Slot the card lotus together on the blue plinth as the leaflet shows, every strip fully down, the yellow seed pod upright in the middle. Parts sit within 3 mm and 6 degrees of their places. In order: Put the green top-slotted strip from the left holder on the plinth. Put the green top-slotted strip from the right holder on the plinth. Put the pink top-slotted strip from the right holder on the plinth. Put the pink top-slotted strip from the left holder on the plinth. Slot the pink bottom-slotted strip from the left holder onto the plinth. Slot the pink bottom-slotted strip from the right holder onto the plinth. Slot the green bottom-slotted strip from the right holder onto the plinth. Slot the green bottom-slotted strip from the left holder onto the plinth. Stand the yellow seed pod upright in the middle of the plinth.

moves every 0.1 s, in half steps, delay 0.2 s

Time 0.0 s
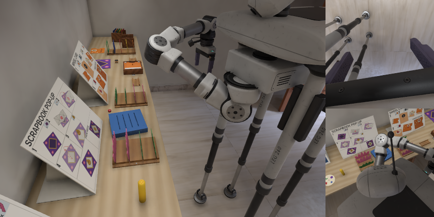C534 R557609507499600500457500590110e497562442

hold
B498498502
B494491507
B488482513
B483474519
B479467524
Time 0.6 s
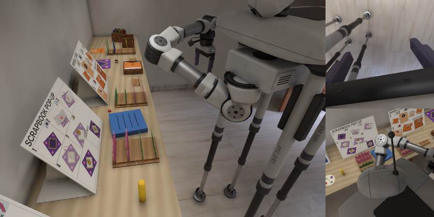C534 R556608510499600500456500590110e498562443

B476463528
B474460530
B474461529
B476463527
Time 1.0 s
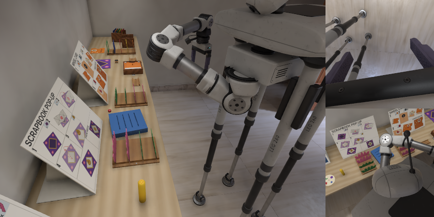C534 R553609522499600500449500586110e499562451

B479468524
B484475519
B489483513
B495492506
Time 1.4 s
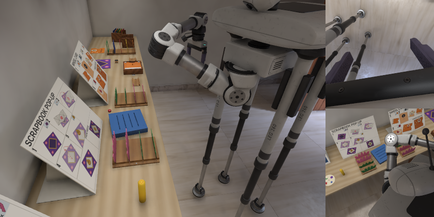C534 R549609533499600500443500582110e500562458

hold
hold
hold
hold
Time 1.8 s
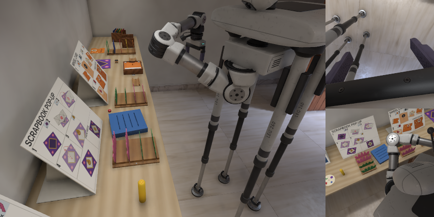C534 R548609534499600500442500582110e500562459

hold
hold
R495500489500500500460
R489500474500498500460
R478500450500496500460
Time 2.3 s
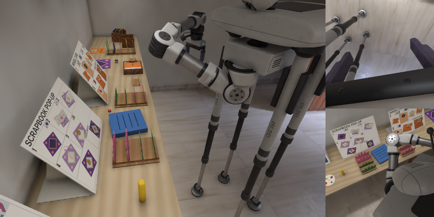C534 R548609534499600500442500582110e500562458

R469500429500490500500
R462500412500482500460
R458500403500474500460
R457500398499470498460
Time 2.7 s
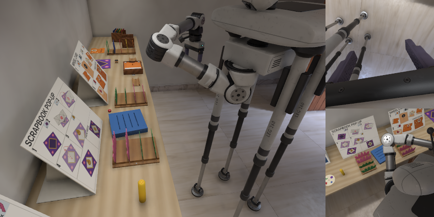C534 R543609522499600500438499579079e497563443

R457500398499468498469
R457500398497468499500
R455500400498468501500
R455500400500468500500e528530379
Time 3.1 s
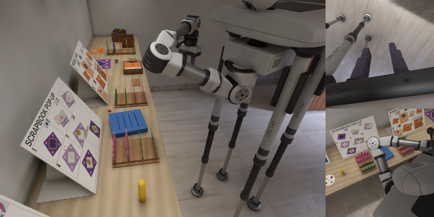C534 R535609501500600500423500564026e498566418

R457500398499468498500e535536381
R457500398499468498500e557516378
R455498400498466501500e576500378
R455498400498466501500e585502386
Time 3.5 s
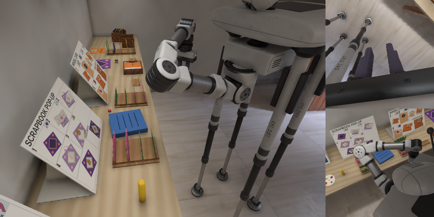C534 R526609480500600500411500545026e507572392

R455500400500468500500e597500394
R455500400499468498500e601500404
R457500398498468501500e610490417
R455500400498468501500e602498433
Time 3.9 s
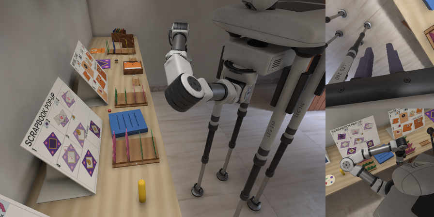C534 R517609459500600500403500523026e526572370

R455500400498468501500e602494444
R455500400500468500500e597492458
R455502400500470500500e583502465
R457510401500474500500e566516472
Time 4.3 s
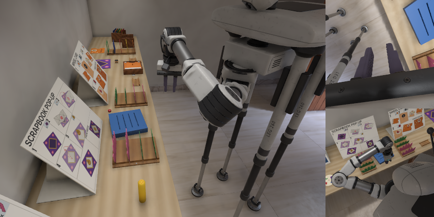C534 R509609438500600500400500500026e548571357

R460524406498480501500e564504480
R470546428498488501500e550506485
R480562453e528518488
R488558479e508528490
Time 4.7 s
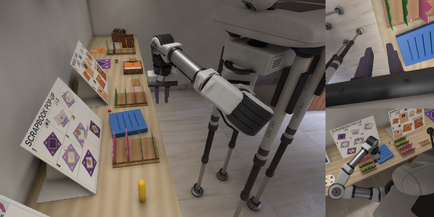C534 R501612418500600500402500483026e561573353

R494540492
R500520500
hold
hold
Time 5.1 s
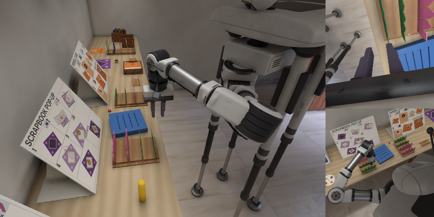C534 R499622414500600500402500482026e562577351

hold
R493506493
R485516486
R479538480
R478560481
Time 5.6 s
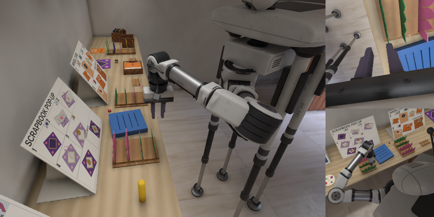C534 R498623413500600500402500482026e562578351

R484584487
R494596495
R502586499
R506568501
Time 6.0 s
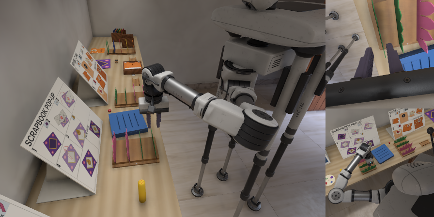C534 R494637410500600500402500482026e561586350

R506546501
R503530501
R500516500
hold
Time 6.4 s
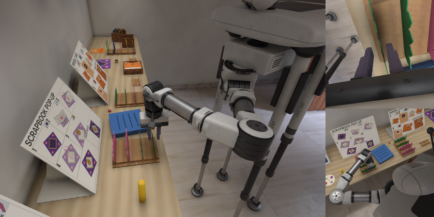C534 R495650410500600500402500482026e562591349

hold
hold
hold
R500500500499500498474
hold
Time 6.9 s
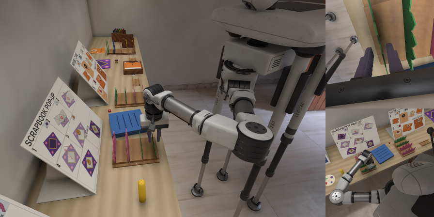C534 R495652410500600500402500482026e562592349

hold
hold
hold
hold
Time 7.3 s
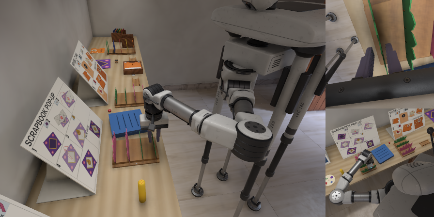C534 R495652410501600499402501482009e561591349

R500496500
R500480500
R500460500
R496436508
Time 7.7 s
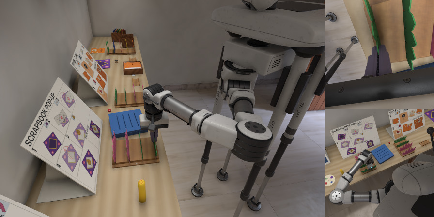C534 R495651410501600500402501482001e561591349

R484422519
R463430542500498500500
R444450563498494501500
R432474578497492499500
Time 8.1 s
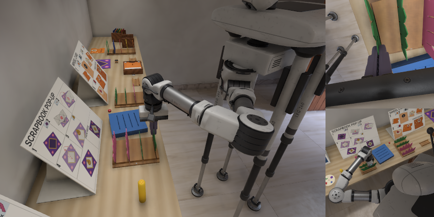C534 R493638412500600500402500482001e556583351

R428490583499492498500
R424500584500492500500
R419502580498490501500
R413500572498490501500
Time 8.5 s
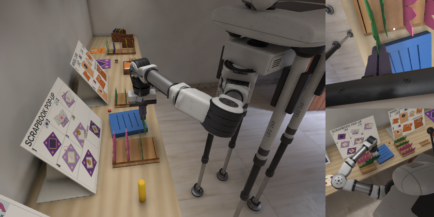C534 R479633428501600498403501477001e534578362

R409500565498492501500
R408506556498492501500
R410514549498494501500
R435530532
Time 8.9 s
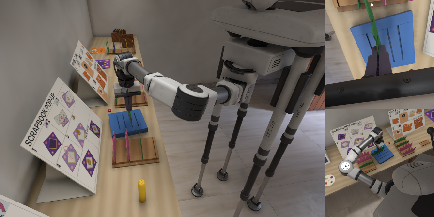C534 R460633443501600497404500470001e516577377

R464544515
R487542502
R497530499
R502516499
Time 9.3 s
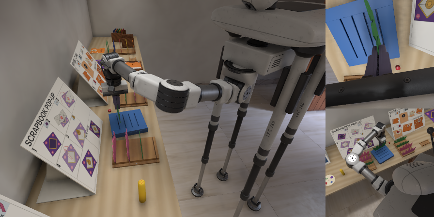C534 R449639448501600497405500468001e509581384

hold
hold
R500500500
R498502501
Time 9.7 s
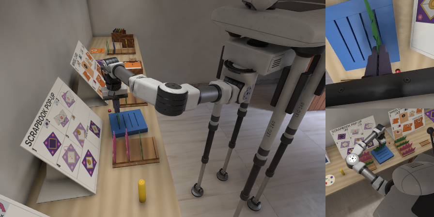C534 R449642448501600497405500468001e509582384

R498512501
R496520501499500498500
R497520499
R498514501
R501510502
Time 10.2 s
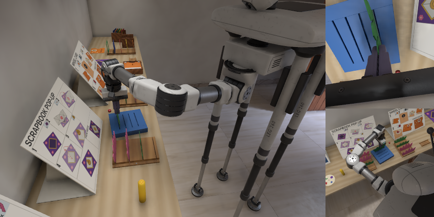C534 R448645448501600496405500468001e508583384

R499506503
R500506500501498502500
R499508498504498502500
R501508497506500501500
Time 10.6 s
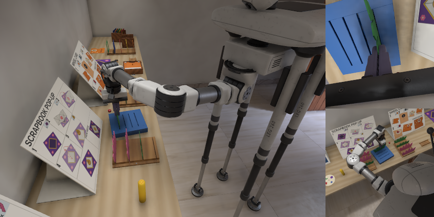C534 R448646449501600496405500468001e508584384

R501508497
R500506500503500501500
R500504500
R500504500
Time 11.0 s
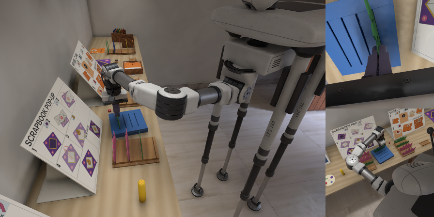C534 R448648448501600499405500468001e509586382

hold
hold
R500500500
hold
hold
hold
R500500500500500500512
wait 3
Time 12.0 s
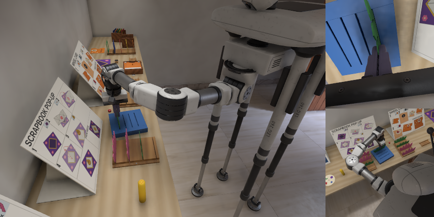C534 R448648448500600500405500468001e509586382

hold
hold
R500496500
R500486500
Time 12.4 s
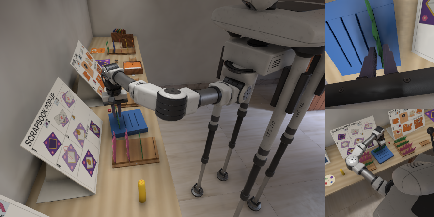C534 R448648448500600500405500468013e509586382

R499470498
R499450498
R497434507500500500513
R495428525
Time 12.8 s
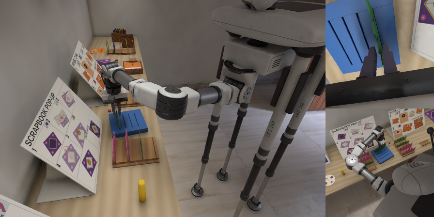C534 R448644448500600500405500468013e510583383

R490436553500502500500
R485462581500506500500
R480486598500508500500
R479500607500508500500
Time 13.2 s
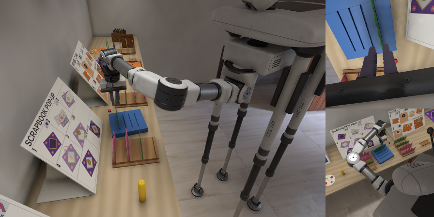C534 R447630455500600500405500469024e506577391

R479502607500508500500
R480502606500508500500
R479502604501508502500
R477500605501508502500
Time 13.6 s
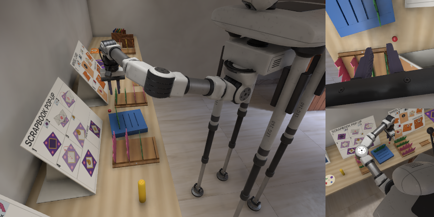C534 R442630477501600500403501475026e496578409

R478500602501508502500
R481500596498506501500
R484500579498504501500
R490500556
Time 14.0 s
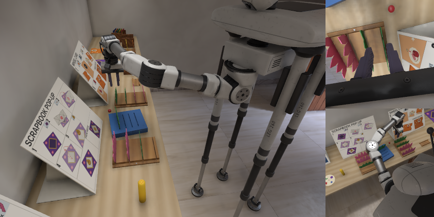C534 R437630498501600500402501480026e492579431

R494500531
R496500512
hold
hold
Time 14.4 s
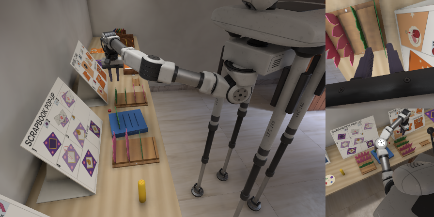C534 R435630509501600499402500481026e492580440

hold
R499508498
R498518497
R497534495
R497550495
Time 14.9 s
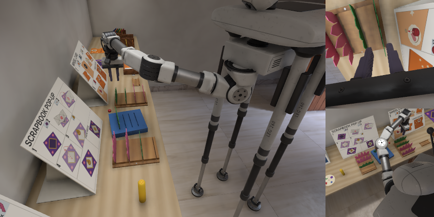C534 R435631509500600499402500481026e491581439

R499564498
R500568500
R503560501
R504546499
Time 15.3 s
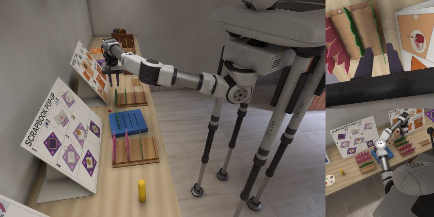C534 R434642508500600499402500481026e490587438

R506532501
R503522501
R500512500
hold
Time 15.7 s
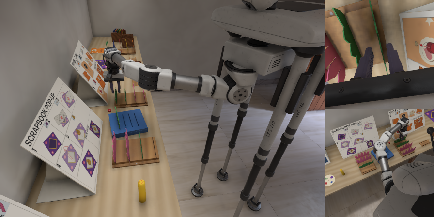C534 R435650508500600499402500481026e490590437

hold
hold
R500500500500502500474
hold
hold
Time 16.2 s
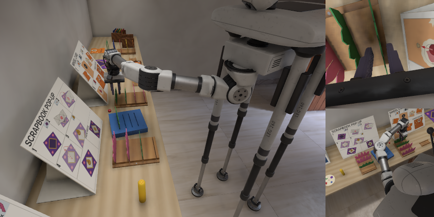C534 R435651508500600499402500482026e490590437

hold
hold
hold
R500490500
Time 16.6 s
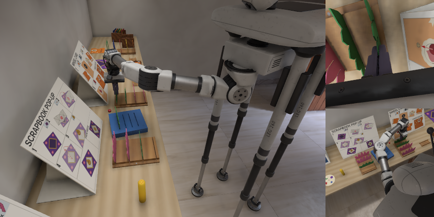C534 R435651508500600499402500482001e490590437

R500470500
R502446496
R506428491
R515424475500498500500
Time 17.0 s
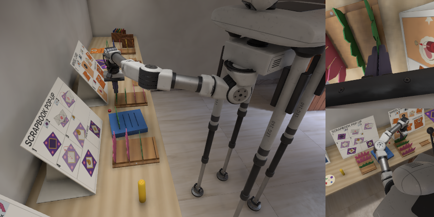C534 R435646508500600499402500482001e490588437

R530430452500496500500
R545450431499494498500
R552472416499494498500
R554492412499494498500
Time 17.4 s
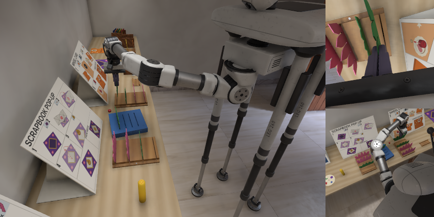C534 R441632499500600499402500480001e492579426

R557498410499492498500
R557500410496492498500
R557500410496492498500
R557502410498492497500
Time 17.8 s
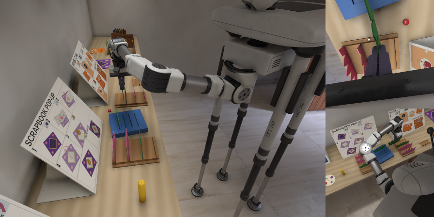C534 R453631481500600498403499475001e499576405

R559500409498492497500
R555510414499494498500
R548530426499494498500
R536546446
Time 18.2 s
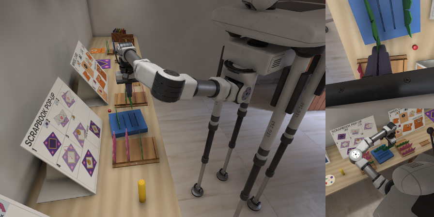C534 R465631463501600496405500470001e509574387

R518550470
R508544490
R502534499
R500520500
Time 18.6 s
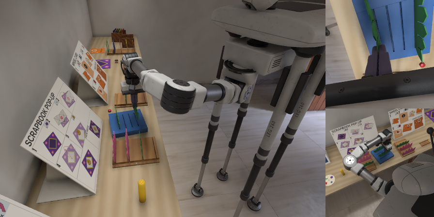C534 R470641455502600496405500468001e514578379

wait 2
R500500500
hold
R500504500
R500510500498502501500
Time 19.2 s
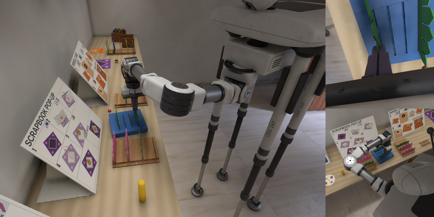C534 R470643455502600496405500468001e513579379

R500514500
R500514500
R500510500
R499506503
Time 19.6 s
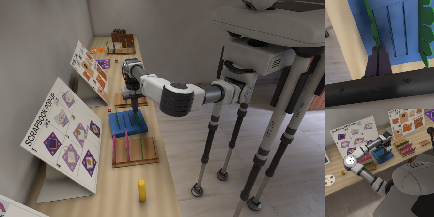C534 R470646455501600495405500469001e513580380

R499504503501500502500
R500506500504500502500
R501508497
R501508497504500502500
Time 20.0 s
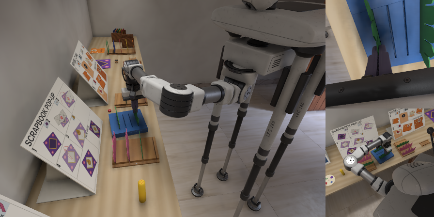C534 R470647455500600496405499469001e513581379

R501508497504500502500
hold
R500504500
hold
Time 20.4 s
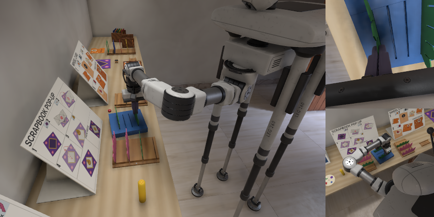C534 R470648455499600499405499469001e514582377

hold
R500500500
hold
hold
hold
R500500500500500500512
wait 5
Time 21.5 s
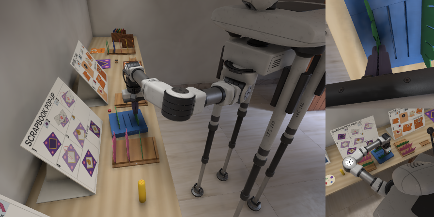C534 R470648455499600499405499469013e514582377

R500496500
R500484500
R500468500
R500450500
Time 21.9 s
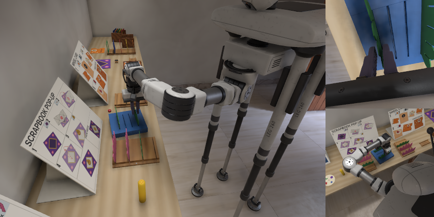C534 R470647455499600499405499469013e514581377

R497440509500500500513
R495438532
R494448558500502500500
R490472582500506500500
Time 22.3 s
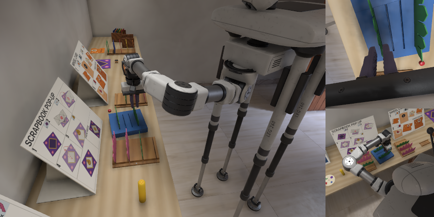C534 R469636458499600499405499469013e514576380

R490492594502508499500
R490500602502508499500
R490500602500506500500
R490500602500508500500
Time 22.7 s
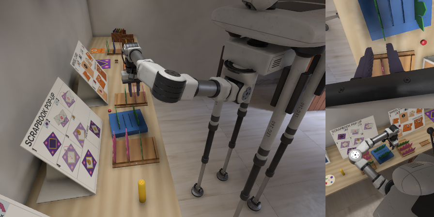C534 R467632476500600499404500474026e504574394

R487502601500508500500
R487502601503508501500
R489500597503506501500
R491500589501506502500
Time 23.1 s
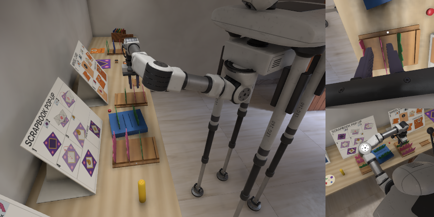C534 R464632497500600499402500479026e496575413

R492500573
R495500549500502500500
R496500527
R498500511
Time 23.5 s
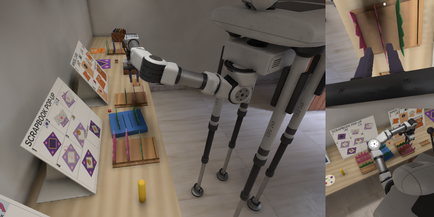C534 R462632512500600500402500482026e493576428

hold
hold
R496508498
R494518495
R495538493
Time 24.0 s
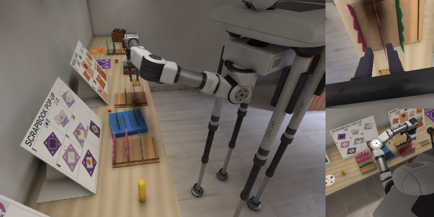C534 R462632514500600500402500482026e493576429

R499552496
R503556498
R504550499
R504538502
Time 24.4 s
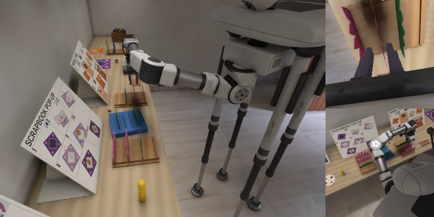C534 R461640513500600500402500482026e492581428

R503526501
R503512501
hold
R500500500
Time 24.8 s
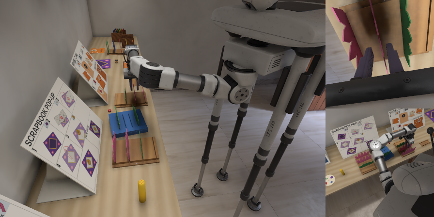C534 R462648513500600500402500482026e491583428

hold
R498500501500500500474
hold
R500500500
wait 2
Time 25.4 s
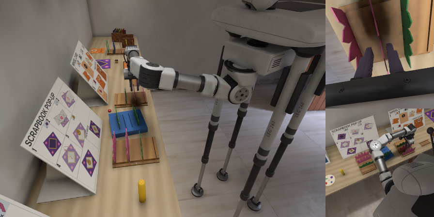C534 R462648513500600500402500482025e491583428

hold
R500496500
R500480500
R500460500
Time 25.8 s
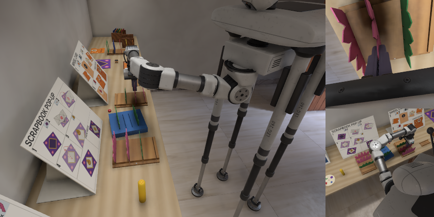C534 R462648513500600500402500482001e491583428

R498436494
R496420483
R496414462
R493424437500498500500
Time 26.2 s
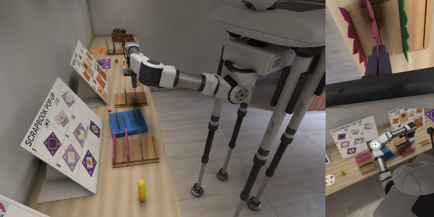C534 R462638512500600500402500482001e493578427

R489448413497494499500
R487470400497492499500
R487488393497492499500
R486496391497492499500
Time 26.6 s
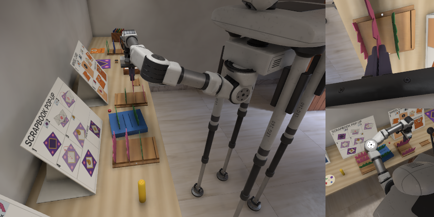C534 R460624498500600499402500479001e497571414

R486500391497492499500
R486500391497492499500
R486504391496492498500
R487510393496492498500
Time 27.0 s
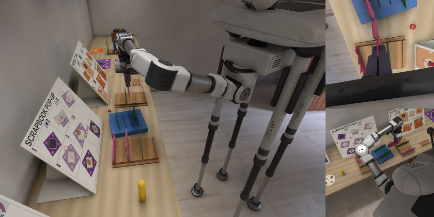C534 R458623475500600498404499474001e504571397

R490532407499494498500
R492554425500496500500
R494564456
R496558481
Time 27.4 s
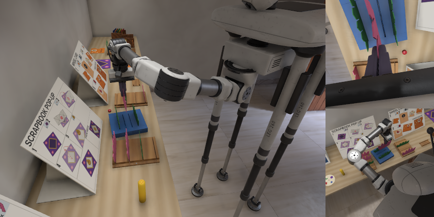C534 R456628455501600497405500469001e511574384

R499544496
R500530500
R500514500
hold
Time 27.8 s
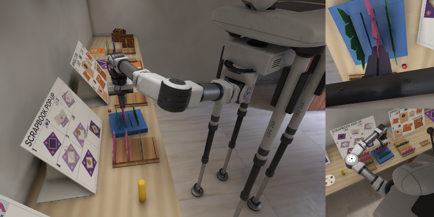C534 R455639450501600496405500468001e511579382

hold
hold
R501504502
R501510502
R501514502
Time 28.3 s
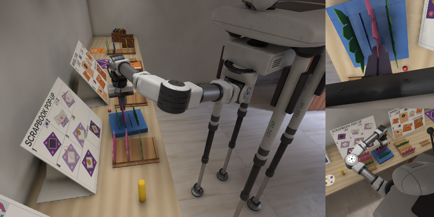C534 R455640451501600496405500468001e511579382

R500512500
R500508500
R498504501
R500506500
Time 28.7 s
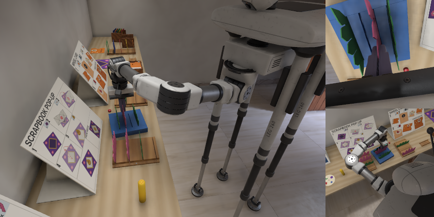C534 R455642451501600496405500468001e511580382

R502508499503500501500
R501508497506500501500
R501506497506500501500
R502506499
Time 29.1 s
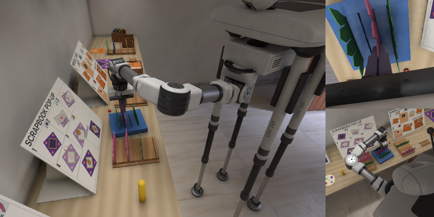C534 R455644450501600498405500468001e511581381

hold
R500504500
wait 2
R500500500
hold
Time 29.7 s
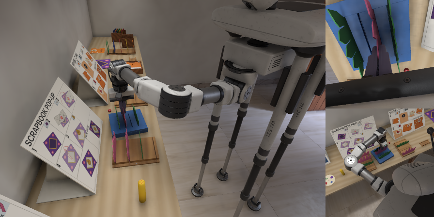C534 R456644450500600500405500468001e512582380

hold
hold
R500500500500500500512
hold
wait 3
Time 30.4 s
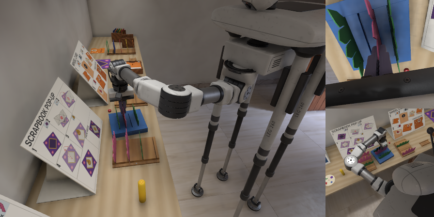C534 R456644450500600499405500468013e512582380

hold
R500494500
R500480500
R500458500
R499436498
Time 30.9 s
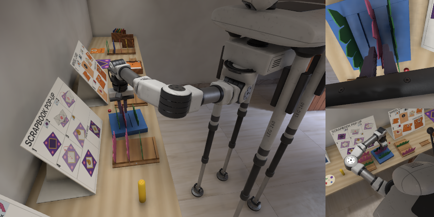C534 R456643450500600499405500468013e512581381

R501428487500500500513
R509444457500504500500
R519466429500506500500
R524486411500508500500
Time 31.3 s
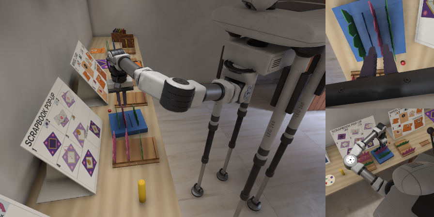C534 R456630447500600499405500469013e515575379

R526496407500510500500
R525500405500510500500
R523500407500510500500
R523502407500508500500
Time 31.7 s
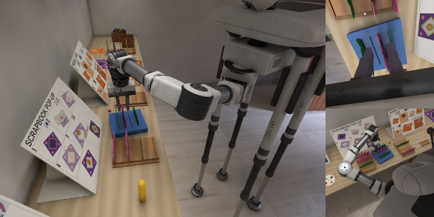C534 R462628428500600500403500476026e528576367

R524504411500508500500
R521508420500506500500
R515514441500504500500
R509520467
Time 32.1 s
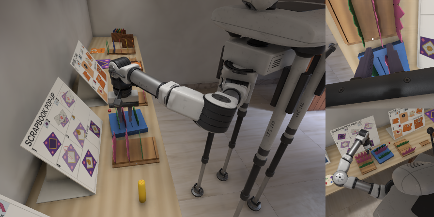C534 R467629410500600500402500481026e541578358

R504520488
R501512497
hold
hold
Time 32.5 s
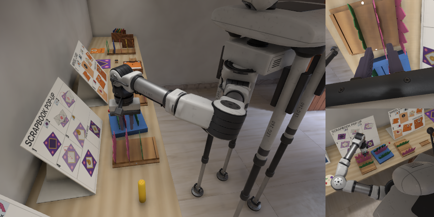C534 R468632406500600500402500482026e544580356

R496508498
R495518496
R495536496
R499552496
R502556499
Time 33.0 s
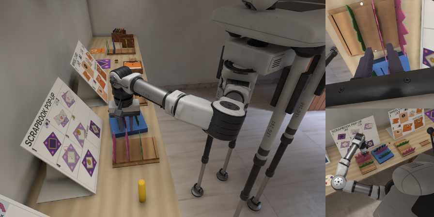C534 R467635405500600500402500482026e543582356

R504550499
R506536501
R504526502
hold
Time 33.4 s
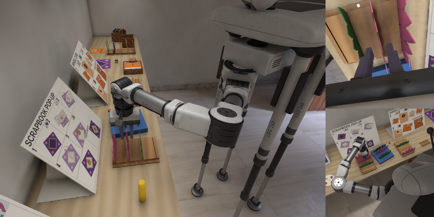C534 R468646405500600500402500482026e543587355

R500504500
hold
hold
R500500500499500498474
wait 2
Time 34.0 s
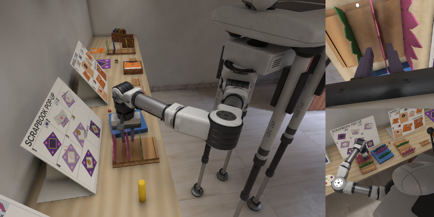C534 R468648405500600500402500482026e543587355

hold
hold
hold
hold
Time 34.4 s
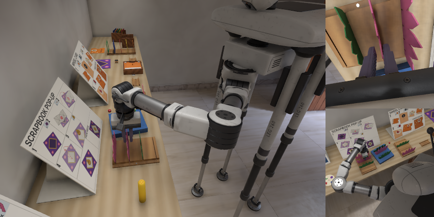C534 R468648405501600500402500482002e543587355

hold
R500490500
R500472500
R503450505
R508432519
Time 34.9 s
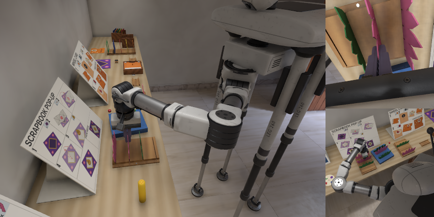C534 R468646405500600500402500482001e543586355

R513436544500498500500
R520460576498494501500
R515484596497492499500
R502496605499490498500
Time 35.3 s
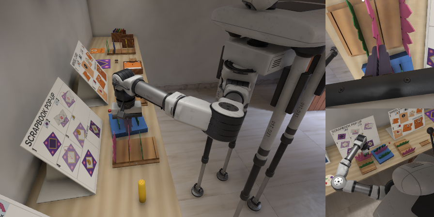C534 R470634411500600499402500481001e541579358

R486500607499490498500
R477502605499490498500
R471500602499490498500
R469500599500492500500
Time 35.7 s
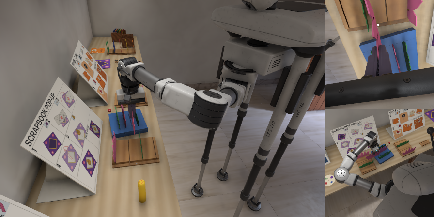C534 R469633433501600498403500474001e526576368

R472508582500494500500
R481522554
R491530526
R497530509
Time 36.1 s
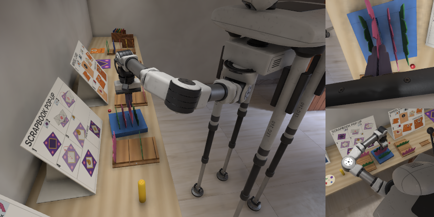C534 R463634451502600497405501469001e514575380

R499520503
hold
hold
hold
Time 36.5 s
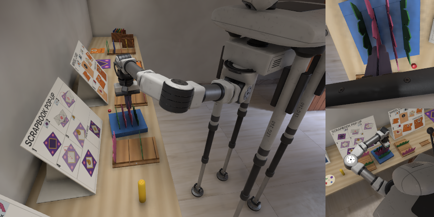C534 R462640453501600497405501469001e513577381

R500506500498500501500
R500512500
R501514502498500501500
R501512502
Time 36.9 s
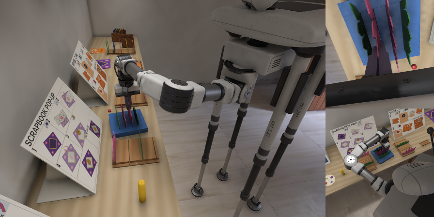C534 R462641453501600496405500469001e512578381

hold
R500504500
R500506500
R501508497503500501500
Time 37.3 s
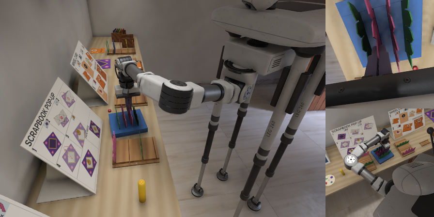C534 R462642453501600496405499469001e512578381

R501508497506500501500e507516485
R501508497506500501500e507516485
R502506499e503510493
R500504500
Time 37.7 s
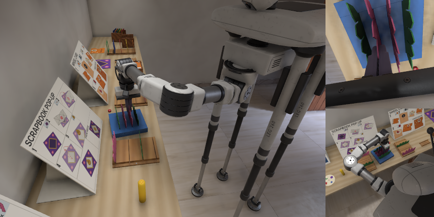C534 R463644453500600499405500469001e513581379

hold
hold
R500504500500500500512
hold
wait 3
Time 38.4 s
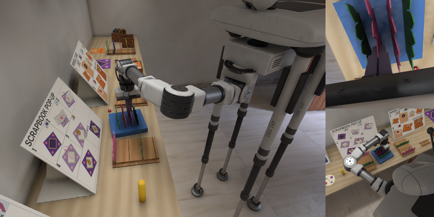C534 R463644453500600499405500469004e513581379

hold
R500490500
R500472500
R499450498
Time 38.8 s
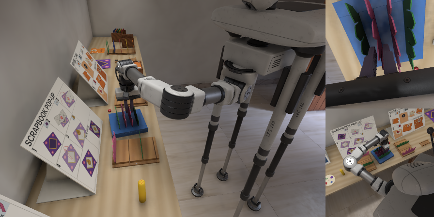C534 R463644453500600499405500469013e513581379

R500430500
R495430479500500500513
R490448444500504500500
R485472411500506500500
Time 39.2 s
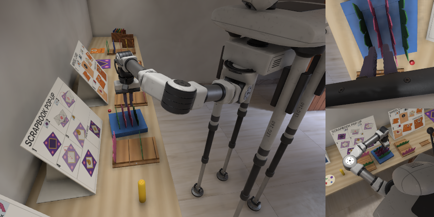C534 R462632452500600499405500469013e515575379

R483490398500508500500
R482498396500508500500
R481500394500510500500
R483500393500510500500
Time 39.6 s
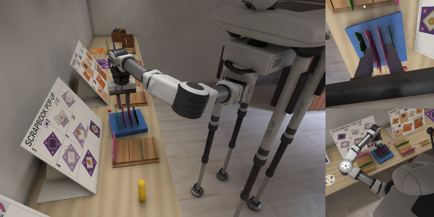C534 R459628432500600500404500474026e524576370

R483500393500510500500
R483508400500508500500
R484518414500506500500
R489526437
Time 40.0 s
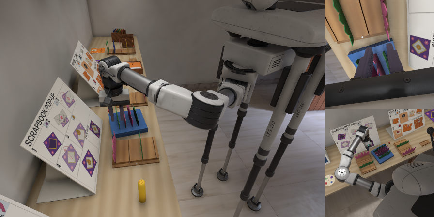C534 R456628410500600501402500480026e533579363

R495528467
R498522489
R501512497
hold
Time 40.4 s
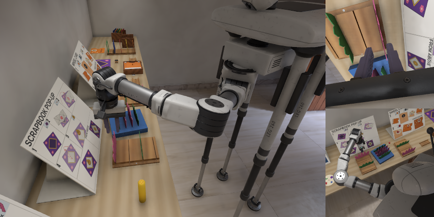C534 R455634402500600501402500482026e535582361

R501500502
hold
hold
R496510498
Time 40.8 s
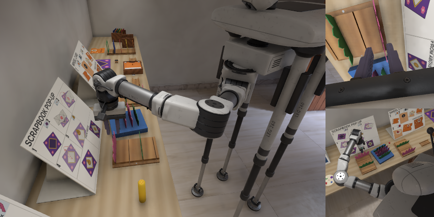C534 R455634402500600500402500482026e535582360

R494522495
R497538495497500499500
R501546497
R504542499
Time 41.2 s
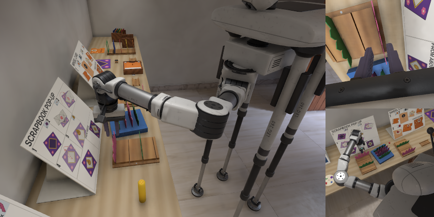C534 R454638401500600500402500482026e534584360

R504530499
R504516499
hold
R500500500
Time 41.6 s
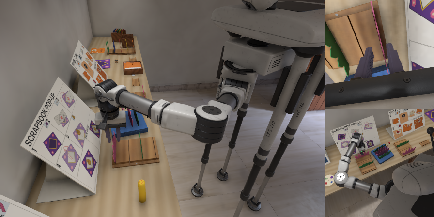C534 R455645401500600499402500482026e535587360

hold
R500500500500500500474
hold
hold
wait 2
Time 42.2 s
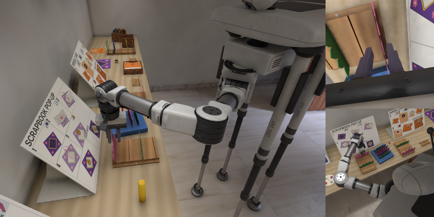C534 R455645401500600499402500482016e535587360

hold
R500496500
R500480500
R500460500
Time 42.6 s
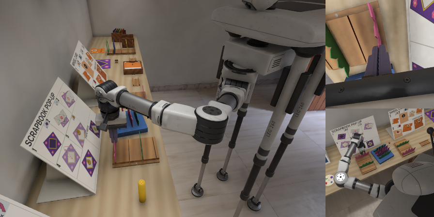C534 R455645401500600499402500482001e535587360

R500434500
R499414503
R501400512500502500500
R503400525500508500500
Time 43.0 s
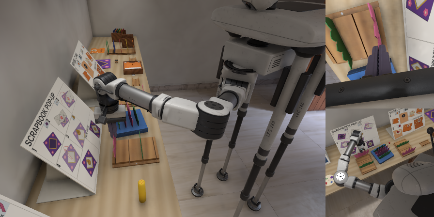C534 R455632401500600499402500482001e535581361

R504422534500520500500
R505452535500532500500
R505474535500538500500
R505482535502538499500
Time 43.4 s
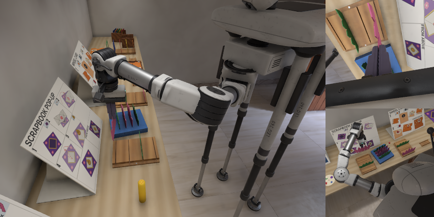C534 R456616407500600499400500495001e533573364

R505488535502538499500
R506492537500538500500
R506496537500540500500
R506496537500540500500
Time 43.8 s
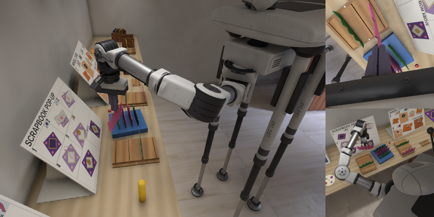C534 R457613414500600500402500522001e530573366

R504498538500538500500
R504500538500538500500
R506500537500538500500
R506500537500538500500
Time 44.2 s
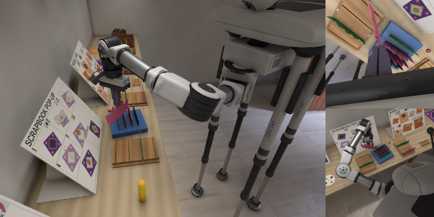C534 R458613422500600500413500548001e527574368

R506500537500538500500
R504500538500540500500
R504500538500540500500
R505500540500538500500e487494513
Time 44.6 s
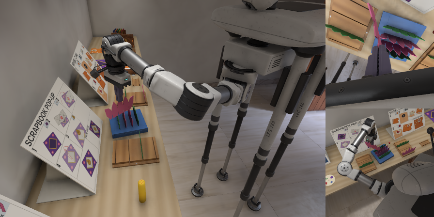C534 R459613430500600500429500571001e523575371

R506500537500538500500e493480515
R506500537500538500500e490484517
R507504542500538500500e482496520
R507512546500536500500
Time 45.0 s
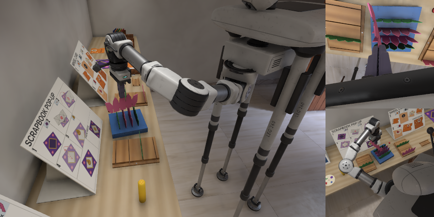C534 R460613438500600499452500588001e521573374

R505528540500524500500
R504542527500510500500
R501542512
R502530503
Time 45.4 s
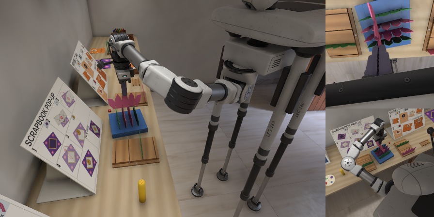C534 R461618446500600499468501595001e517575377

R500516500
hold
hold
hold
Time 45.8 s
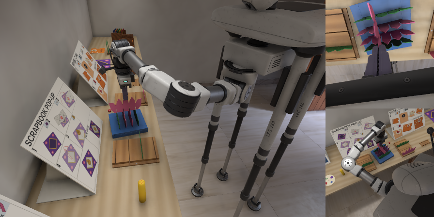C534 R461622446500600499468500595001e516577377

R500500500
R501506502
R501510502
R501512502
R501512502
R501512502
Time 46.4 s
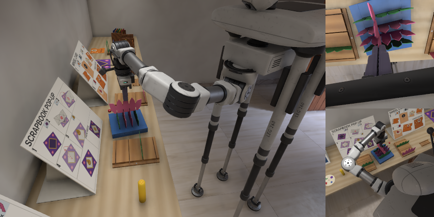C534 R461624447500600499468500595001e516578377

R500512500
R500512500
R500512500
R500512500
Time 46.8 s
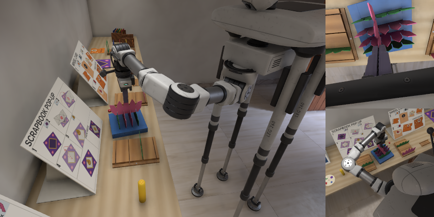C534 R461626447500600499468501595001e516579376

R500512500
R500512500
R500512500
R500512500
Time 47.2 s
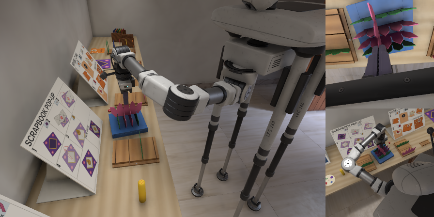C534 R461629447500600499468500595001e516580376

R502512499
R500512500
R500512500
R500512500
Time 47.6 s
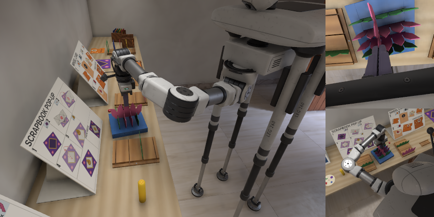C534 R461631447500600499468501595001e516582376

R500512500
R500512500
R500512500
R500512500
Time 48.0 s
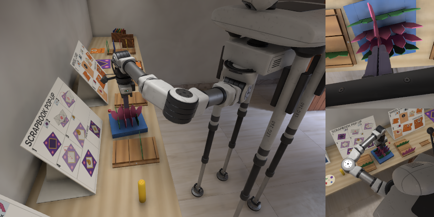C534 R461634447500600499468500595001e516583376

R500512500
R500512500
R500512500
R500512500
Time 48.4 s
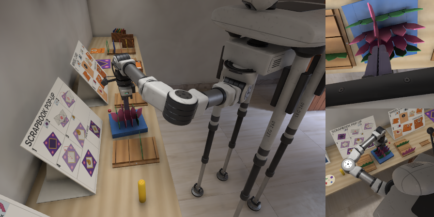C534 R461637447500600499468501595001e515584375

R500510500
R500510500
R500512500
hold
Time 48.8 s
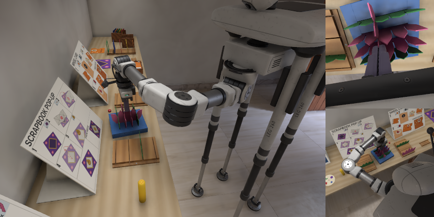C534 R461639447500600499468500595001e515585375

R500504500
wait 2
R500502500500502500512
hold
R500502500500500500500
hold
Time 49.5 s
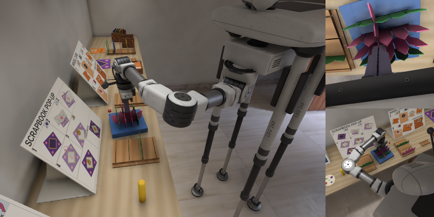C534 R461640447500600499469500595001e515586375

hold
hold
R500496500
R500486500
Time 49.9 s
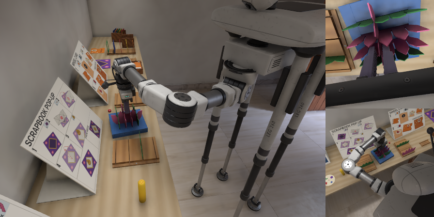C534 R461640447500600499468500595013e515586375

R500472500
R500456500
R502450511500496500513
R509458538500486500500
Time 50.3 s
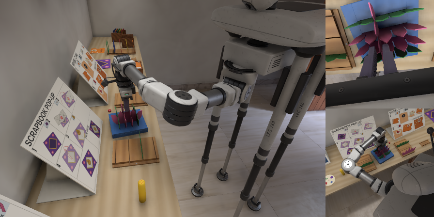C534 R461635447500600500468500595013e516583375

R515472560500476500500
R515486565500468500500
R514496559500464500500
R512500557502462499500
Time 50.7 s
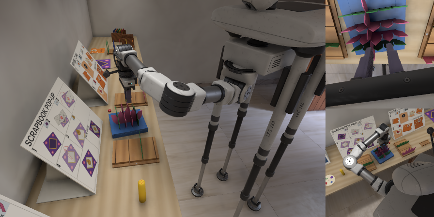C534 R463628457500600499454500589026e512578381

R512500557502462499500
R514500556500462500500
R514500556500462500500
R513500554500462500500
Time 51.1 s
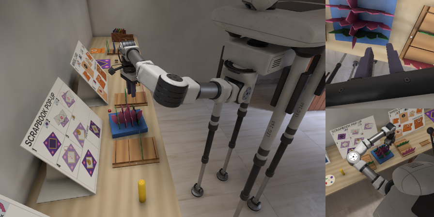C534 R466628468500600500432500573026e507575389

R513500554502462499500
R512500557502462499500
R512500557500462500500
R513500554500462500500
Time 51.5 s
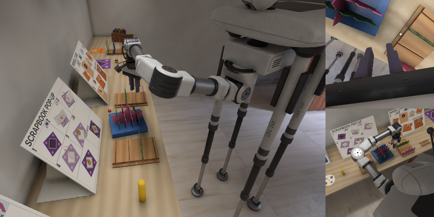C534 R468628480500600500414500552026e503572397

R514500556500460500500
R514500556500460500500
R511500555500462500500e484496545
R513500554500462500500e481514542
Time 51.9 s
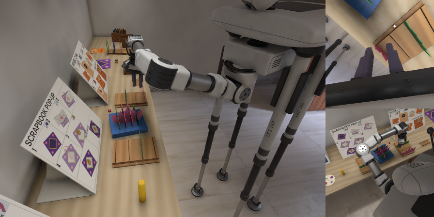C534 R471628492500600499403500526026e500569407

R514500556500462500500e481520542
R512500557500462500500
R514504559500464500500
R515514565500470500500
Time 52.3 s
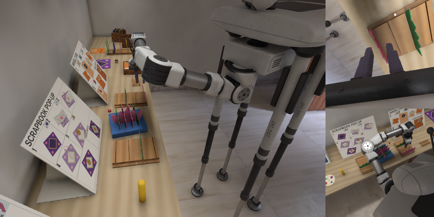C534 R473628503500600499400500499026e496571417

R515522560503478501500
R507528539
R503526515500496500500
hold
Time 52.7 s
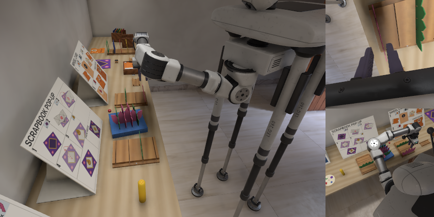C534 R475632515500600500402500482026e494572426

hold
hold
R498510497
R495522493
R498538494
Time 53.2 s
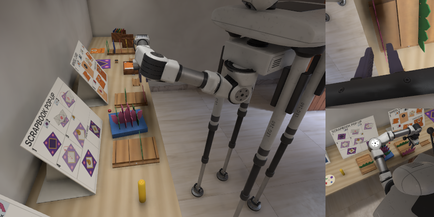C534 R476634515500600500402500482026e494573427

R501546497
R504544499
R504532499
R503516501
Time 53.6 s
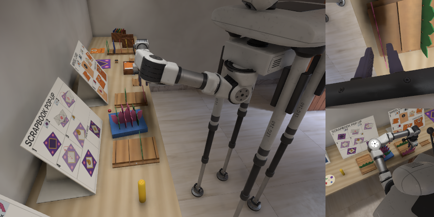C534 R475642514500600500402500482026e493577426

hold
hold
hold
R500500500500500500474
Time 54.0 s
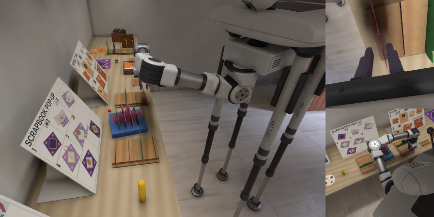C534 R476645514500600500402500482026e493578426

hold
hold
hold
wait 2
R500490500
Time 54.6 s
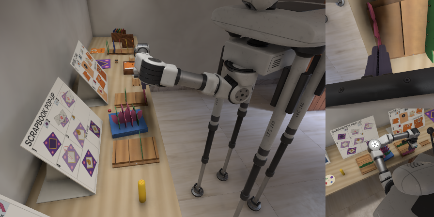C534 R476645514500600500402500482001e493578426

R500472500
R500446500
R499422498
R498404497
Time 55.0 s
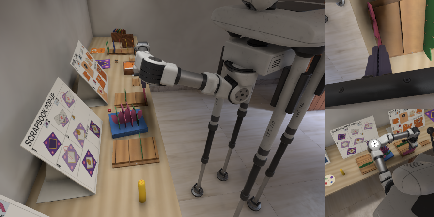C534 R476639514500600500402500482001e493575426

R499396491
R497400478500506500500
R493414458500518500500
R493436447500528500500
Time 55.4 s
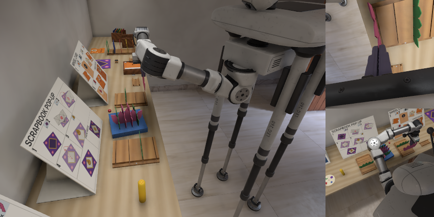C534 R475619512500600500401500483001e497566425

R493460447500534500500
R492480450500536500500
R492490450500538500500
R492494450500538500500
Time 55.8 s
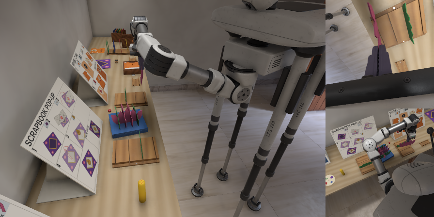C534 R474609501500600500400500506001e499564416

R494496448500538500500
R493498447499538498500
R491500448499538498500
R489502449500538500500
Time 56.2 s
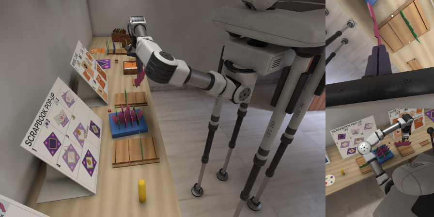C534 R473608490500600500406500533001e501567406

R489502449498538501500
R489500449498538501500
R487500449500538500500
R485500450500538500500
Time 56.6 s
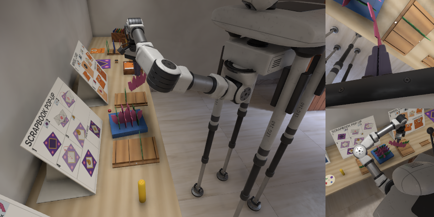C534 R471608480500600500418500558001e503571398

R483500451500538500500
R481500450497538499500e518496470
R477500453499538498500e521488474
R474500455500538500500e516498477
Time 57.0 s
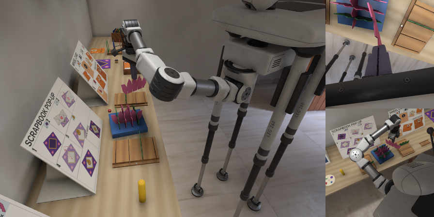C534 R468609469501600500437501578001e506573392

R471504454500540500500e513506477
R468520454498536501500e517496476
R467544452498528501500e516504474
R476560461500518500500
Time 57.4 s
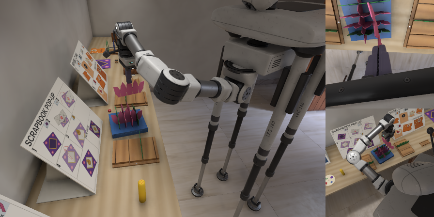C534 R462610460501600499460501592001e510572387

R484562477500510500500
R494550492
R499536498
R500522500
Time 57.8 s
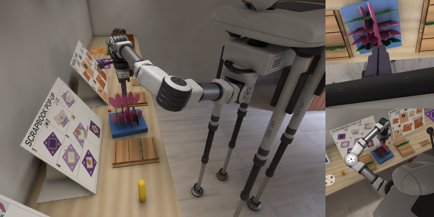C534 R458622454501600499469501595001e511578383

hold
hold
hold
R500500500
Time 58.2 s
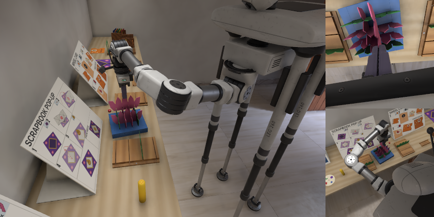C534 R458625454500600499469501595001e511579383

R500504500
R503510501
R503512501
R502512499
R500512500
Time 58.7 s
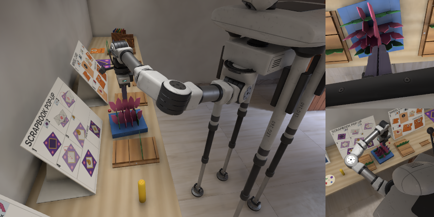C534 R459626454500600499469501595001e511580382

R500512500
R500512500
R500512500
R500512500
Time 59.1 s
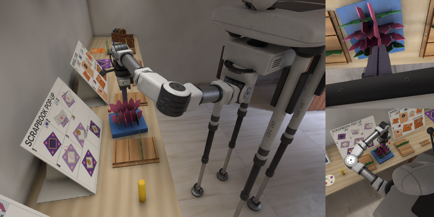C534 R459629454500600499469501595001e511581382

R500512500
R500512500
R500512500
R500512500
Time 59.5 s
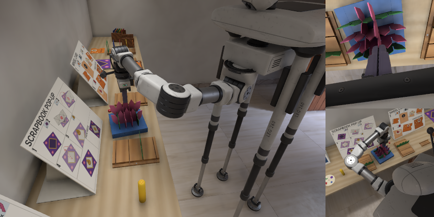C534 R459631454500600499469501595001e510582382

R500512500
R500512500
R500512500
R500512500
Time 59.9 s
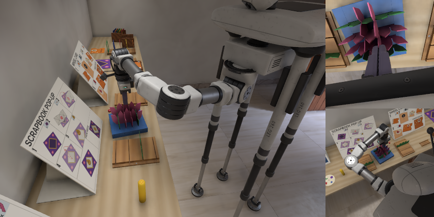C534 R459634454500600499469501595001e510583381

R500512500
R500510500
R500510500
R500512500
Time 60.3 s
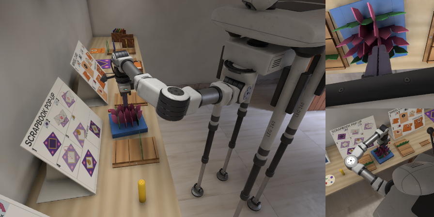C534 R459636454500600499469501595001e510585381

R500512500
R500512500
R500512500
R500510500
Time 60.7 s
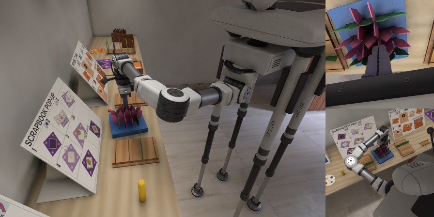C534 R459639454500600499469501595001e510586381

hold
hold
R500502500500500500512
hold
hold
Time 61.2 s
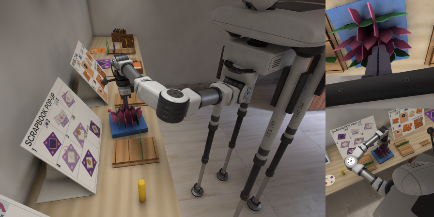C534 R459640454500600499469501595001e510586381

hold
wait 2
R500494500
R500484500
R500468500
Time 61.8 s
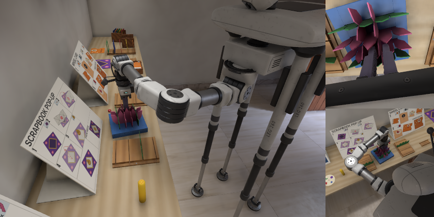C534 R459640454500600499469501595013e510586381

R500454500
R497452514502494499513
R493460539502482499500
R491474554500472500500
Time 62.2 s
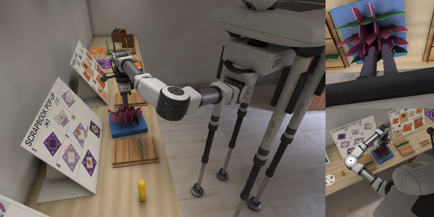C534 R459632454500600499468501595013e510582382

R491488554500464500500
R492498549500462500500
R493502546500460500500
R492502549500460500500
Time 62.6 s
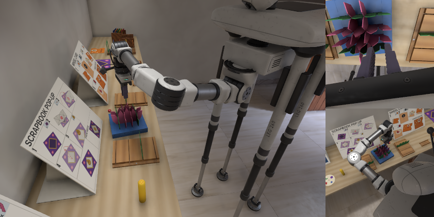C534 R457628464501600500449501586026e505579391

R492500549500460500500
R492498549500462500500
R493500546500462500500
R493502546500462500500
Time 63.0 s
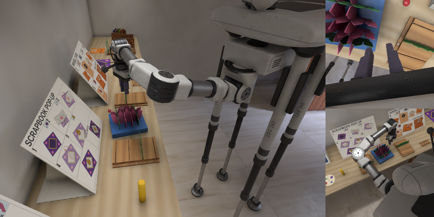C534 R455628474501600499427501568026e501577399

R493500546501462502500
R491500547501460502500
R491500547500460500500
R492500549500462500500
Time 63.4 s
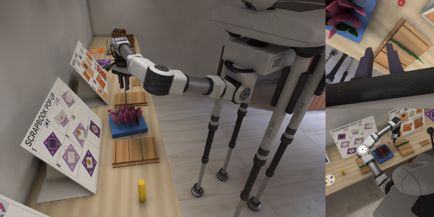C534 R453628484500600500411500546026e498575407

R494500548500462500500
R493500546500462500500
R493500546501460502500
R492504549501460502500
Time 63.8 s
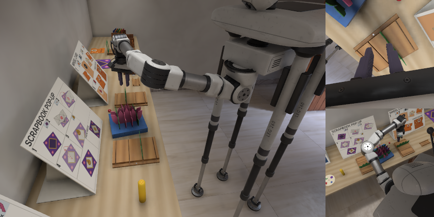C534 R452628494501600500402501519026e495574417

R492512549500462500500
R492528549500468500500
R491552547500476500500
R493560536500486500500
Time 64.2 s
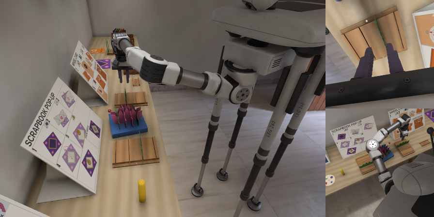C534 R450630504500600500400500491026e493575427

R496550519
R500530507
R500512500501500502500
hold
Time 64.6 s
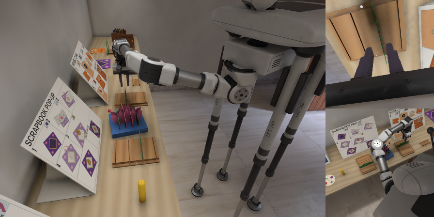C534 R448640510500600500402500482026e492580431

hold
hold
R501506497
R499514496
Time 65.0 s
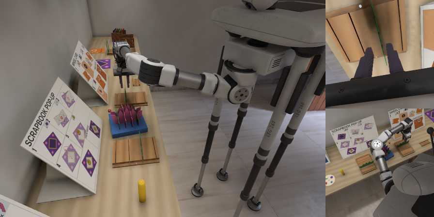C534 R448641510500600500402500482026e492580431

R498528494
R499540496
R501542497
R503536501
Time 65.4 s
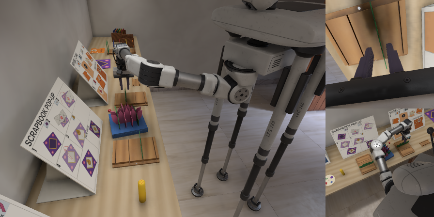C534 R448646509500600500402500482026e491583430

R503528501
R503522501
hold
hold
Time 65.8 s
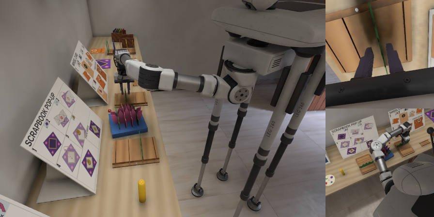C534 R449653509500600500402500482026e491586430

hold
hold
R500500500500500500474
hold
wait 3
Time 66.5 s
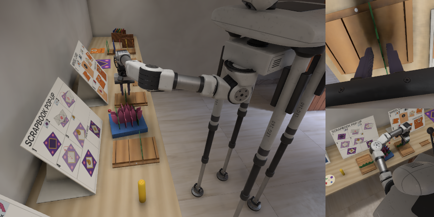C534 R449653509500600500402500482026e491586430

hold
hold
hold
R500496500
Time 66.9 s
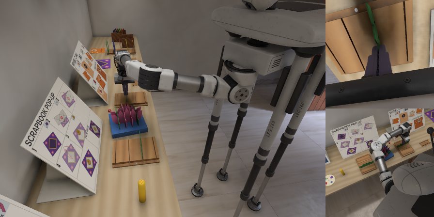C534 R449653509500600500402500482001e491586430

R500480500
R500460500
R498434501
R499414498
R501396497
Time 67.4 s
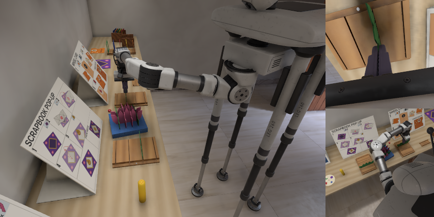C534 R449645509500600500402500482001e491582430

R503392491497502499500
R509402474499510498500
R513420462500520500500
R514448457500530500500
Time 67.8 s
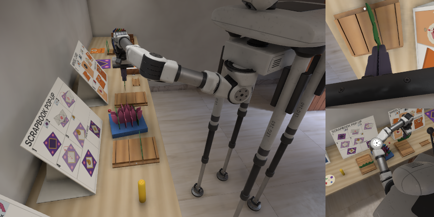C534 R450624507500600500401500485001e494572429

R514468461500536500500
R516484463500538500500
R514490461500540500500
R515496458499540498500
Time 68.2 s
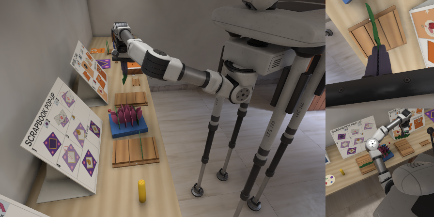C534 R453616498499600500400499509001e497569420

R515498458499538498500
R513500459500538500500
R513500459500538500500
R512500458499540498500
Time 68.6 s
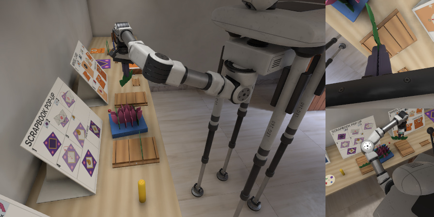C534 R456615490500600500407500536001e498570411

R512500458499540498500
R509500457502538499500
R507500457500538500500
R504500456500538500500
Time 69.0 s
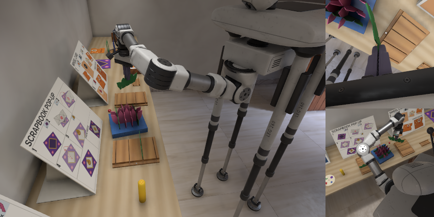C534 R459615481500600500421500561001e501571403

R502500457500540500500
R497500456499538498500
R492500457499538498500
R489508459500538500500
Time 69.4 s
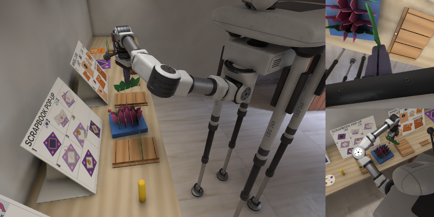C534 R459615472501600500441500581001e503574396

R487520460500538500500
R488548465500532500500
R489572469498522501500
R494576480500512500500
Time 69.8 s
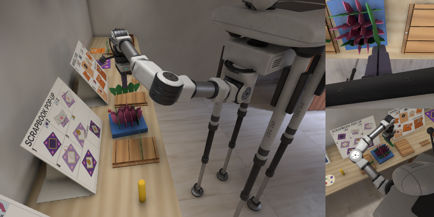C534 R457620464501600500464500593001e505579390

R499562491
R500546500500500500500
R500530500
R500514500
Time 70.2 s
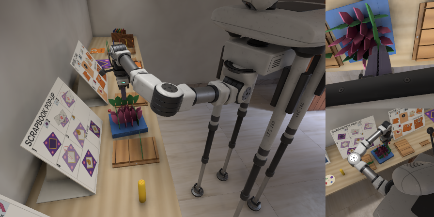C534 R456633461501600500469501595001e505586387

R500504500
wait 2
R500502500
R501506497
R502510496
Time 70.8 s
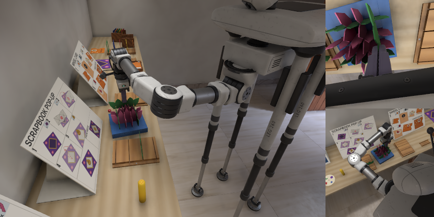C534 R456635461501600499468501595001e505586387

R501512497497500499500
R500512500
R500512500
R500512500
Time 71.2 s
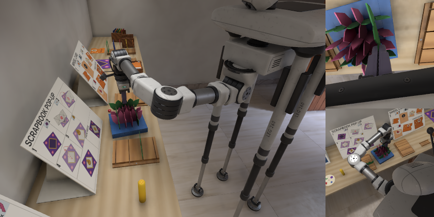C534 R456637461501600498468502595001e505587387

R500512500
R500512500
R500512500
R500512500
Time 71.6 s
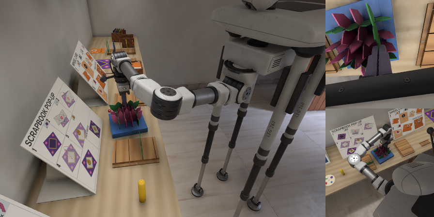C534 R456640461501600498468502595001e505588387

R500512500
R500512500
R500512500
R500512500
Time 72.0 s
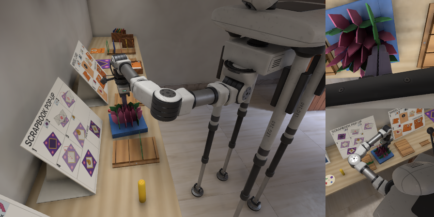C534 R456642461501600498468502595001e505590387

R500510500
R500510500
R500512500
R500514500
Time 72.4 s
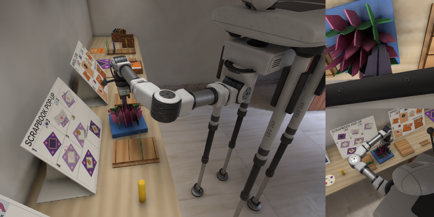C534 R456644461501600498468502595001e505591387

R500512500
R500512500
R500508500
R500504500
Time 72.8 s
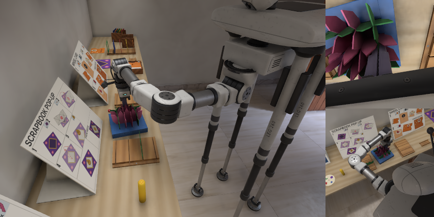C534 R456647461501600498468502595001e505592387

hold
hold
R500500500
hold
hold
hold
R500500500500500500512
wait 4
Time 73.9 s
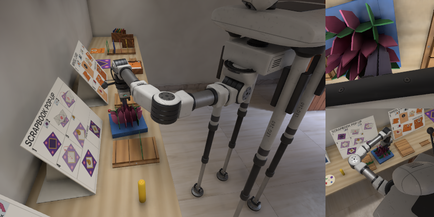C534 R456648461501600498468502595001e505592387

hold
hold
R500492500
R500480500
R500462500
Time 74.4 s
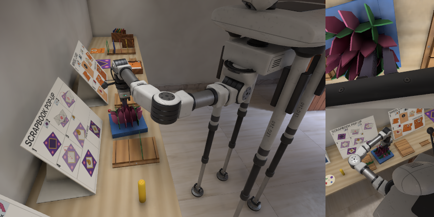C534 R456648461501600498468502595013e505592387

R500450500
R500436500
R501430497500500500513
R511440478500490500500
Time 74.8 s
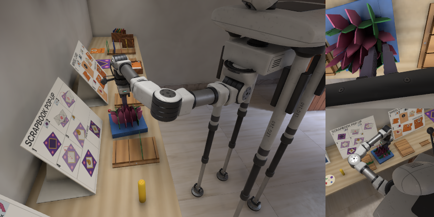C534 R456639461501600498468502595013e505587387

R522460454502476499500
R525480441502466499500
R523494448500462500500
R522500454500462500500
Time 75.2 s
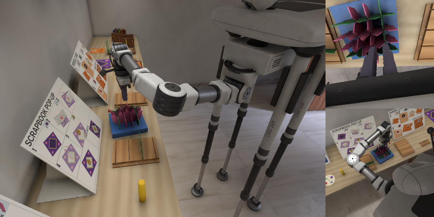C534 R459628455501600499458501591025e511582381

R523500455500462500500
R522500454500460500500
R520500455500460500500
R520500455500462500500
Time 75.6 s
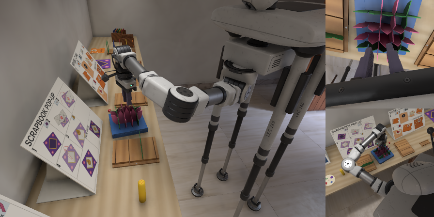C534 R464628445501600499435501576026e518581373

R520500455500462500500
R522500454500460500500
R522500454500460500500
R522500454500462500500
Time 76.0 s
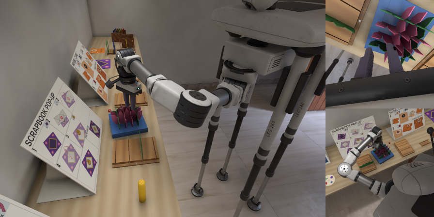C534 R468628436500600500416500555026e527580366

R520500455500462500500
R520500455500462500500
R520500455500460500500
R522500454500460500500
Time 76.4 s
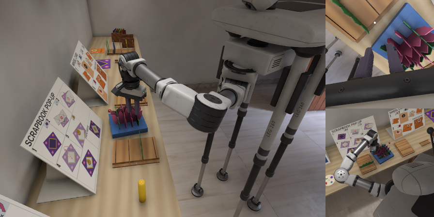C534 R473628426500600500404500529026e536579361

R522500454500462500500
R520506452500462500500
R520516452500462500500
R522538454500470500500
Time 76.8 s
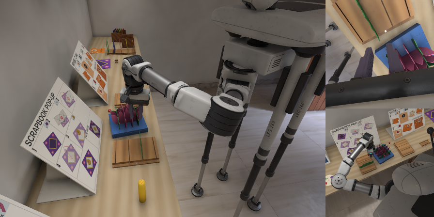C534 R477628417499600500400499501026e546578356

R519558458500482500500
R514558471499492498500
R505542487
R502522499500500500500
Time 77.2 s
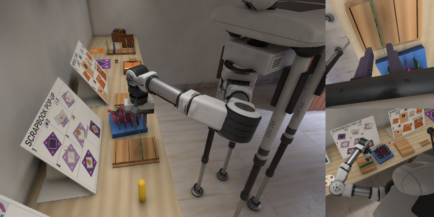C534 R482637407499600500401499483026e554582352

hold
hold
hold
R498506497
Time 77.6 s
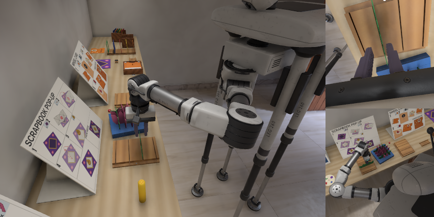C534 R482641407500600500402500482026e554583352

R497514495
R497530495
R498540494
R501542497
R502538499
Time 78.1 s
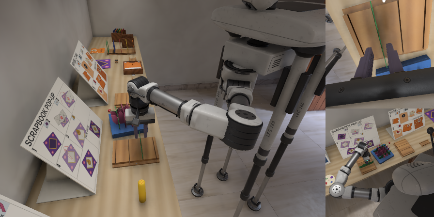C534 R481645406500600500402500482026e554586352

R503530501
R503520501
R503510501
hold
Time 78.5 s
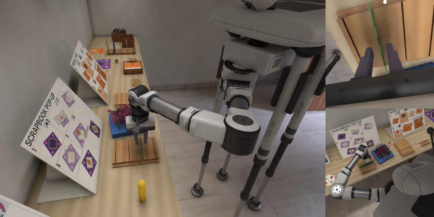C534 R482652405500600500402500482026e554589351

hold
hold
R500500500500498500474
hold
hold
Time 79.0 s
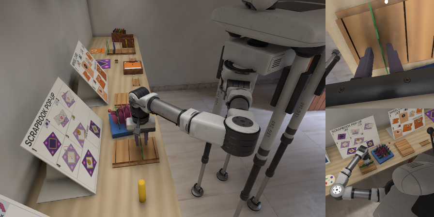C534 R482653406500600500402500482026e554589351

hold
hold
hold
hold
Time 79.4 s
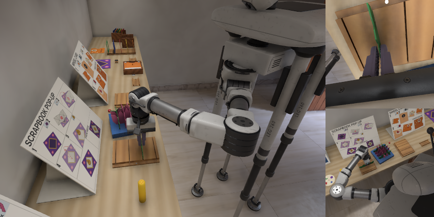C534 R482653406500600500402500482001e554589351

hold
R500490500
R500470500e499490503
R500444500e501478504
R500422500e502464506
R498404501e501452509
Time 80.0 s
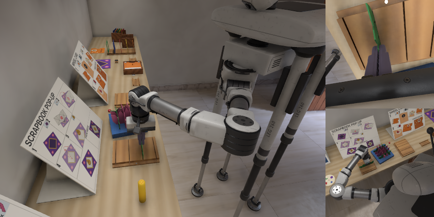C534 R482649406500600500402500482001e554587351

R498392501e498452511
R498394508499506498500
R494404523499514498500
R492430534500522500500
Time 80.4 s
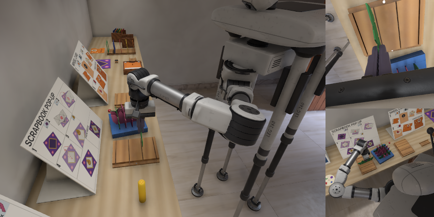C534 R482629406500600500402500482001e554577353

R492458534500532500500
R494480533500538500500
R494488533500540500500
R492494534500540500500
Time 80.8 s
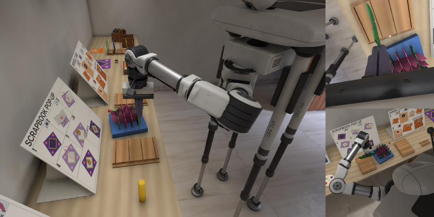C534 R480616412500600499400500500001e548573356

R492498534500538500500
R492500534500538500500
R490500536500540500500
R488500535502540499500
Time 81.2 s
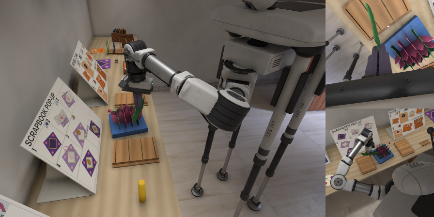C534 R479615420500600500404500528001e542574359

R487500533502540499500
R485500532500538500500
R485500532498538501500e469498521
R483500531500540500500e477478523
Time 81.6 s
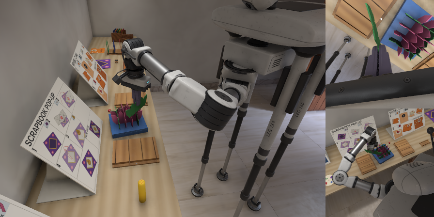C534 R476615427500600500416500554001e535576362

R479500529500540500500e478474525
R476500526500538500500
R474502523500538500500
R473506521500540500500
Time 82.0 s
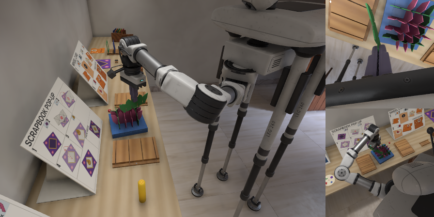C534 R472615433501600499435501576001e529573367

R472512519500540500500
R474532518500534500500
R475560517500528500500
R480574514501518502500
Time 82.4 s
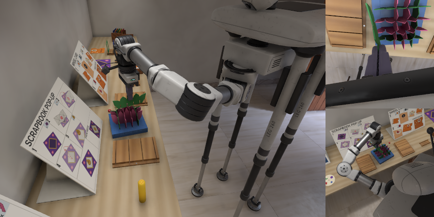C534 R466616437501600499458501591001e523577371

R490572507
R498556504
R500538500
R500522500
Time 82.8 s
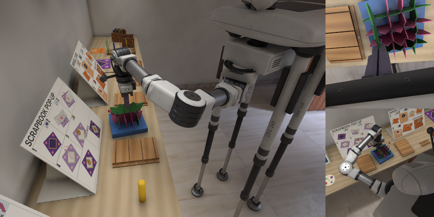C534 R463631439501600500468501595001e520584371

hold
hold
hold
R500502500
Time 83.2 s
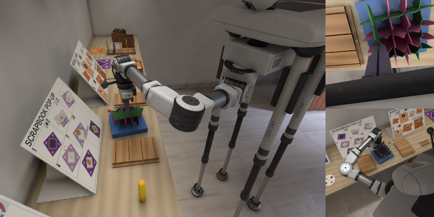C534 R463635439500600500468500595001e520585370

R500506500
R501510502
R501512502
R500512500
R500512500
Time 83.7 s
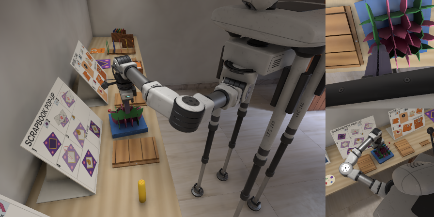C534 R463636439500600500468500595001e520586370

R500512500
R500512500
R500512500
R500512500
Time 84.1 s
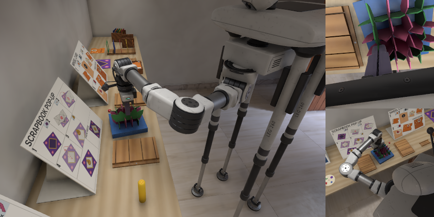C534 R463639439500600500468500595001e520587370

R500512500
R500512500
R500512500
R500512500
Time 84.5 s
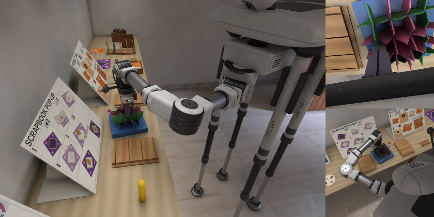C534 R463641439500600500468500595001e520589370

R500512500
R500512500
R500512500
R500512500
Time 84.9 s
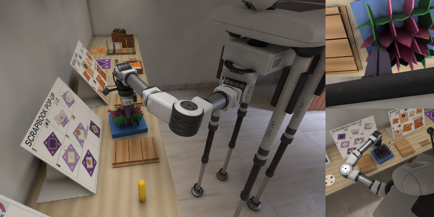C534 R463644439500600500468500595001e520590370

R500512500
R500512500
R500512500
R500510500
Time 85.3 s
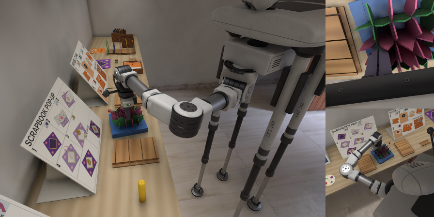C534 R463646439500600500468500595001e520591370

hold
hold
R500504500500502500512
hold
hold
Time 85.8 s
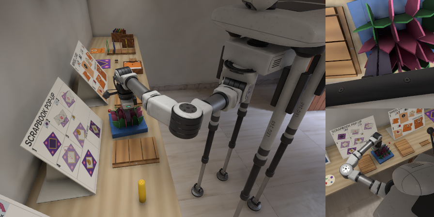C534 R463648439501600500468500595001e520592370

hold
R500500500
hold
R500494500
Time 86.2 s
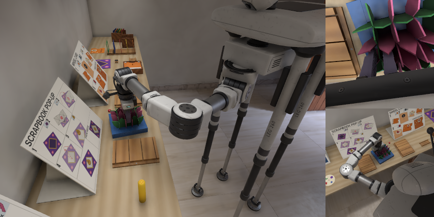C534 R463648439501600500469500595013e520592370

R500486500
R500472500
R500456500
R500444500
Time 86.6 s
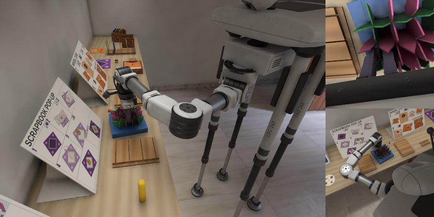C534 R463646439500600500469500595013e520590370

R500432500
R503434486499498498537
R512448450
R520470416500496500500
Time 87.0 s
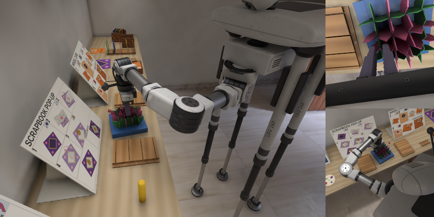C534 R463634439500600500469500595013e521584370

R525486395501496502500
R527496391500494500500
R529500390500492500500
R528500389500492500500
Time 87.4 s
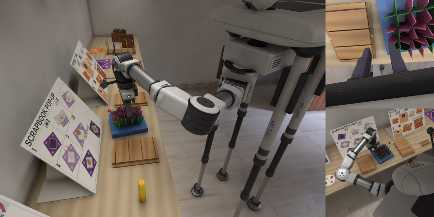C534 R468628422500600500466500594048e535584360

R528500389500494500500
R526500390498494501500e580488472
R528500389498492501500e577480478
R528500389500492500500e572490482
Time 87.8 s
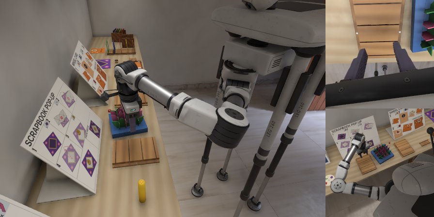C534 R474628399500600500461500592050e552585352

R528502389500492500500e565502485
R528502389500494500500
R528500389500494500500
R527500391500494500500
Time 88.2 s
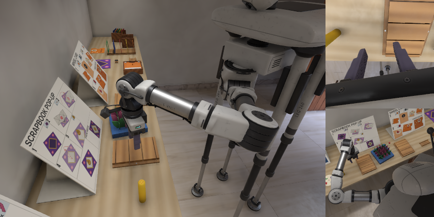C534 R480628376500600500456500590050e567584349

R525500398497494499500
R520504416497496499500
R513512445
R506518474
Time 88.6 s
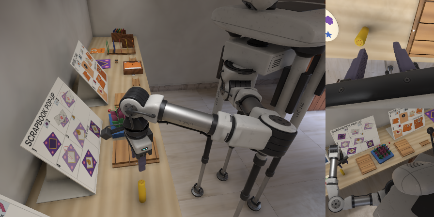C534 R486628355500600500453500588050e575585348

hold
R500504500
hold
hold
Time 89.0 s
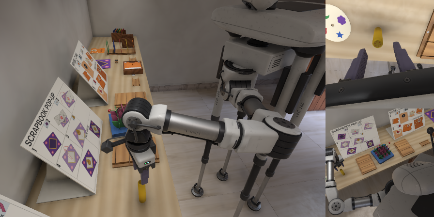C534 R488631349500600500453500588050e576587348

R501508497
R502518496
R504534495501500497500
R502542496
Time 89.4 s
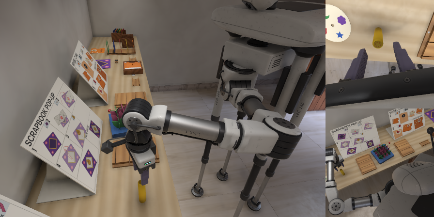C534 R488632349500600500453500588050e577588347

R501538497
R500528500
hold
R500506500
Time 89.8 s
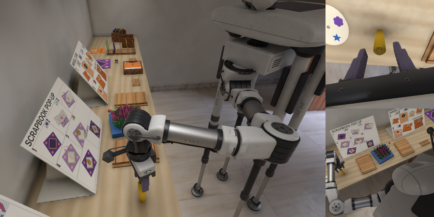C534 R488640348501600500453501588050e577591347

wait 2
R500498500500500500460
R500498500500500500460
R500500500500500500460
hold
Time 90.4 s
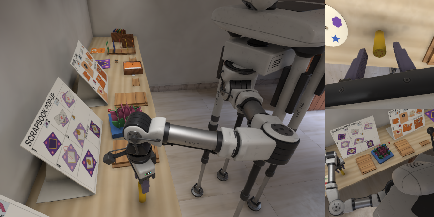C534 R488640348501600500453501588050e577591347

R500500500500500500460
R500500500500500500472
hold
hold
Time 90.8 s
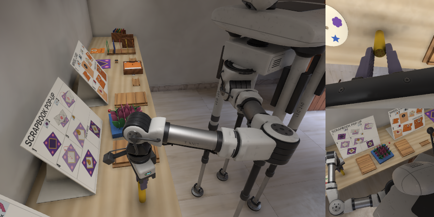C534 R488641348501600500453501588023e577591347

R500496500
R500480500
R500460500
R500436500
R500416500
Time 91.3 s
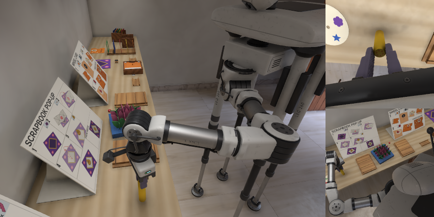C534 R488637348501600500453501588023e577589347

R497402507e492434513
R497398517499500498500e491420518
R491406540e483426521
R484420562
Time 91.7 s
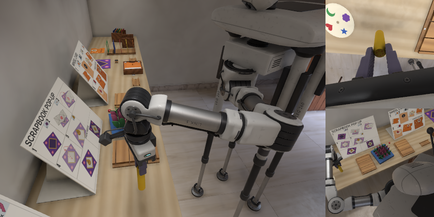C534 R488618350501600500453501588023e575577350

R477448584
R473470599
R472488604
R472496604
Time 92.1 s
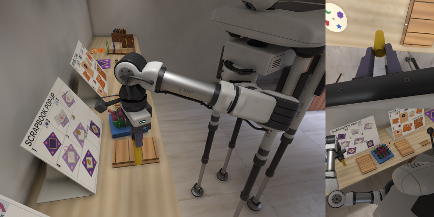C534 R483606366502600499453502588023e569568353

R473500606
R473500606501500502500e444498514
R473500606
R473502606
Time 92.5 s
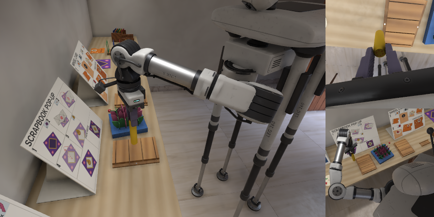C534 R477605388501600499453502588023e558566356

R473500606
R471500607
R470500605
R472500604
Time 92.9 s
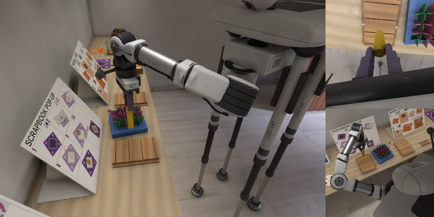C534 R471605409501600499453502588023e545563362

R473498606
R473500606e429498551
R472500604
R471502600e430510557
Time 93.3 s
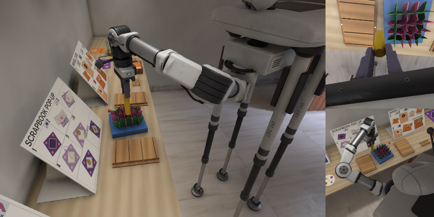C534 R465605431501600499453502588023e530561372

R478504585e436524549
R485512563e452524536
R491518533
R496520512
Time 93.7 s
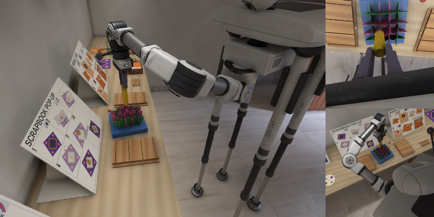C534 R460606449501600499453501588023e517564382

hold
R500504500
hold
hold
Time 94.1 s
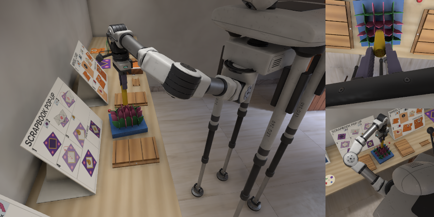C534 R459609450501600499453501588023e516565383

R502506499
R502514499501500502500
R502520499
R502522499
R502526499
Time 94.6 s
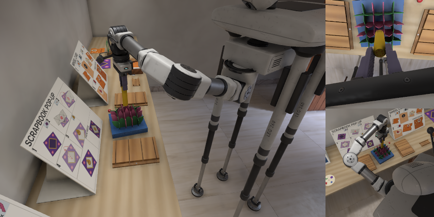C534 R460611450500600500453500588023e516567382

R500532500
R499548498
R500562500
R500566500
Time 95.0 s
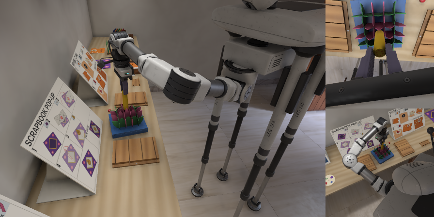C534 R460618450500600500453500588023e516570380

R500562500
R500548500
R500532500
R500514500
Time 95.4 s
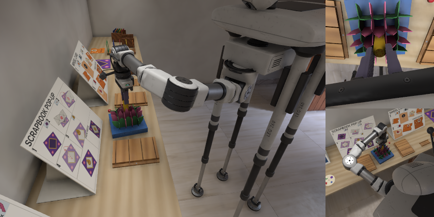C534 R460631450500600500453500588023e515576379

hold
hold
R500502500
R501504502
R501506502
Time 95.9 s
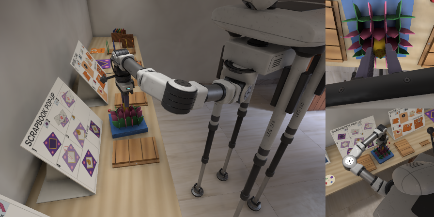C534 R460633450500600500453500588023e514577379

R500506500
hold
hold
R500502500500500500522
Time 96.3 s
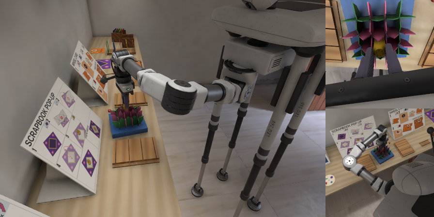C534 R460634450500600500453500588023e514577379

hold
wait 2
R500502500
hold
R500494500
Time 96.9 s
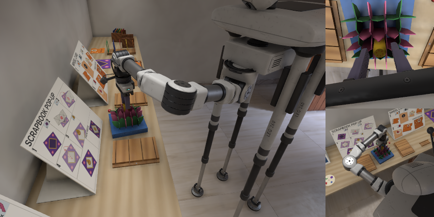C534 R460634450500600500453500588045e514577379

R500484500
R500466500
R500444500
R504424502
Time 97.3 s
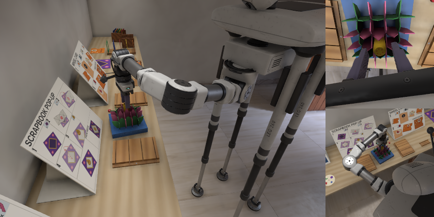C534 R460631450500600500453500588045e515576379

R515412507
R527416515
R541432521
R542456522
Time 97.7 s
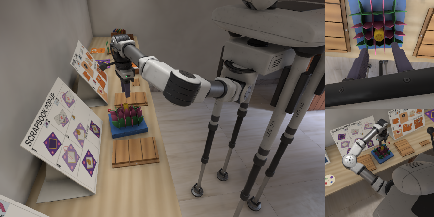C534 R463614452500600500453500588045e517568381

R533476516
R520488511
R508496504
hold
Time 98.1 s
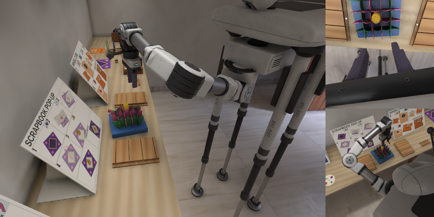C534 R469607455500600500453500588045e518564381

hold
hold
hold
hold
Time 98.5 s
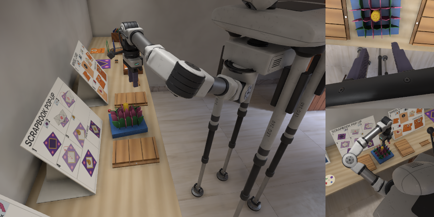C534 R470607456500600500453500588045e518564381

hold
hold
hold
hold
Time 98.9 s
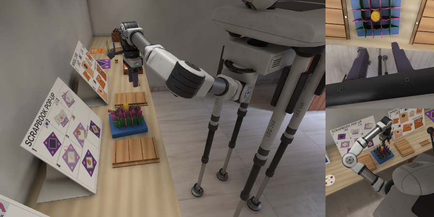C534 R470607456500600500453500588045e518564381

done
